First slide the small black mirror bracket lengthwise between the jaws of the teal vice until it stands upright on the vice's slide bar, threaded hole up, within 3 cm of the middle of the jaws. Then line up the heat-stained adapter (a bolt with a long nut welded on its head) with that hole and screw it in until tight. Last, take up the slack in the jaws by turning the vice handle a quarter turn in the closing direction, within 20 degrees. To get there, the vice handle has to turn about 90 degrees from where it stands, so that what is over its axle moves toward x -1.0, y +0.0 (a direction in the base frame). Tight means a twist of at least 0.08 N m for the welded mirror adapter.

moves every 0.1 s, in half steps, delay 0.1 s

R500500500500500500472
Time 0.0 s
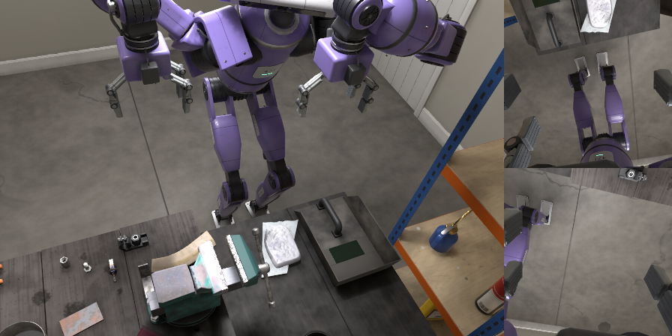C549 R451656424500600500407500465128e414608499 L549653429500600500407500464128e615630465

R497510494e491510493
R494528487500500502500e479524481
R489550477499502504500e467544464
R483570468499502506500e457560453
R480588460499502506500e467552454
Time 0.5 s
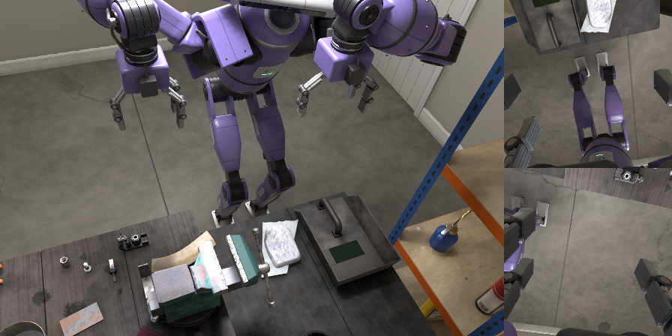C549 R449664421498600499406498465101e409613494 L549653429500600500407500464128e615630466

R480604454497502506500e485530464
R478612455497502508500
R478614457497502508500
R478614457495502509500
R478614457495502507500
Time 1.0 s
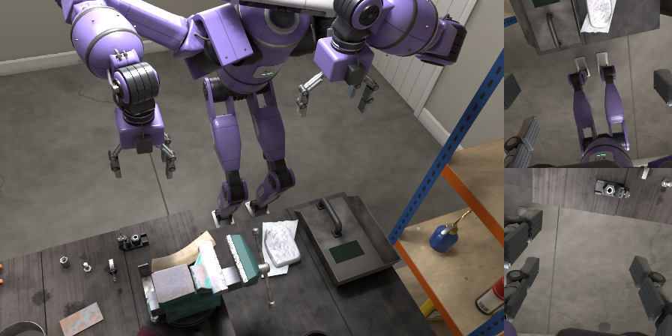C549 R443693409491600498406491467100e405622483 L549653429500600500407500464128e615630466

R478614459497502506500
R478614461497502506500
R481604464495502507500
R484588470
R489564477497500505500
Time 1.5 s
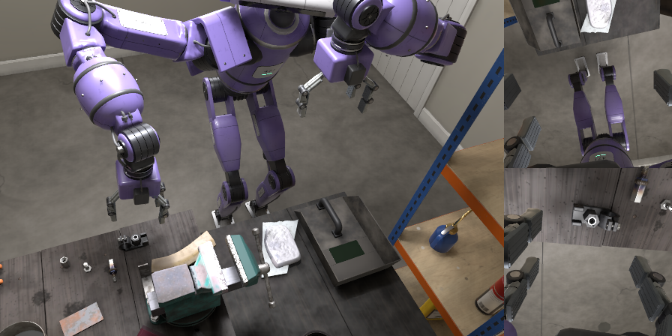C549 R438723398485599496406485469100e405631469 L549653429500600500407500464128e615630466

R492544485
R495524493
hold
hold
R500502500
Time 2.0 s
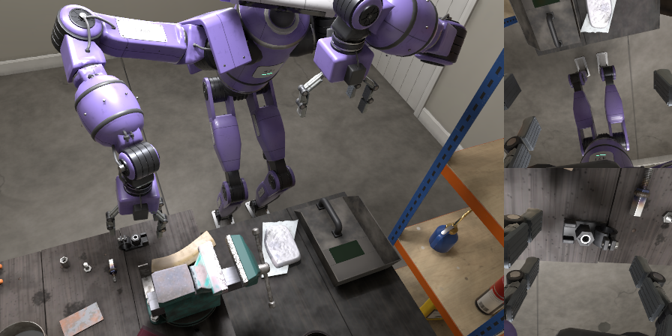C549 R436731395484598495406483470100e405637464 L549653429500600500407500464128e615630466

R496516499500502500500
R494530497
R489544495
R489552495
R492550497
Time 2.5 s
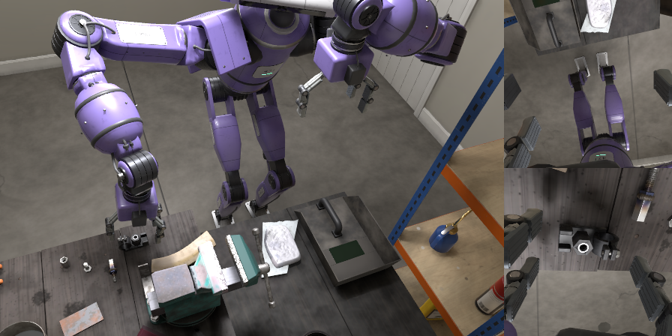C549 R435739395483599495406483470100e405639462 L549653429500600500407500464128e615630466

R494540497
R494530499
R496520499
R498510500
hold
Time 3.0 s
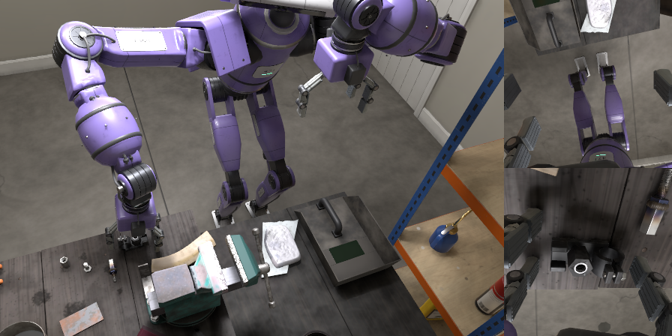C549 R433748394484599495406483470100e405644459 L549653429500600500407500464128e615630466

hold
R500500500500500500466
hold
hold
hold
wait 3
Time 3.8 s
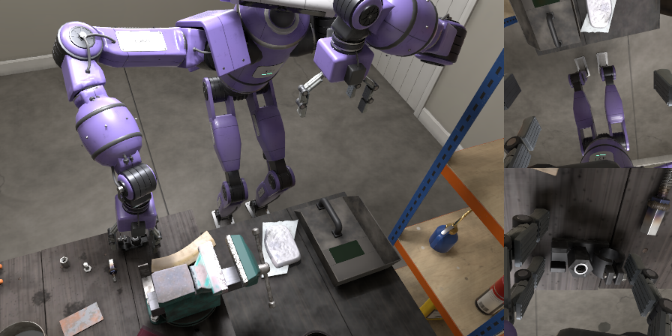C549 R433748394483598495406483470080e405644459 L549653429500600500407500464128e615630466

hold
hold
hold
R500482500
R502458500
R504434499500498500500
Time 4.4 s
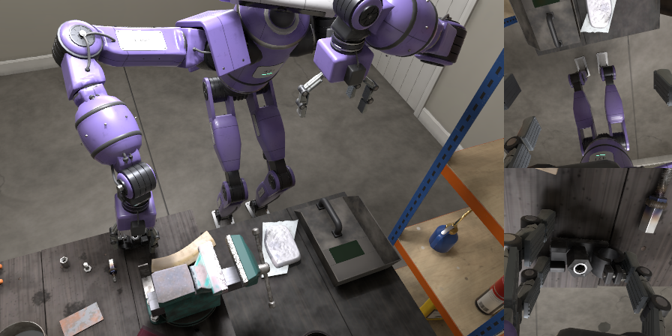C549 R433745394484598495406483470078e405643459 L549653429500600500407500464128e615630466

R510424501500492500500
R528436500500476498500
R548454499501458496500
R564468499501446496500
R572474498501438496500
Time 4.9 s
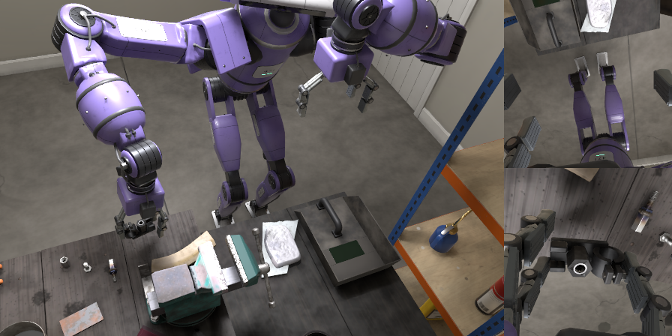C549 R441729394487599491415484449078e405636464 L549653429500600500407500464128e615630466

R579476499500434498500
R579480499498434498500
R579484499496434499500
R577486500496434499500
R577490500494436499500
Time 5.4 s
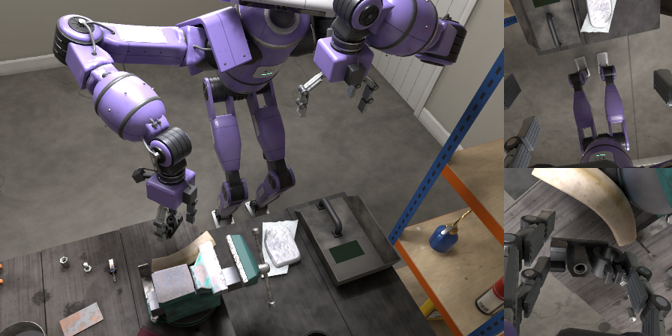C549 R462724394496599484462484409078e405640460 L549653429500600500407500464128e615630465

R574494498494438499500
R566498499494442501500
R559500500492450501500
R547502502492460501500
R538500501494468501500
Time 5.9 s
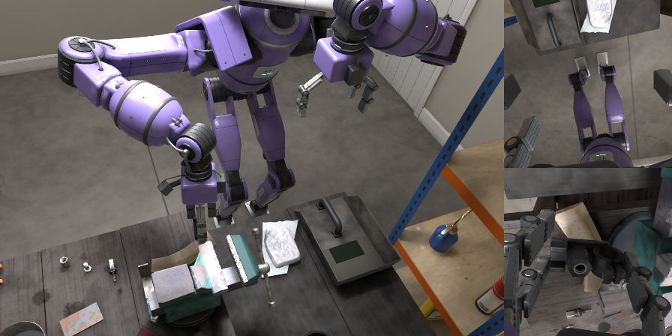C549 R481723394505598479514478403078e407649452 L549653429500600500407500464128e615630466

R526500500496478501500
R516500500498486500500
R508500499
hold
hold
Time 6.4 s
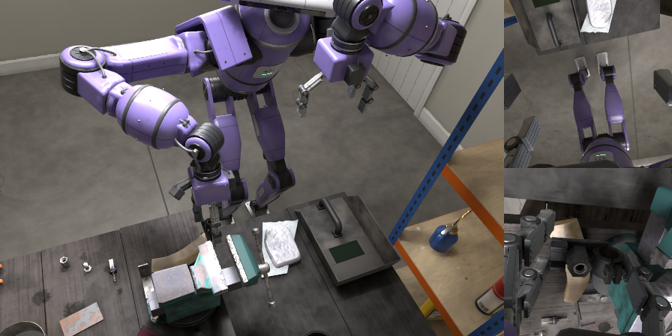C549 R486723393508597477529476407078e408652449 L549653429500600500407500464128e615630466

hold
R506500487498500500500
R512500470e509520481
R518502453496500499500e518526471
R523502444494498499500
R523502444492498499500
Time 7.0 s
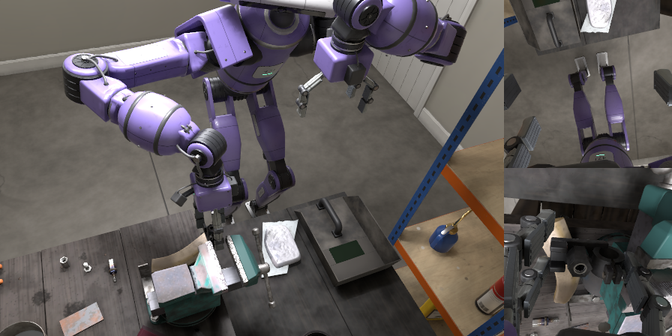C549 R488724387508597476528474408078e411656445 L549653429500600500407500464128e615630465

R521502447492500497500
R518502453492500497500
R517500461490500497500
R514500468487500496500
R510498472487500494500
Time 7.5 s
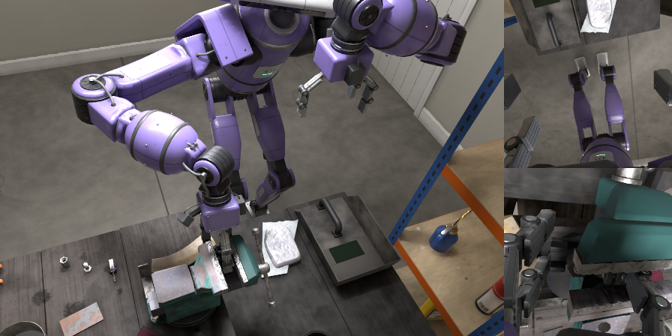C549 R493724374510595469529467410078e416664438 L549653429500600500407500464128e615630466

R509498477487500494500
R508500483489500495514
R505500491494500499508
hold
hold
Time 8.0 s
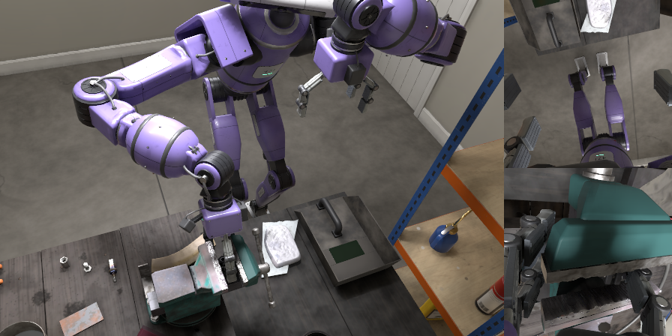C549 R496724368514591460527458414081e416666438 L549653429500600500407500464128e615630466

R498500502500498500504
hold
hold
R500502500
hold
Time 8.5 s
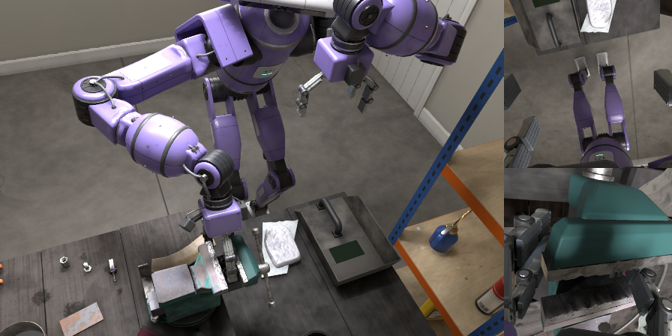C549 R496724368514590460528457414087e416665438 L549653429500600500407500464128e615630466

hold
hold
R501494496495502497500
R501490494489502493500
R501486494483502492500
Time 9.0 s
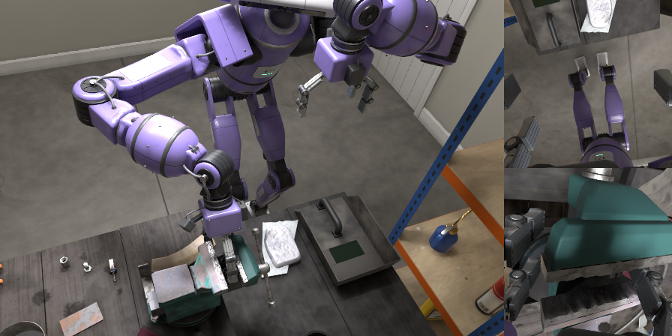C549 R496724368515590459527456414096e415665439 L549653429500600500407500464128e615630465

R501482494479502491500
R501484494477502491500
R501490496479500491500
R502494498483500492500
R502496498489500495500
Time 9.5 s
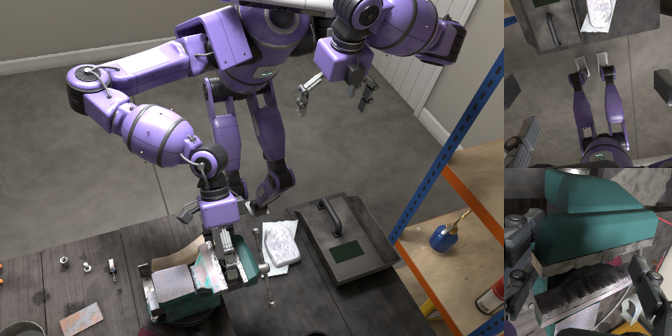C549 R496720366521579442522439424096e411661444 L549653429500600500407500464128e615630466

hold
hold
hold
R496490513
R491476525
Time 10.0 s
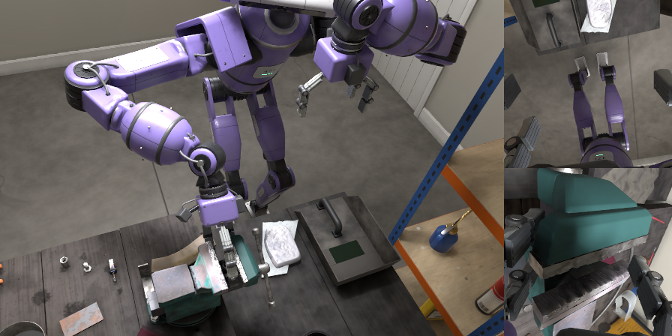C549 R496720366522576439521435427096e410660445 L549653429500600500407500464128e615630466

R485460538
R482448547502500502500
R484432545508500503500
R487420536515498506500
R489422526519498507500
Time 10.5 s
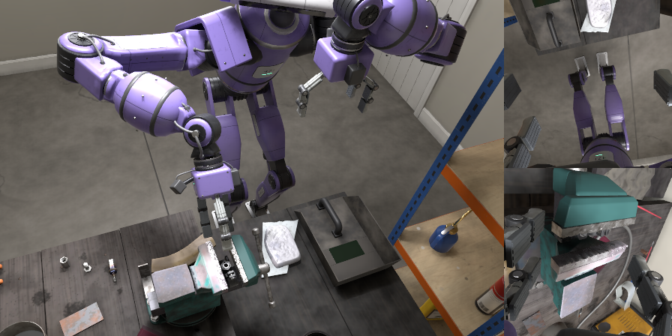C549 R492705377521578441521438425096e407647454 L549653429500600500407500464128e615630466

R494432517517500506500
R497450510513500504500
R499468506510500503500
R499484504
hold
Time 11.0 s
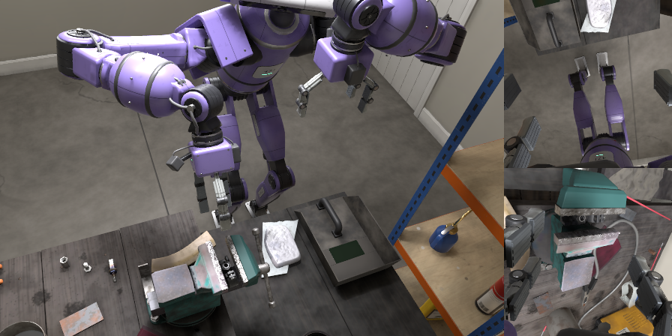C549 R491691381518586451524448418096e407645454 L549653429500600500407500464128e615630465

R500500500
hold
R498502498500500500460
R486506500504504499460
R472510502508510497460
R454514500512516496460
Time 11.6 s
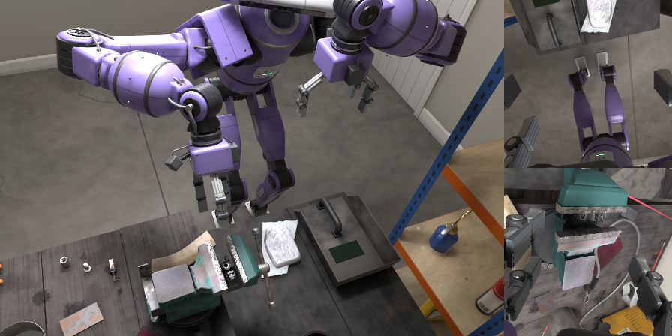C549 R489691381517586452523449417094e407644455 L549653429500600500407500464128e615630465

R437522501515522494462
R421532501521530493500
R407540503525534492500e493470537
R399548502525538492500e494478531
R395554500525540494500
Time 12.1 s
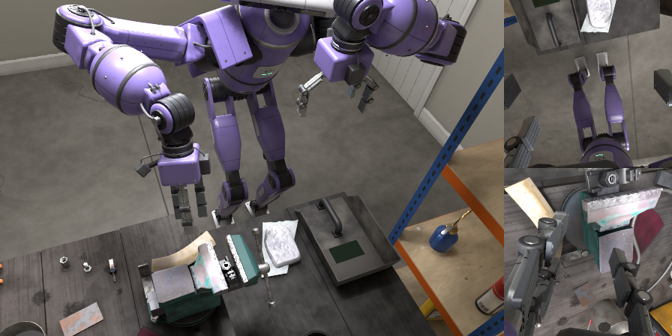C549 R471699381513592464500464407047e405635464 L549653429500600500407500464128e615630466

R397560502524540497500
R399564502524538499500
R401566501522538501500
R404570503521538503500
R407572503521538503500
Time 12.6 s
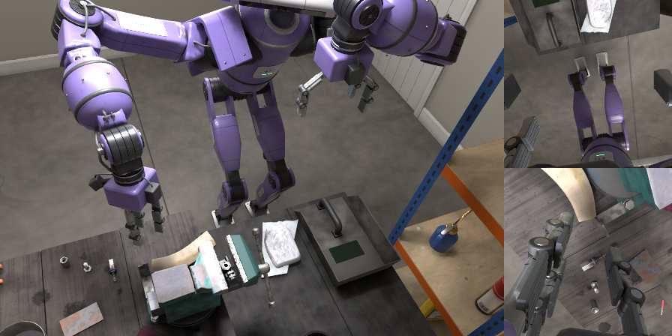C549 R443715382507598482463486408042e405633467 L549653429500600500407500464128e615630466

R415572502519534503500
R428564502515530504500
R442552502511524505500
R460536501509516505500
R474524500506510503500
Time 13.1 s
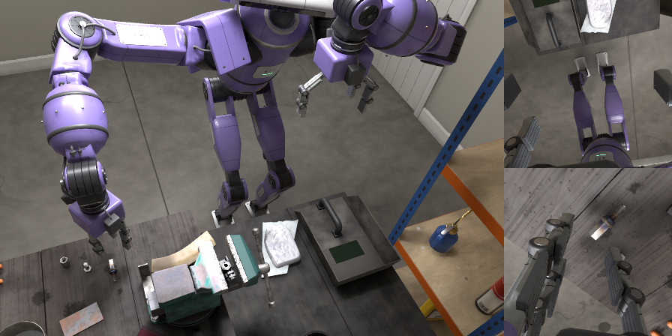C549 R422733383501600497437499422042e405640461 L549653429500600500407500464128e615630466

R488512500
R496504501
hold
hold
R500516500500502500500
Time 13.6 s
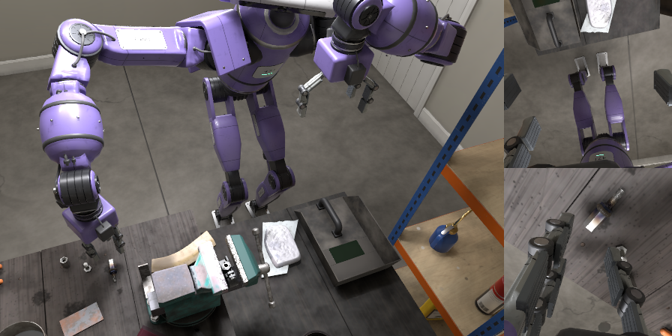C549 R418737383500600500434500425042e405642459 L549653429500600500407500464128e615630466

R500534500500504500500
R502546500
R502546500498502500500
R500538500
R500526500
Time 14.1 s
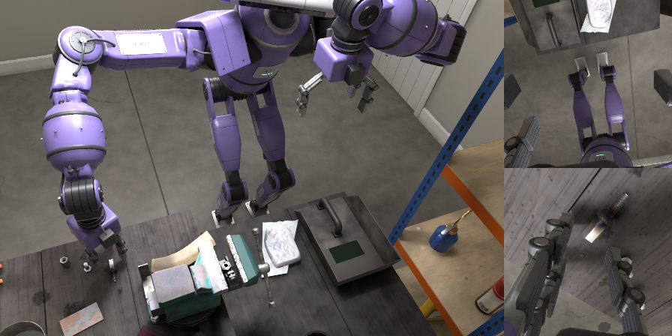C549 R418745383500600500432500426042e405646457 L549653429500600500407500464128e615630465

R500514500
hold
hold
R500498500500500500467
hold
hold
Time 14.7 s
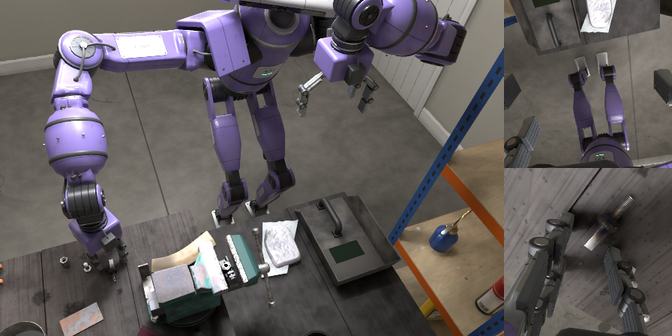C549 R418749383500600500432500426042e405648456 L549653429500600500407500464128e615630466

hold
hold
hold
hold
hold
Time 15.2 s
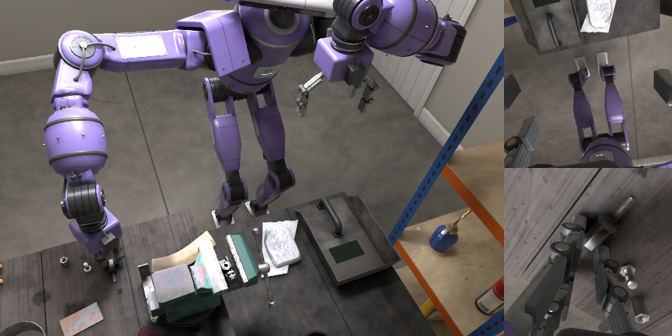C549 R418749383500600500432500426017e405648456 L549653429500600500407500464128e615630465

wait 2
R500496500 L500494500
R502482498e498486502 L500480502e499480504
R502462498e496472503 L498464502e497462506
R500448498e497462506 L498450502498500500500e495452509
R500444502e495462509 L500446502e493452507
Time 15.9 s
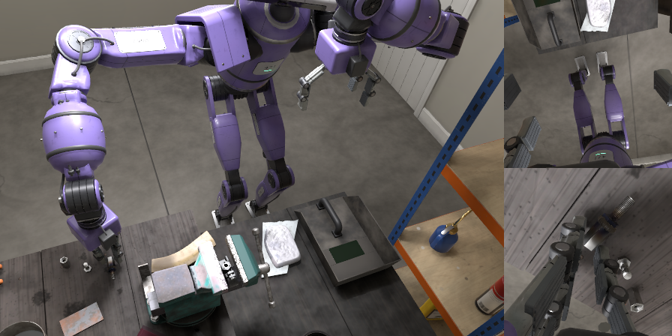C549 R418743382500600500432500426017e404645457 L549647429500600500407500464128e614625466

R500450500e495466509 L500450500e493456507
R498462500500500500500e495472507 L500460500e495460505
R500466500e493478505 L500466500e497462505
R500470500e491484505 L500472498e499464506
Re492498503 L502488498e501478504
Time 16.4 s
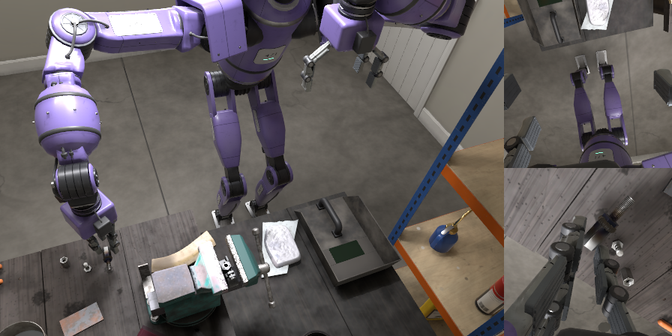C549 R418730382500600499432500426017e403636459 L549635429500600499407500464128e613614468

L502502498502500500500
R500504502502500500500
hold
hold
R502494500497496506500
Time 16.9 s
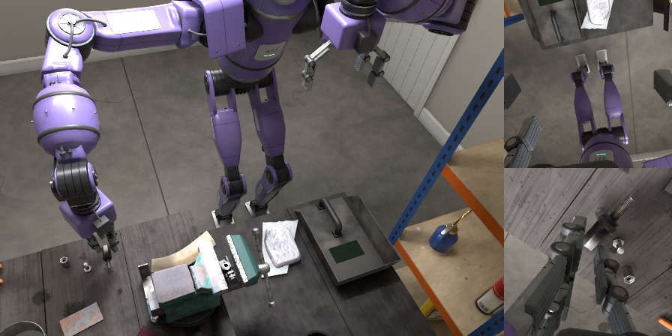C549 R418730383500600500432500427017e402636459 L549635429500600500407500464128e613611469

R506490497495490511500
R509484495494484517500
R511480494493480523500
R515474494490472530500
R519470493489466534500
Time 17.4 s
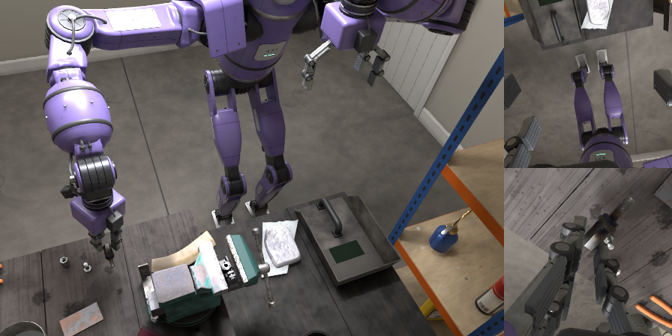C549 R420727382485599494444486418017e402635459 L549634429500600500407500464128e613611469

R525464489485460540500
R528462486484456543500
R530460486484454543500
R532458483484454543500
R536458483484452543500
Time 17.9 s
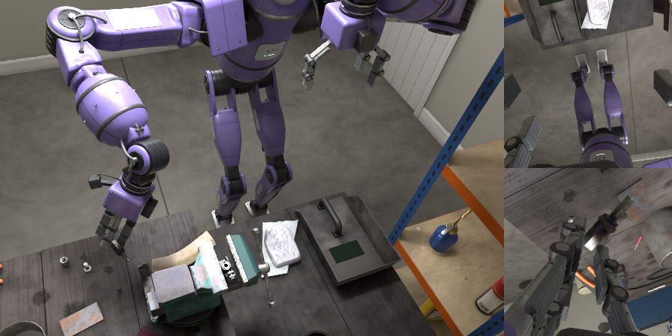C549 R427717378456584468491461408017e403635458 L549634429500600500407500464128e613611469

R538460485484450543500
R540462484483450541500
R544462484483450541500
R546462486483450541500
R551464487483448539500
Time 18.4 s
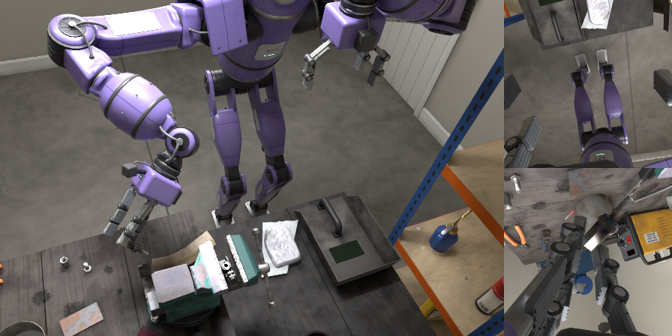C549 R439706374451557434549456425017e403638457 L549634429500600500407500464128e613611469

R553466489483448539500
R555466488483448539500
R557468490483448537500
R559468492481448537500
R562470496481448537500
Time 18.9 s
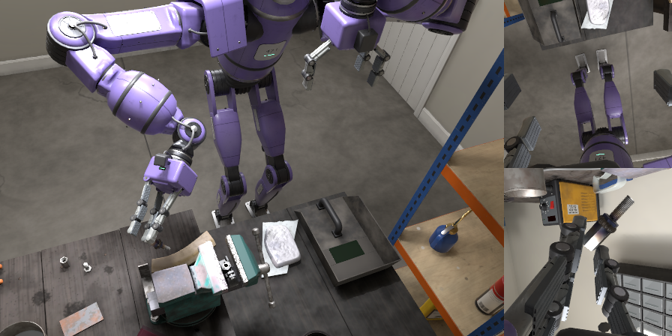C549 R454696371474530408590473466017e402638458 L549634429500600500407500464128e613611469

R564474497481448537500
R564476499481446535500
R565478503481446535500
R565478505479448535500
R566480507476448534500
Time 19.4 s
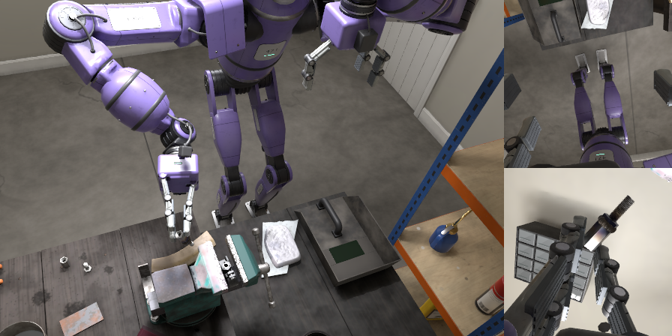C549 R472689371516509402598506516017e402632461 L549634429500600500407500464128e613611469

R562484510476448534500
R560488512478450531500
R554492511479456527500
R545498506483464523500
R535516493488476514500
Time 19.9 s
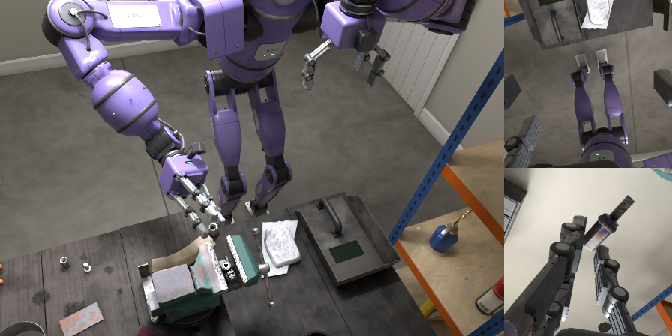C549 R488686374556500417576540552017e402630462 L549634429500600500407500464128e613611469

R530534480495488507500
R521538479498496502500
R514530482
R507516491
hold
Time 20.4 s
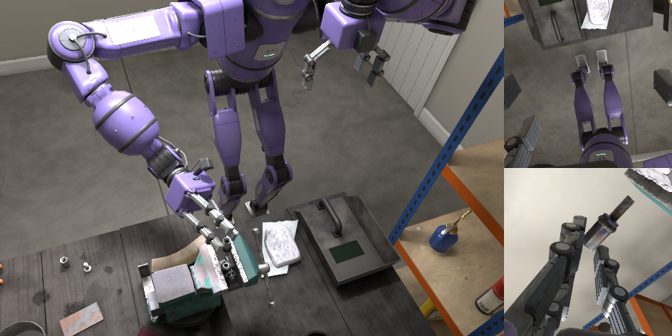C549 R495694370563500422569545556017e401643459 L549634429500600500407500464128e613611469

hold
hold
R502510502497500505500
R505522503491500511500e505514491
R507534507486500516500e505526489
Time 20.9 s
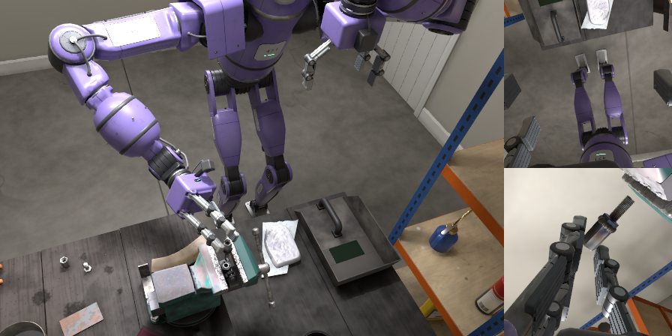C549 R495696370563500422568548555017e401645458 L549634429500600500407500464128e613611469

R509538507482500519500e501536494
R509536507486500518500
R505530505492500513500
R502518502495500507500
R502514502
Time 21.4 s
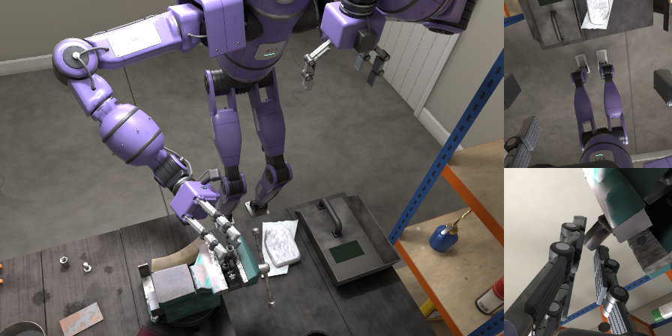C549 R497705372563500422560564549017e402653456 L549634429500600500407500464128e613611469

R502510502
R502506502
R502504502
R502502502
R502502502502500498500
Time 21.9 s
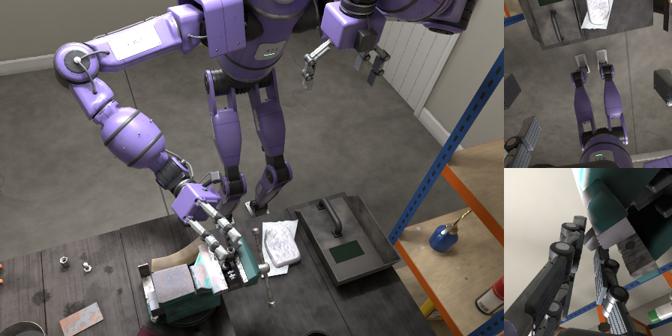C549 R497707372563500422560564548017e402655456 L549634429500600500407500464128e613611469

R500500500505500495500
R497500496509498491500
R493500495512498486500
R491500491512500484500
R491500491512502484500
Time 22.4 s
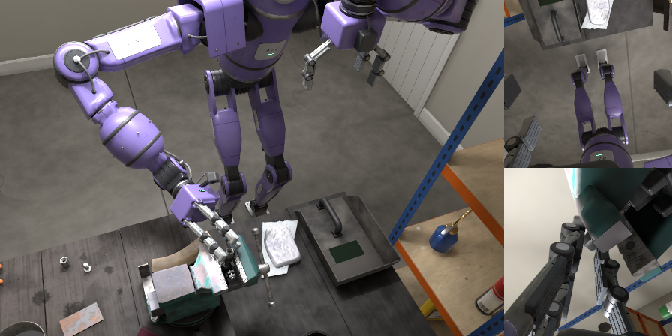C549 R496707371563500423564556553017e402655456 L549634429500600500407500464128e613611469

R491500493510500486500
R493500495507500491500
R495500497503500495500
hold
hold
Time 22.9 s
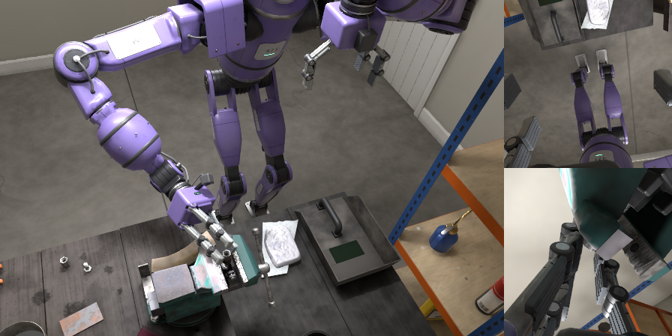C549 R494707370563500423569546556017e402655457 L549634429500600500407500464128e613611469

hold
R500500500500500500515
R500500500500500500508
hold
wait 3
R500498500504500501500
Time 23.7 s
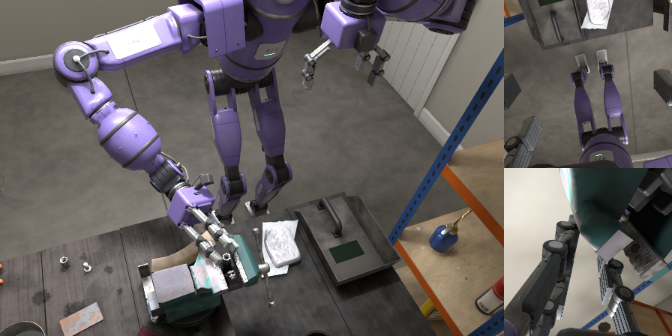C549 R494707370563500422569546556025e402655457 L549634429500600500407500464128e613611469

R500494500510500503500
R502490498517502506500
R502486498523502509500
R501484496532502512503
R501482494538504515500
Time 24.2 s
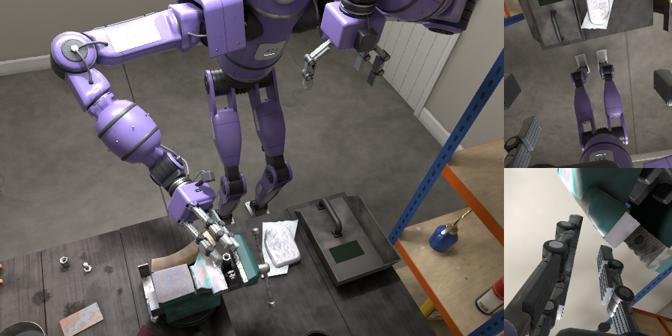C549 R495705369562512422568541561025e402647457 L549634429500600500407500464128e613611469

R501486496538504515500
R502490498530502510500
R500496498523502507500
R500498498519504507500
R499498496519504507500
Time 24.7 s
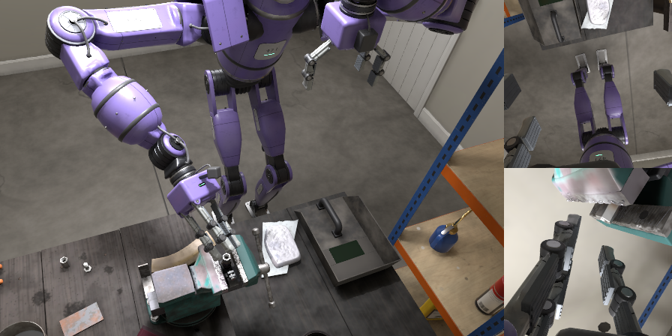C549 R495702368557541429566529570028e403634458 L549634429500600500407500464128e613611469

R502498498519504507500
R501496496519504509500
R501498496521504509500
R502500498521504509500
R502502500521504509500
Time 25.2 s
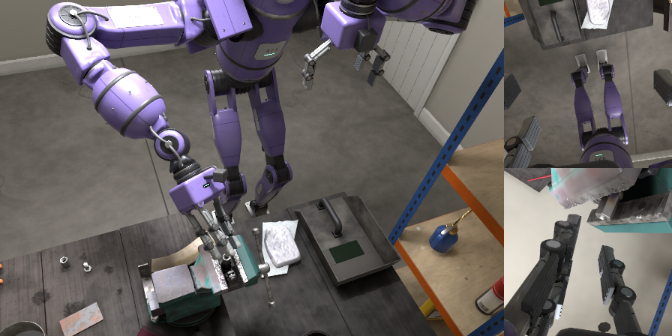C549 R495701367551557436567521571028e405631456 L549634429500600500407500464128e613611469

R501502496528508512500
R503504492539512519500
R507506493545512522500
R507506493548514524500e552520436
R505508493546516526500e561528431
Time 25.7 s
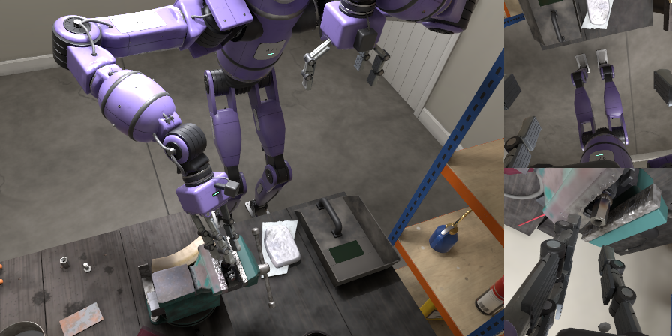C549 R496701366536581454571509570028e410635448 L549634429500600500407500464128e613611469

R505508493544518526500e571538430
R501514494540518527500e574552433
R501510492536516525500e575552441
R501514494530514524500e574546449
R501512494523512519500e562538463
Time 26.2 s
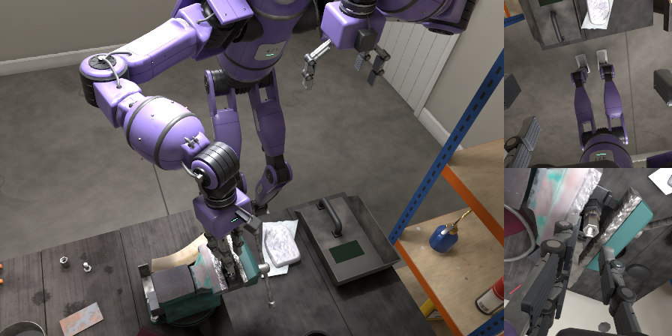C549 R497704364511599487579499561028e429646430 L549634429500600500407500464128e613611469

R499512496514510514500e541528478
R498516498507506509500
R498520498
R500520498
R500514498
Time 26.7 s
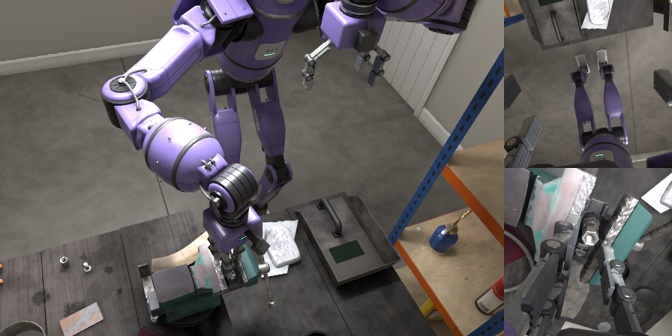C549 R497707363500600500583500555028e439652424 L549634429500600500407500464128e613611469

hold
R500502500500500500500
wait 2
R500498498500502500500
R501496496500504500480
hold
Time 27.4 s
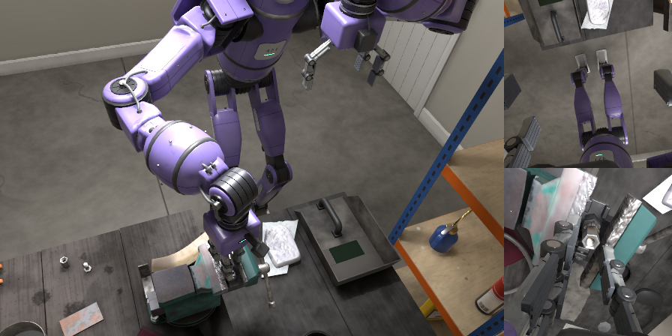C549 R497709363500600500584500555028e439653424 L549634429500600500407500464128e613611469

hold
hold
hold
hold
R500500500500504500500
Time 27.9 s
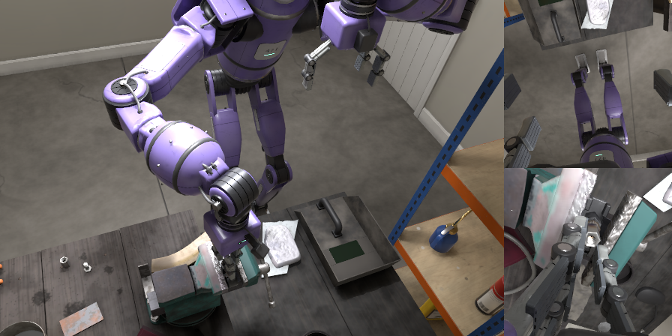C549 R497709363500600500584500554014e439653424 L549634429500600500407500464128e613611469

R498500498500524500500
R494500497500550500500
R490500497500578500500
R488500500500600500500
R488500502500608500500e492496503
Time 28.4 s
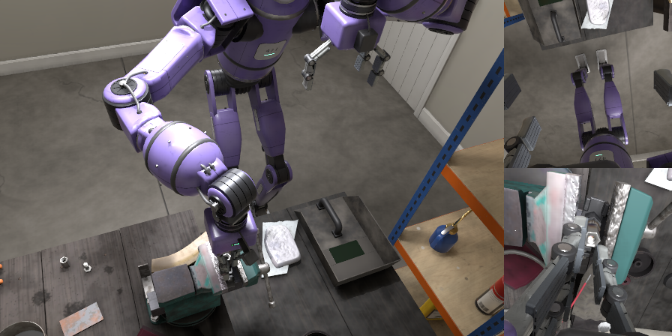C549 R496709362500600500598500521014e439653424 L549634429500600500407500464128e613611469

R488500504500608500500
R489500506500608500500
R489500508500608500500
R491500509500608500500
R493500509500608500500e489494506
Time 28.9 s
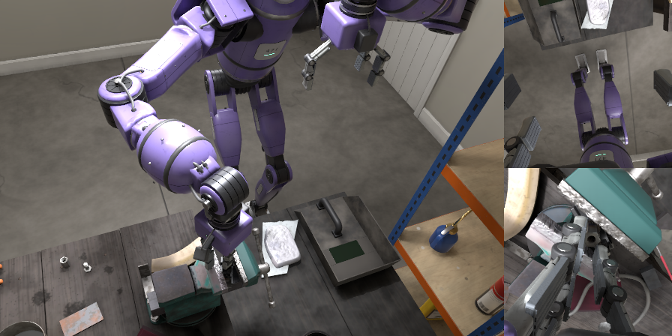C549 R493709363500600500568500427014e436653425 L549634429500600500407500464128e613611469

R495500511500608500500
R498500512500608500500
R502500512500608500500
R504500512502610500500
R506500511502610500500e500498500
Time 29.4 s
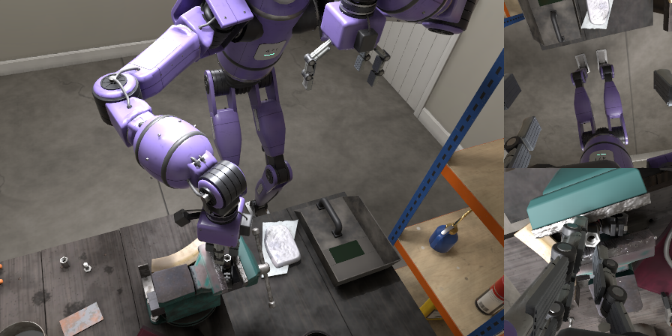C549 R492709367500600499473499404014e433653427 L549634429500600500407500464128e613611469

R507500509500608500500e500494500
R509500507500608500500
R511500505500608500500
R512500502500608500500
R512500500500610500500
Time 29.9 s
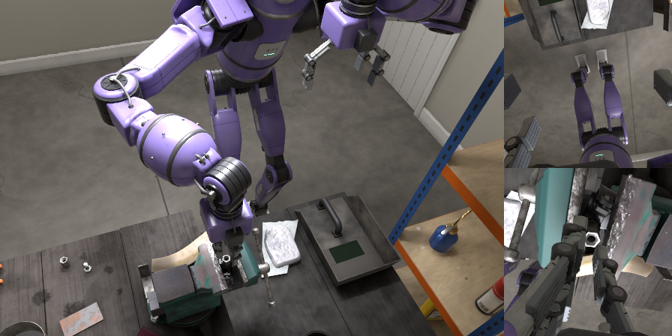C549 R495709369500600500404500474014e434653427 L549634429500600500407500464128e613611469

R512500498500610500500e509500495
R511500494500608500500e508498497
R509500493500608500500e508502497
R507500491500608500500e508504497
R507500491500600500500
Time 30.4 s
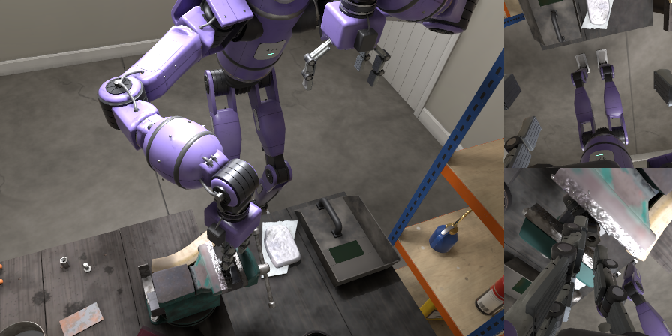C549 R498709368500600500428500569014e436654425 L549634429500600500407500464128e613611469

R505500491500588500500
R503500492500566500500
R501500494500544500500
R500500498498522500500
hold
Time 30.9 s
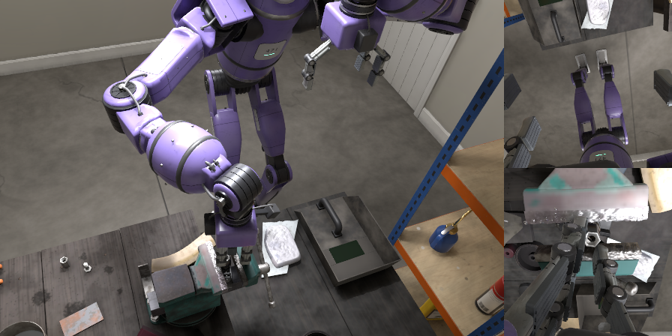C549 R499709366500600501492499600014e439656424 L549634429500600500407500464128e613611469

R500500500500502500500
hold
hold
R500500500500500500515
R500500500500500500512
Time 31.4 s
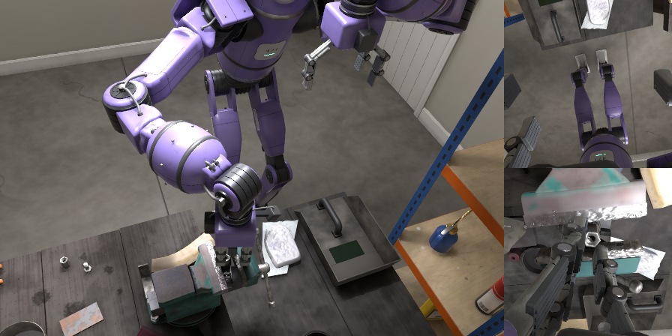C549 R499709366500600500496500600014e439656424 L549634429500600500407500464128e613611469

hold
hold
hold
hold
R500500500500496500500
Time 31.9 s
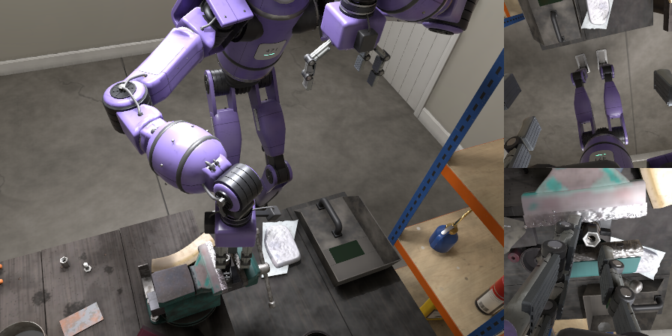C549 R499709366500600500496500600026e439656424 L549634429500600500407500464128e613611469

R499500504500476500500
R497500506500450500500
R497498508500424500500
R495498511500406500500e489490506
R493500511500400500500e487488506
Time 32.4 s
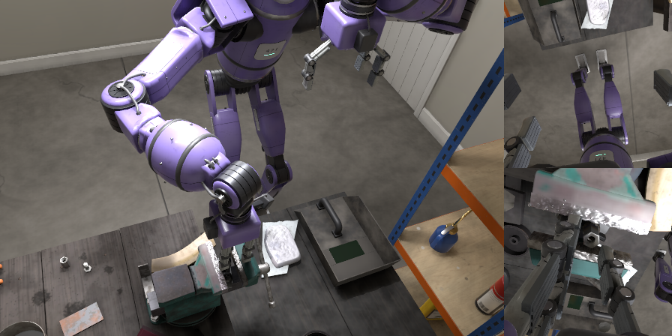C549 R498709367500600500453500588026e438656425 L549634429500600500407500464128e613611469

R491500509500398500500e485492508
R489500508500398500500e489496506
R488498504500398500500e489494506
R488502502502396500500
R488500500500396500500
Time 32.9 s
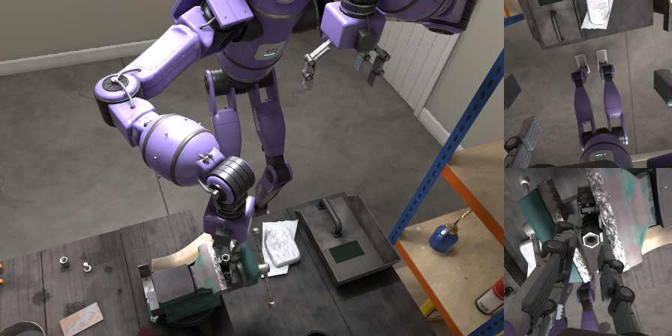C549 R496709369500600500401500511026e434653426 L549634429500600500407500464128e613611469

R487498496500398500500
R489500495500398500500
R491502493500398500500
R491502491500396500500e500494500
R492500489500396500500e504492497
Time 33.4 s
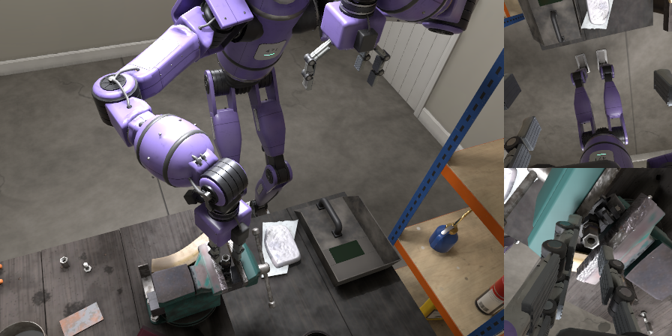C549 R493709368500600500436500423026e433654427 L549634429500600500407500464128e613611469

R494498489498398500500e504496497
R498500488498398500500e507500495
R500500488500398500500e509500495
R504500487500396500500e513500492
R507500489498398500500
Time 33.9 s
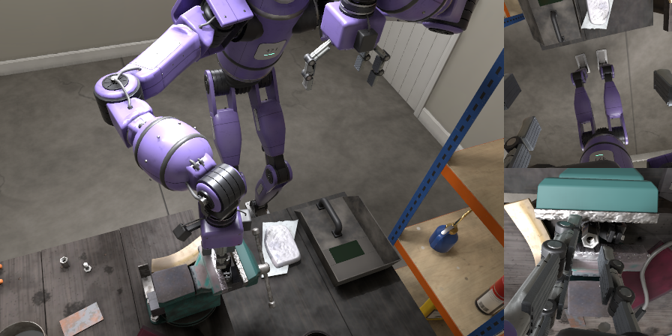C549 R492709365500600500528500404026e434653426 L549634429500600500407500464128e613611469

R507504491498406500500
R505504493500416500500
R505502495500436500500
R504500497500458500482
R502500500500480500500
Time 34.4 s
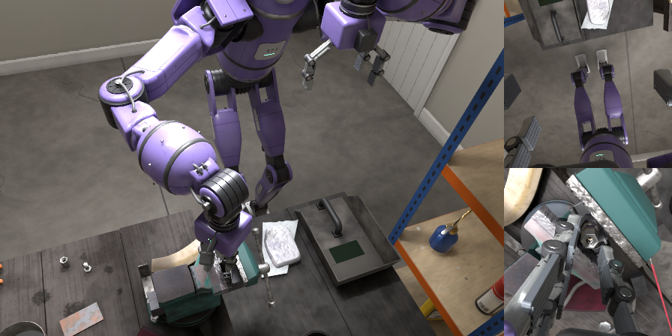C549 R493709363500600500586500449026e437653425 L549634429500600500407500464128e613611469

R500500500500494500500
hold
hold
hold
R500500500500504500500
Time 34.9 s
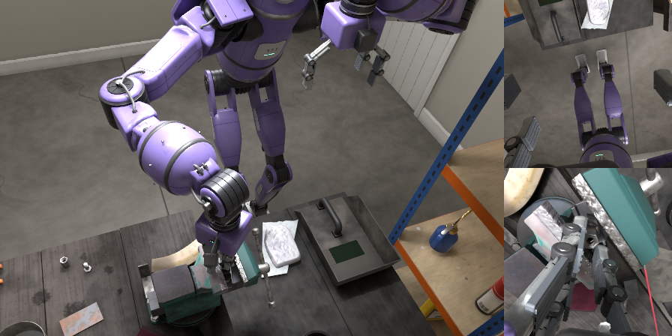C549 R494709363500600500589500454014e437654425 L549634429500600500407500464128e613611469

R498500500500524500500
R494500503500548500500
R493498507500574500500e489490506
R493498509500594502500
R493498511500602502500
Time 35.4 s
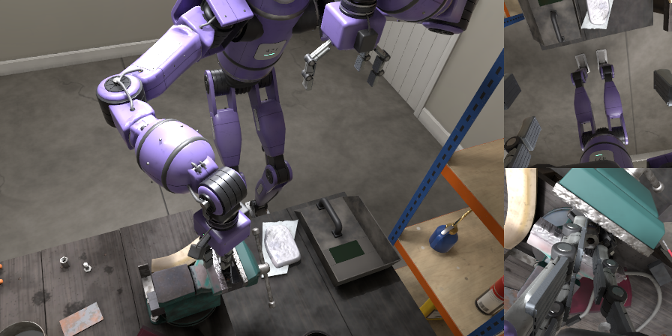C549 R492709364500600500561500421014e436653426 L549634429500600500407500464128e613611469

R495498511500602500500
R497500510500602500500
R502498512500604500500
R504498512500604500500e493496505
R506500511500604498500e494494503
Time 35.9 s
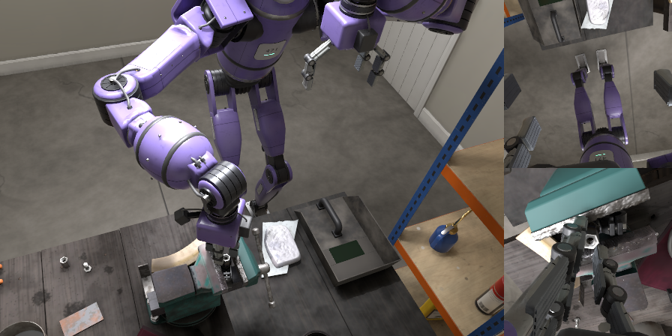C549 R492709367500600499468499405014e433653427 L549634429500600500407500464128e613611469

R507498509500602498500
R507498509502602500500
R511498507502604500500
R513500504500604500500
R512500500500602500500e506500497
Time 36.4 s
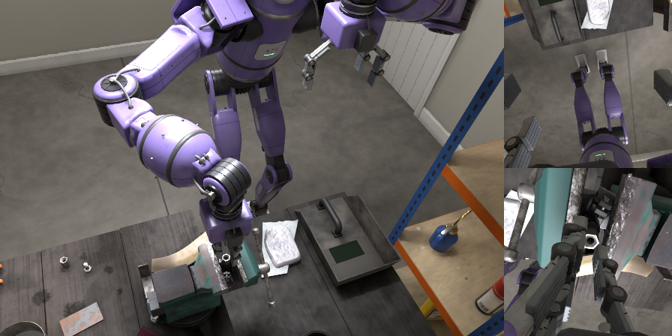C549 R494709369500600500404500474014e433654427 L549634429500600500407500464128e613611469

R512500498500602500500e509498495
R512498496500604500500e508500497
R511498494500604500500
R509498493500602500500
R507498491498600500500
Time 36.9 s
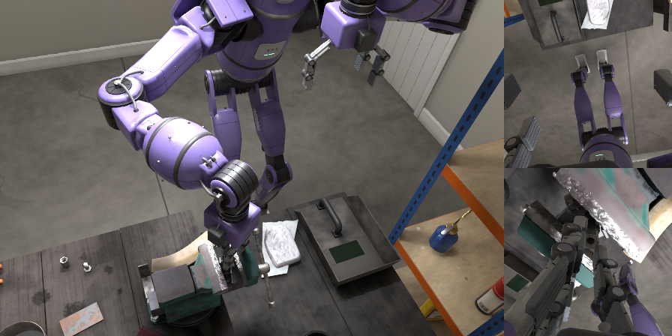C549 R498709368500600501424499565014e436654425 L549634429500600500407500464128e613611469

R507500491498594500500
R505500491498584500500
R501500492500564500500e502496500
R499500494500542500500
R500500498500522500500
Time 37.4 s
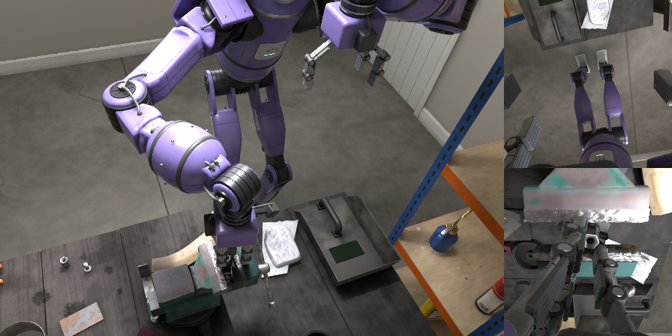C549 R499710366500600500489500599014e439655424 L549634429500600500407500464128e613611469

R500500500
hold
hold
R500500500500500500514
R500500500500500500512
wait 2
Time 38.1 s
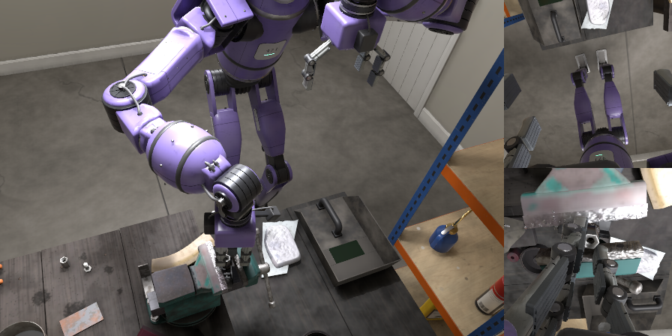C549 R499710366500600500495500600014e439655424 L549634429500600500407500464128e613611469

hold
hold
R500500502500486500500
R501498504500462500500
R499498508500436500500
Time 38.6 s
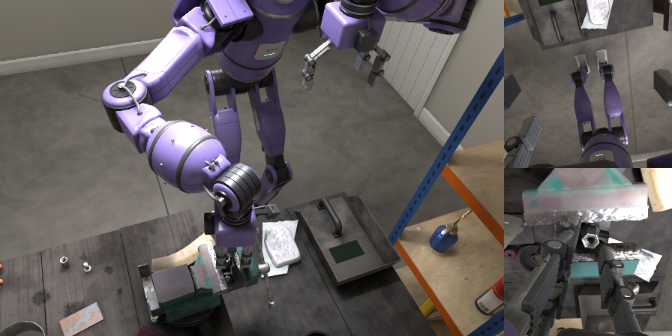C549 R499709366500600500487500599026e439655424 L549634429500600500407500464128e613611469

R495498511500410500500
R493498511500396500500
R491498507500392500500
R489500508500392500500e487490506
R489500506500392500500e485488508
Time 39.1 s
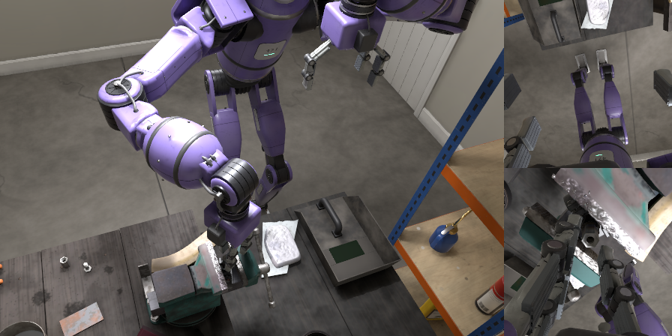C549 R497709368500600500414500552026e436655425 L549634429500600500407500464128e613611469

R488500502500392500500e491494505
R488498500500392500500e494498503
R488502498500392500500e494498503
R487500496500392500500e494496503
R489500493500392502500e496496503
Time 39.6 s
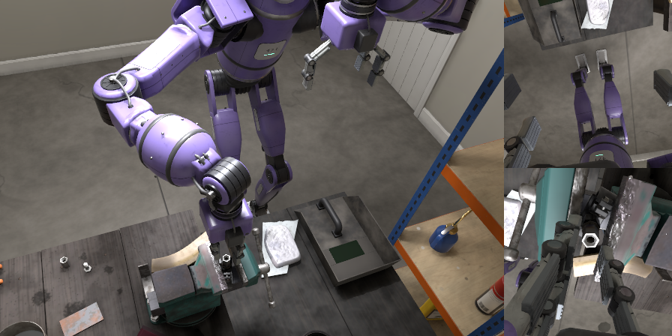C549 R494709368500600500411500454026e433653427 L549634429500600500407500464128e613611469

R491500491500392500500e500498500
R494500487500392500500e502498500
R496500486500390500500
R500500488500390500500
R502500488498392500500
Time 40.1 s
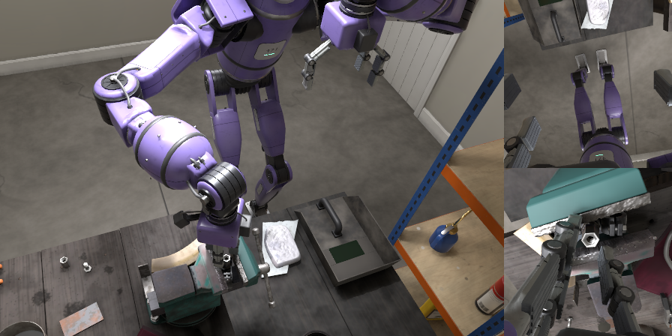C549 R492709366500600500495500400026e434653427 L549634429500600500407500464128e613611469

R504500487498392500500
R505500489500392500500
R507500491500392500500e509494495
R511500492500392500500
R511500494498392500500
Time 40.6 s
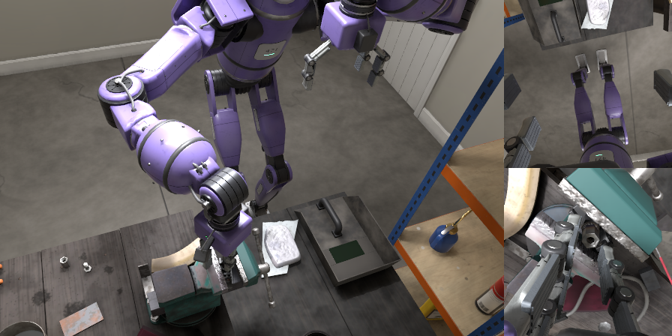C549 R493709363500600500583500444026e437653425 L549634429500600500407500464128e613611469

R514500496498392500500
R512502498500396500500
R510504501500404500500
R508504503500422500500e502496500
R506502503500444500500
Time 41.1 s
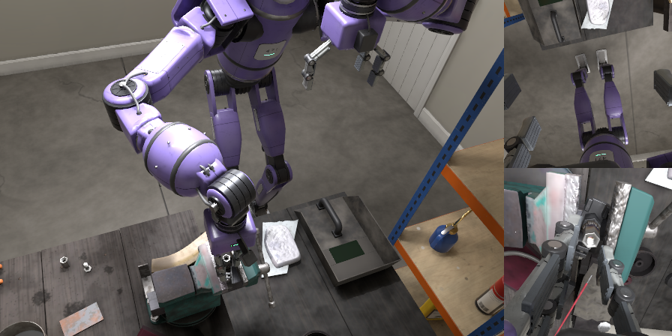C549 R497709362500600500594500535026e439654424 L549634429500600500407500464128e613611469

R504502501500468500482
R502502500500486500500
R500502500
hold
hold
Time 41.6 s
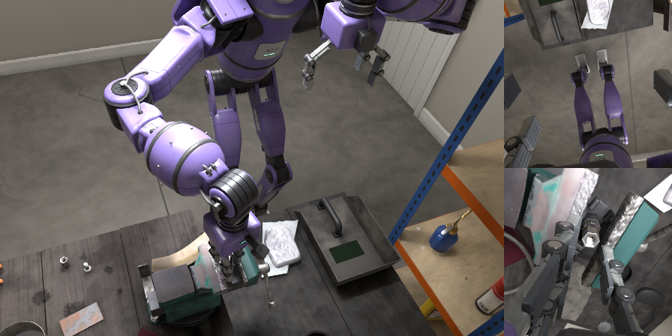C549 R497709362500600500584500555026e440653424 L549634429500600500407500464128e613611469

hold
hold
hold
R498500500500514500500
R496498499500538500500
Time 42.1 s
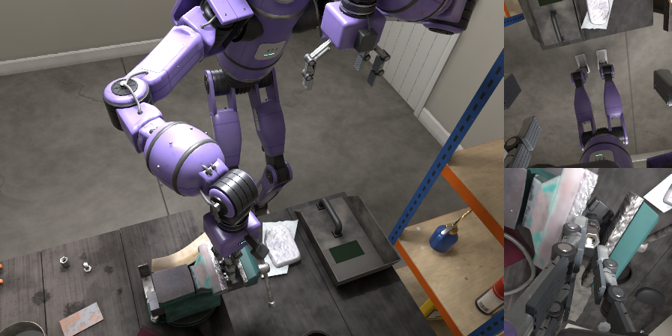C549 R497710362500600500585500553014e440653424 L549634429500600500407500464128e613611469

R492498497500566500500
R490498497500590500500
R488498500500604500500e492496503
R486498502500608500500e490494503
R486498504500608500500e489496506
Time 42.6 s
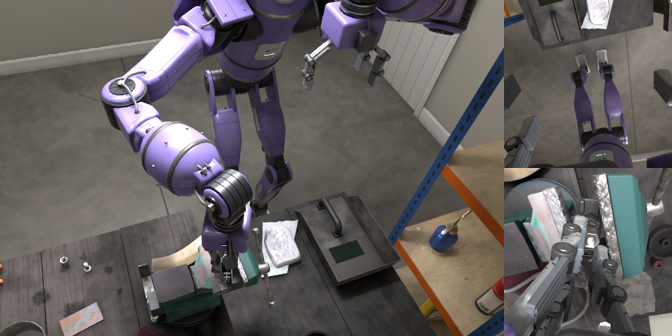C549 R495710362500600500598500480014e438653424 L549634429500600500407500464128e613611469

R489498508500608500500e489496506
R491498509500608500500
R491498511502608500500
R495498511502608500500
R498500512500610502500
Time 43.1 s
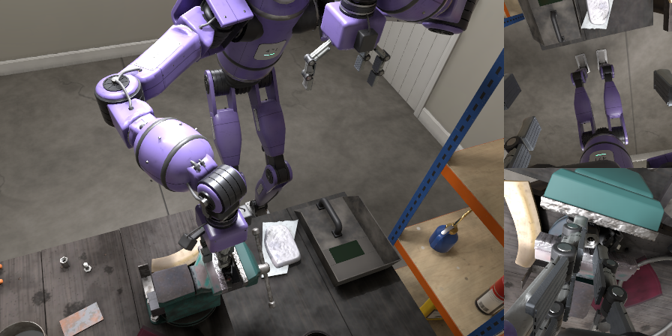C549 R492709364500600500534500406014e435653426 L549634429500600500407500464128e613611469

R500500514500610500500e491496505
R502498514500608500500e494494503
R504498512502608500500e496498503
R508498511502608500500e500502500
R509498509500608500500e500502500
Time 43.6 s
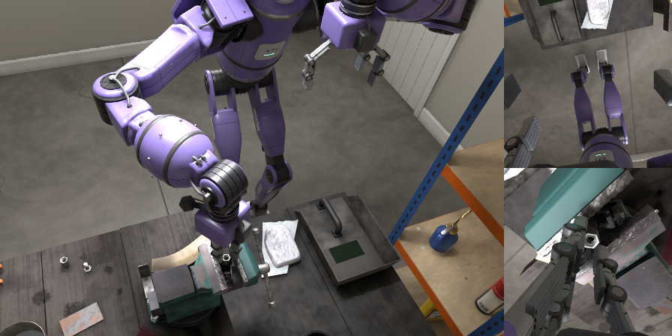C549 R493709368500600500436500423014e433653427 L549634429500600500407500464128e613611469

R511498507500608500500e502502500
R513498504500610498500e507502495
R514500500500610500500e508502497
R514500500500608500500
R512498496498608500500
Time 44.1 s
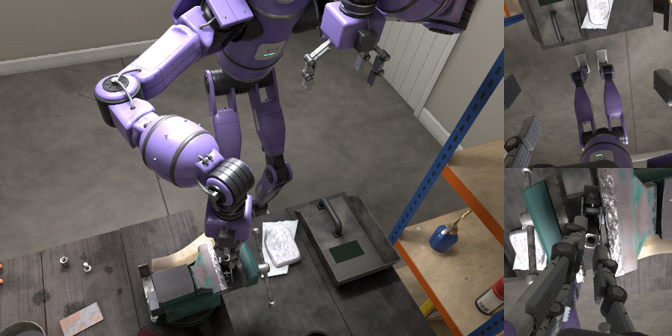C549 R496709369500600500401500515014e434654426 L549634429500600500407500464128e613611469

R509500495500608500500
R509498493500608500500
R507500491500604500500e509500495
R507500489498596500500
R503500492498578500500
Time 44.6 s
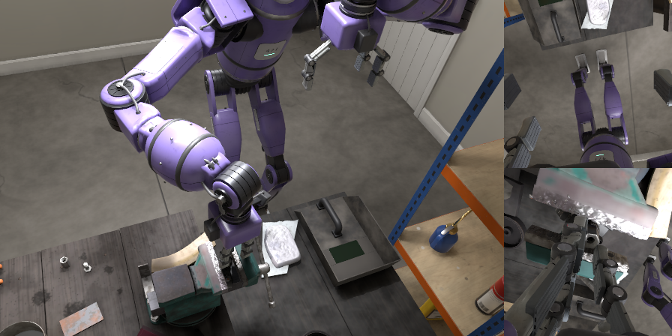C549 R499709367500600501459499591014e437655425 L549634429500600500407500464128e613611469

R501500494500556500500
R499500496500534500500
hold
hold
R498500500500500500500
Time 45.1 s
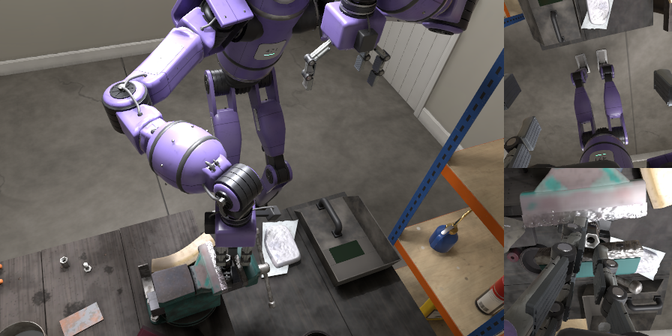C549 R499710366500600500495500600014e439656424 L549634429500600500407500464128e613611469

hold
hold
R500500500500500500515
R500500500500500500512
hold
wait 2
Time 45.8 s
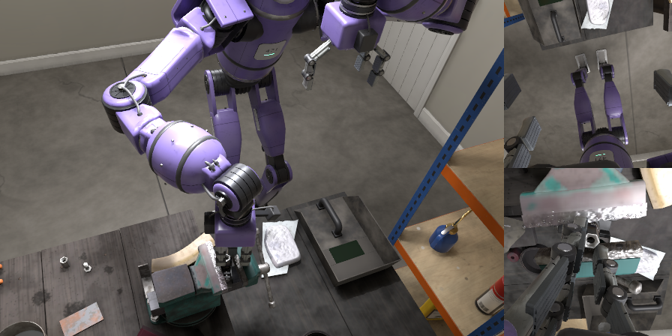C549 R499709366500600500495500600016e439656424 L549634429500600500407500464128e613611469

R500500500
R500500500500496500500
R499500504500474500500
R499498506500448500500
R497498508500422500500
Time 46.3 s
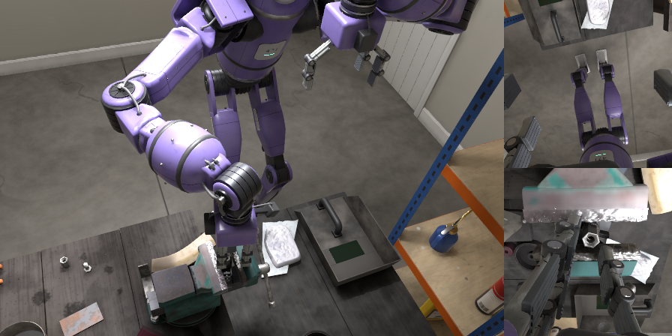C549 R499709366500600500482500598026e438656424 L549634429500600500407500464128e613611469

R495498511500402500500e489490506
R491498511500394500500e487488506
R491498509500392500500e489494506
R489500506500392500500e489496506
R486500502500392500500e489492506
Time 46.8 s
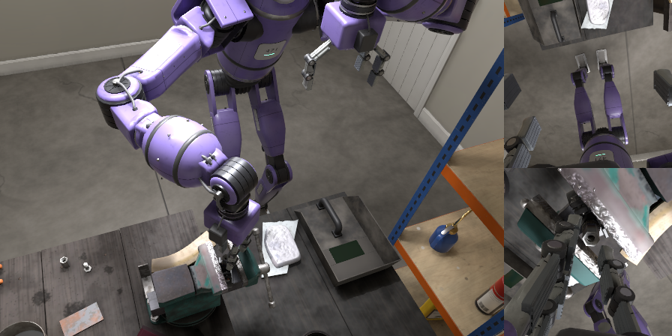C549 R497709369500600500410500543026e435654426 L549634429500600500407500464128e613611469

R486502502500392500500
R490498499500392500500
R489500495500392500500
R489500493500392500500
R489500491500392502500
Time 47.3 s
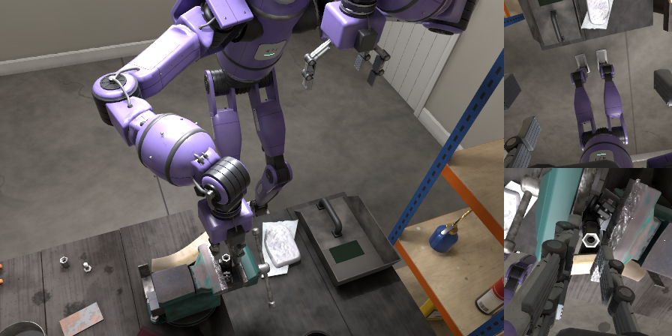C549 R494709369500600500417500445026e433653427 L549634429500600500407500464128e613611469

R490500489500392502500e502494500
R494500489500390500500e504492497
R498500488500390500500
R500502488500392500500
R502500486498392500500
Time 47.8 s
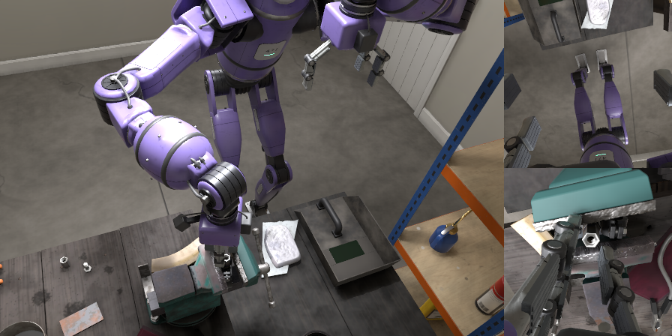C549 R492709366500600500505500400026e434653427 L549634429500600500407500464128e613611469

R505500489498392500500
R509500491500392500500e511496494
R509500491500392500500
R511500492500392500500
R511500494500392500500
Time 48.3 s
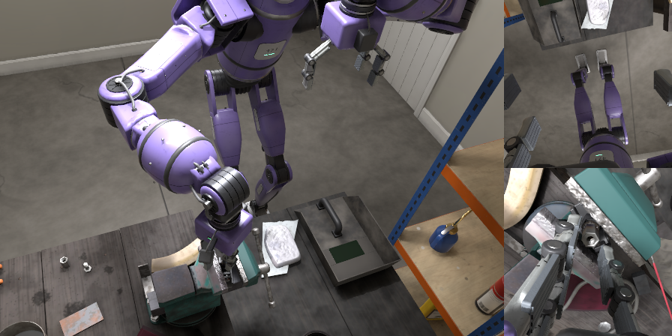C549 R494709363500600500588500453026e437653425 L549634429500600500407500464128e613611469

R514500496500392500500
R512502500500400500500
R510504503500412500500e502496500
R506504503500434500500
R505502503500456500482
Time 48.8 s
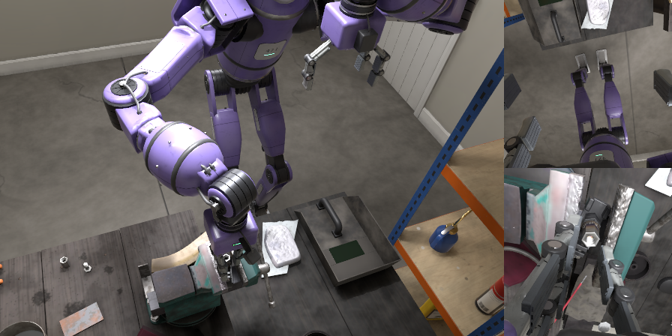C549 R497709362500600500591500541026e439653424 L549634429500600500407500464128e613611469

R502502502500478500500
R500502502500492500500
hold
hold
hold
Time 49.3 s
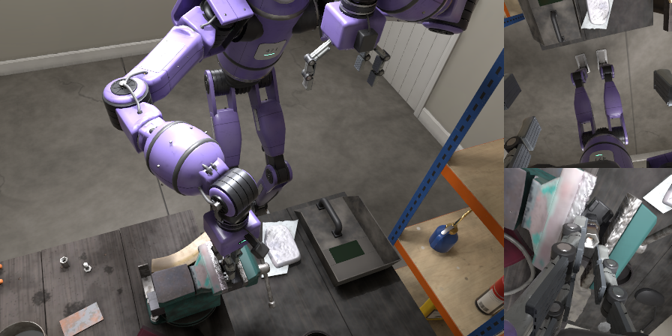C549 R497709363500600500584500555014e439653424 L549634429500600500407500464128e613611469

R500500498500506500500
R498500498500526500500
R494498497500552500500
R490498497500580500500
R488498498500602500500
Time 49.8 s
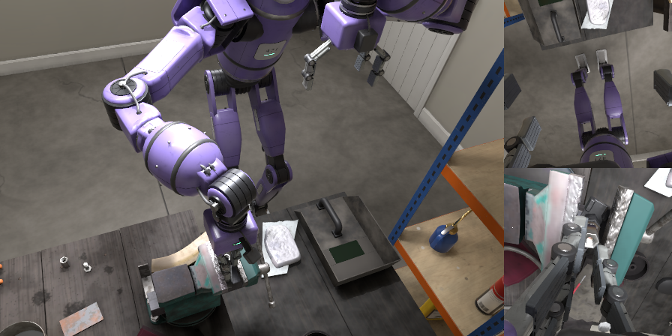C549 R496710363500600500596500529014e439654424 L549634429500600500407500464128e613611469

R488498502500610500500e492494503
R488498504500612500500e489492506
R489498506500612500500e489498506
R489498508500610500500e489498506
R491498511500610500500e489498506
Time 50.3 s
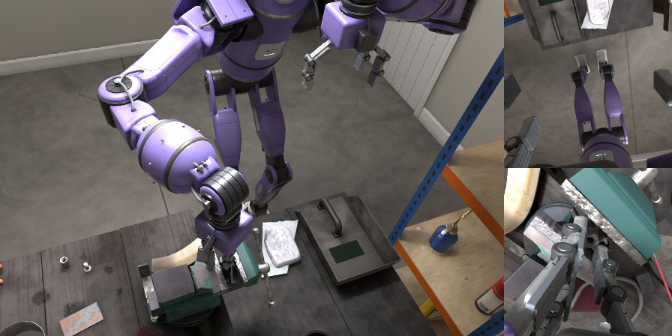C549 R493709363500600499573499432014e436653425 L549634429500600500407500464128e613611469

R494498513502612500500e491498505
R498500512502612500500e494498503
R502498514500612500500
R504500514500612500500
R504498512502612500500
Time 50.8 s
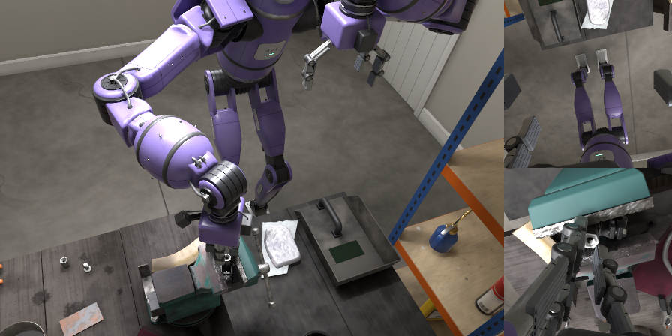C549 R493709367500600499476499403014e433653427 L549634429500600500407500464128e613611469

R508498511502612500500
R509500509500612500500e500498500
R511500507500612500500e504496497
R513498504500612500500e506500497
R514498502500610500500e509502495
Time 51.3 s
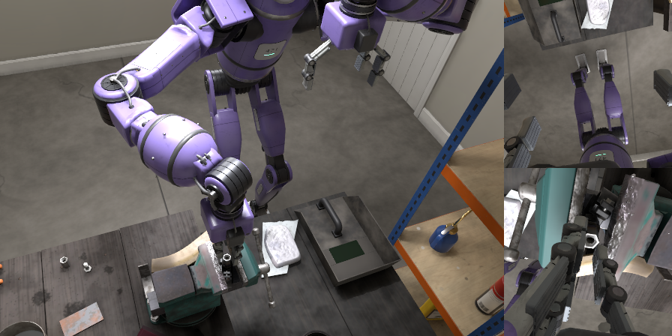C549 R495709369500600500404500473014e433653427 L549634429500600500407500464128e613611469

R514498500500610500500
R514498496500612498500
R511498494498610498500
R507500493498602500500
R505500491500592500500
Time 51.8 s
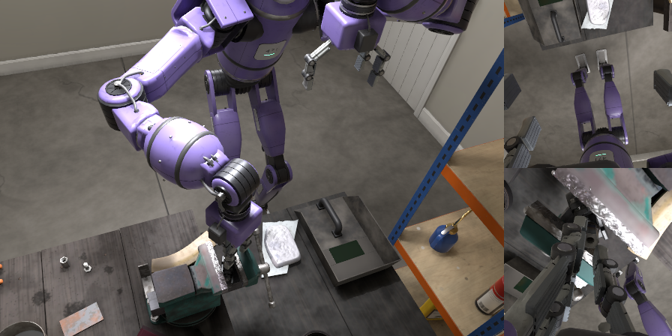C549 R499709368500600500428500569014e436655425 L549634429500600500407500464128e613611469

R505500493500570500500e509498495
R503500495500548500500
R500500498500526500500
hold
hold
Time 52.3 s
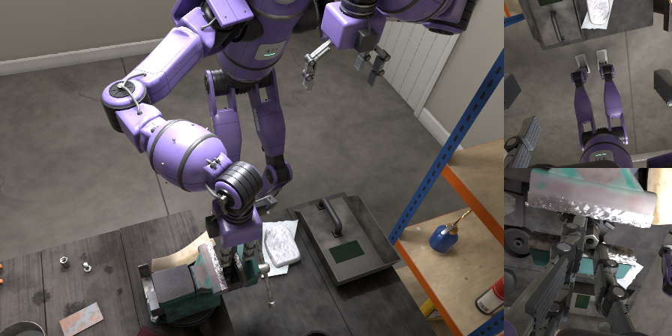C549 R500709367500600500467500595015e438655424 L550634429500600500407500464128e613611469

R496500503500486500500
R494500503500468500500
R492500503500454500500
R492500503500450500500
R496500503500458500500
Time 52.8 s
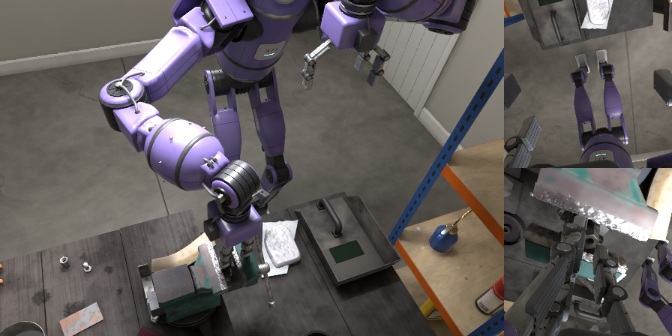C549 R498710368500600500445500583015e437655425 L549634429500600500407500464128e613611469

R498500502500472502500
R498500502500486502500
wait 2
R500500500500500500500
R500500500500500500514
R500500500500500500512
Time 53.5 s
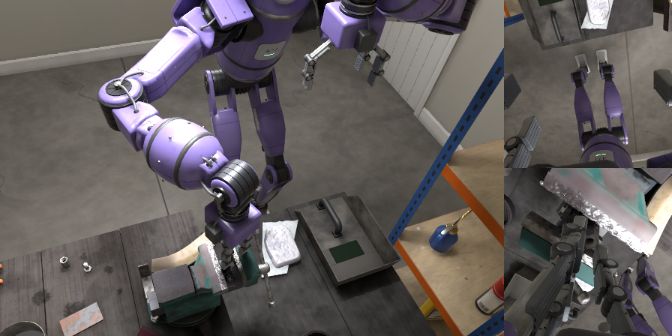C549 R498710368500600500430500572015e436655425 L549634429500600500407500464128e613611469

hold
hold
R500500500
hold
R500498500 L500502498500500502460
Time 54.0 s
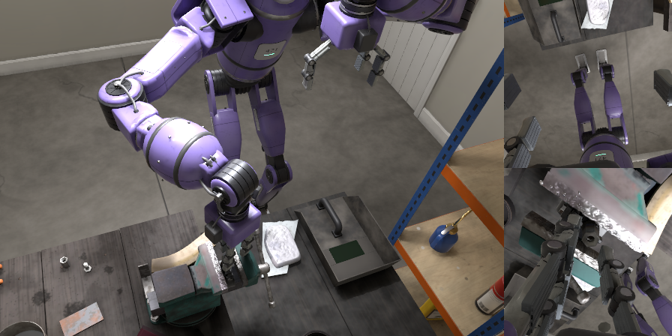C549 R497709368500600500430500572027e436655425 L549634429500600500407500464128e613611469

R500482500 L497516492499496506460e511500507
R492468499 L494532485495492511460e520496515
R464466501 L489550475494488517500e531504520
R432474503 L485564468493486525500e541524519
R410476504 L483574462492484529460
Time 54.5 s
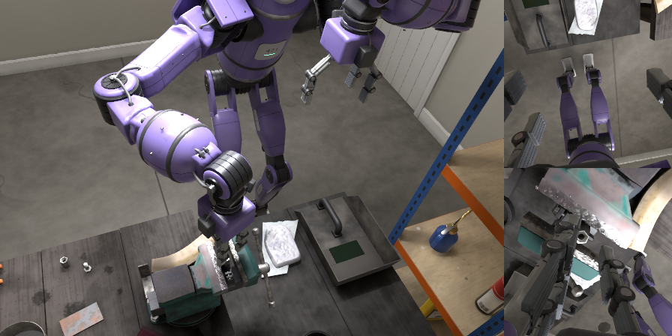C549 R492703368500600500430500572027e434652427 L547643425490599497410490458110e617611471

R400482506 L482582460492482529460
R398482504e442464546 L482582460492482531460e539582503
R396482506 L480582458492482533460
R396482506 L482582458494482533460
R398482506 L482582460496482533465
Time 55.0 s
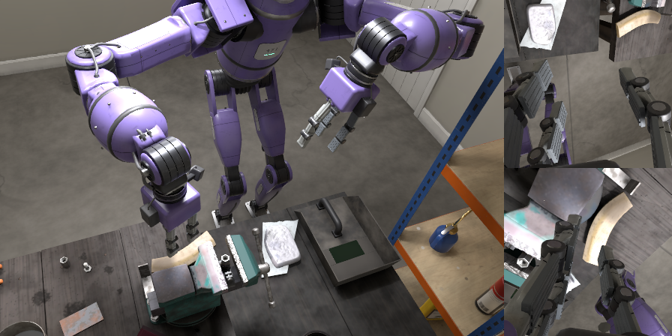C549 R465698370500600500430500572027e418644438 L542665414464592487425463446060e627629472

R408484505 L482582458496482533500
R420486503 L482582458496484533500
R440490502 L482582460499484535500
R462492501 L482582460499484535500
R482496500 L484582458501484534500
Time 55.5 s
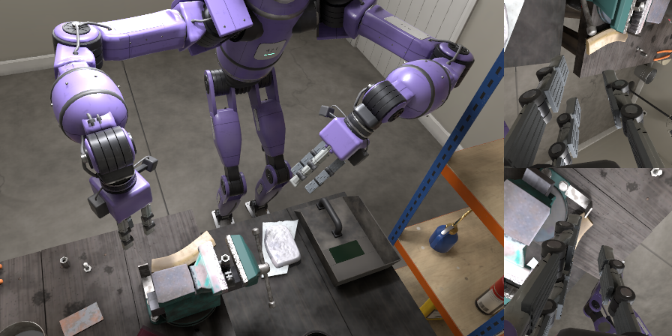C549 R443694371500600500430500572027e410637448 L537687403440577479449443436034e632651475

L484582458501486534500
R500502500 L482582458501486534500e490590514
L480582460501488534500e482590513
L478578461502488532500
L472572461502490528500
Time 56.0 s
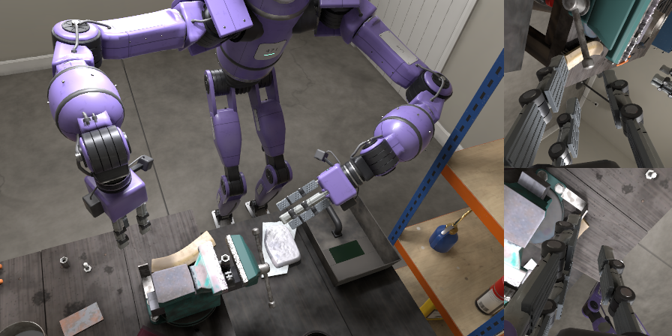C549 R442694371500600500431500572027e409636449 L532710392422556472476433430034e630676477

R500500500 L461560467500494518500
L450546473499496508500
L449532479
L457526484
L468520486
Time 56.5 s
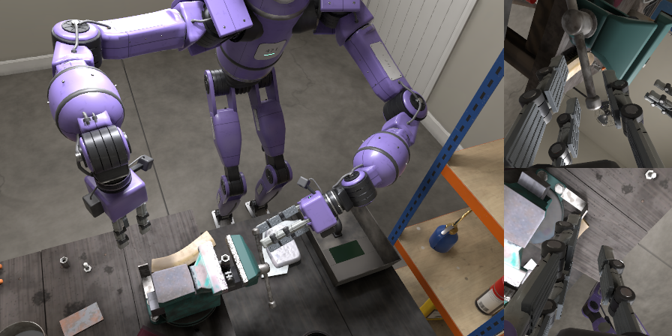C549 R442694371500600500430500572027e409636449 L520723385417547470487431429034e618691475

L477514491
L487508496
L496502499
hold
L500500500500500500474
hold
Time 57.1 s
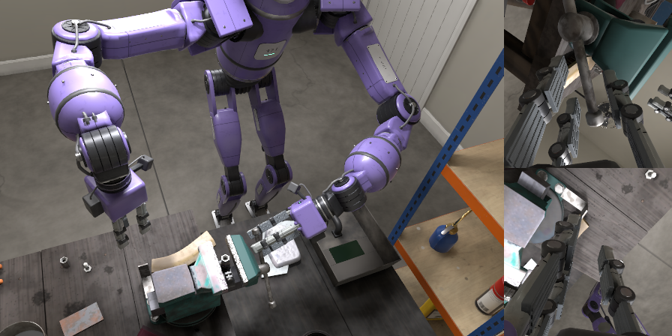C549 R442694371500600500431500572027e409636449 L516725383417547469487431429034e613692472

hold
hold
hold
hold
hold
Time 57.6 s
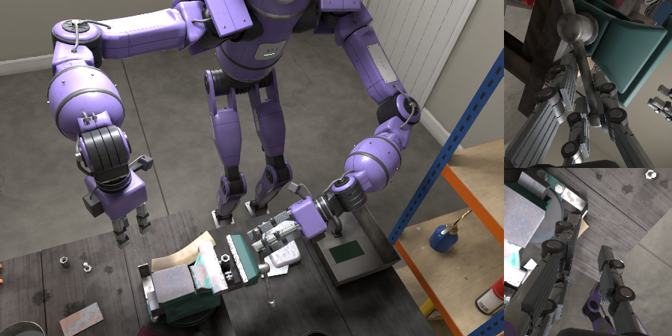C549 R442694371500600500431500572027e409636449 L516725383417547469487431429013e613692472

L500500502502500500494
hold
hold
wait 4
L499504504496500499500
L499508506489498495500
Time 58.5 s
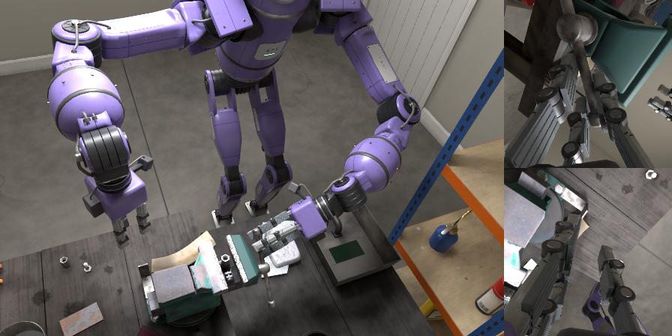C549 R442694371500600500430500572027e409636449 L516725383417547469487431429012e613692472

L497512508481498493500
L497514508474500489500
L497516508470500488500
L497518508470500486500
L497520508470500486500
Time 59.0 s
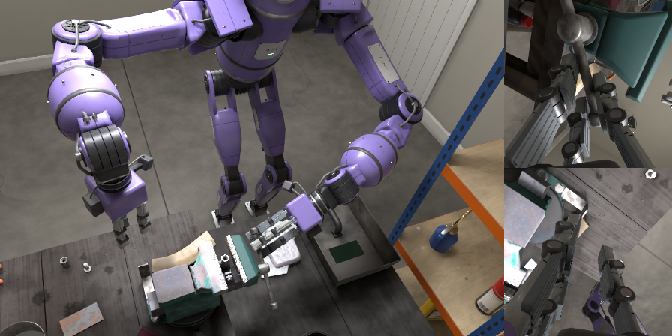C549 R442694372500600500431500572027e409636449 L515728385421546459481418445012e617694476

L499520506468500486500
L499520504468500486500
L499520504470500486500
L500520502470500488500
L500520500468502488500
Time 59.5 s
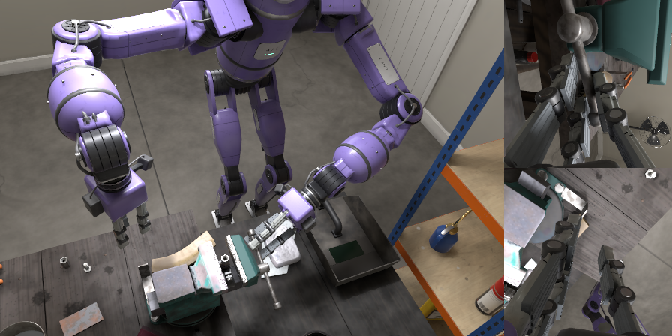C549 R442694372500600500431500572027e409636449 L515733387427540445470408473012e618698480

L500520500468502486500
L502520498468500486500
L502520498468500486500
L501518496468500486500
L503518494470500486500
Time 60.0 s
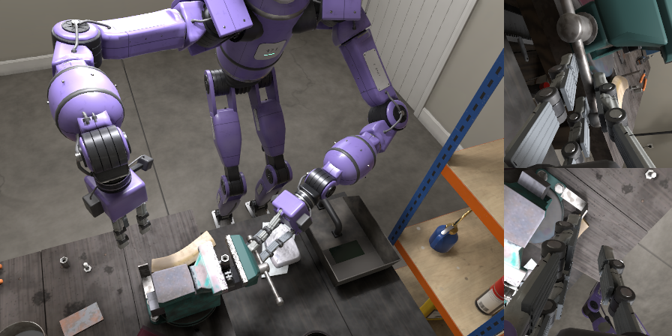C549 R442694371500600500431500572027e409636449 L514738387431529434459409503012e614711489

L503518492468500486500
L505518491468500486500
L505516489468500486500
L505514489468500488500
L504514487470500488500
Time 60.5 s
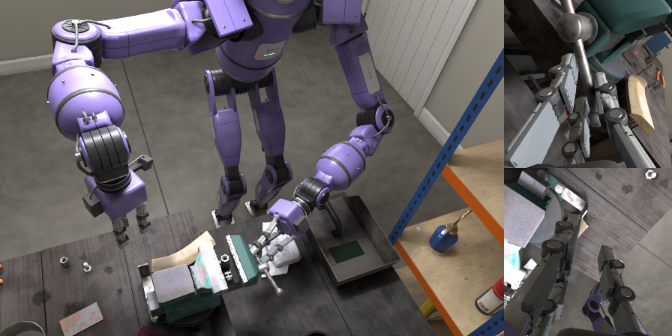C549 R442694371500600500431500572027e409636449 L515744385434515427448420531012e608720495

L505512489472500488500e485506496
L505510489474500489500e491498491
L505506491481500491500e494496489
L503502494489500493500e497496492
L501500496495500497500
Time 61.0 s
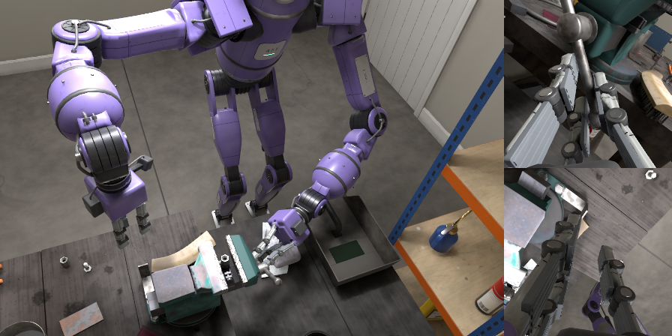C549 R442694371500600500431500572027e409636449 L516747383434502425441436550012e604722495

L502498498
hold
hold
L502498498500500500523
hold
hold
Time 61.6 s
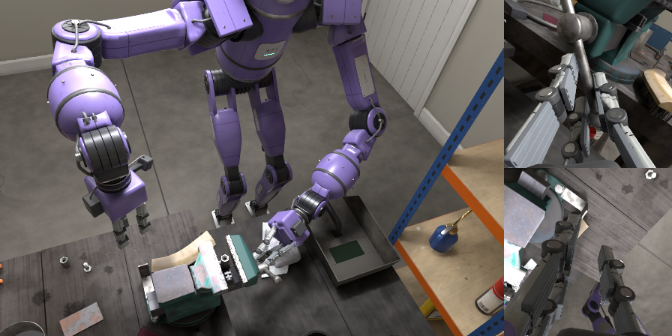C549 R442694371500600500431500572027e409636449 L516748383435501424440438551012e604722495

hold
hold
hold
L505500507
L515500518
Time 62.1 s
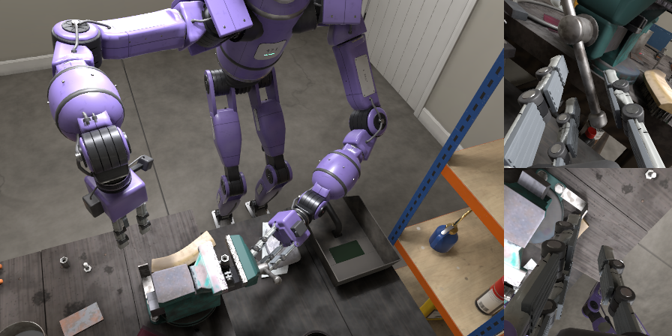C549 R442694371500600500430500572027e409636449 L516747382435501424440438551036e604722494

L529496532
L539490547
L544482553
L541474549
L531474538
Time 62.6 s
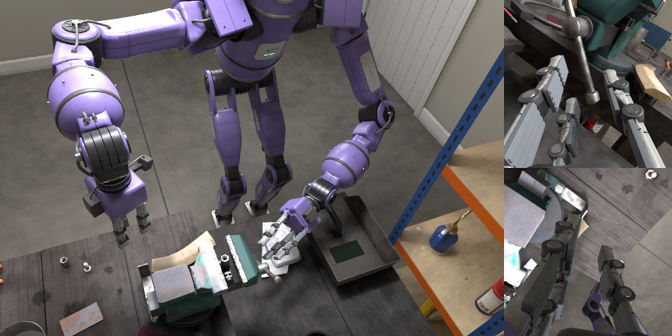C549 R442694371500600500431500572027e409636449 L526744393435501424440438551036e613723504

L522482527
L512488514
L505494505
hold
hold
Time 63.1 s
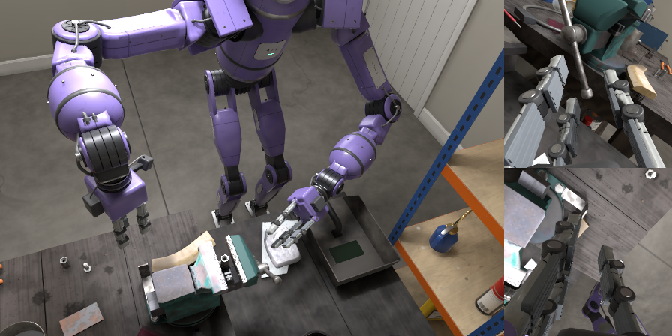C549 R442694371500600500431500572027e409636449 L530741399435501424440438551036e619722511

hold
hold
hold
hold
hold
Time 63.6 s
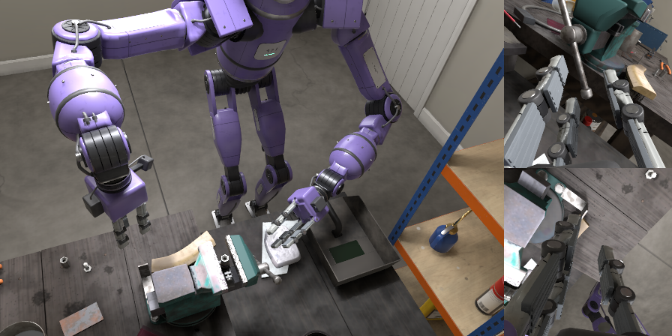C549 R442694371500600500430500572027e409636449 L530741398435501424440438551036e620722511

hold
hold
hold
hold
hold
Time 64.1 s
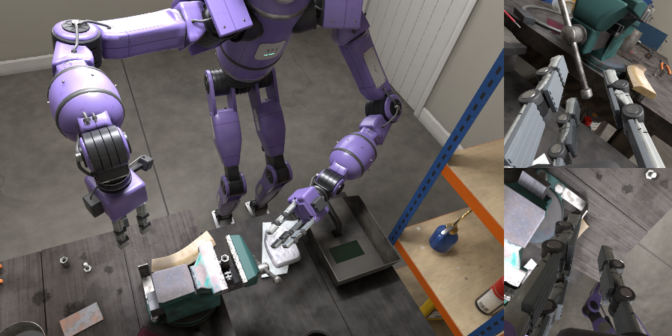C549 R442694371500600500430500572027e409636449 L530741398435501424440438551036e620722511

done
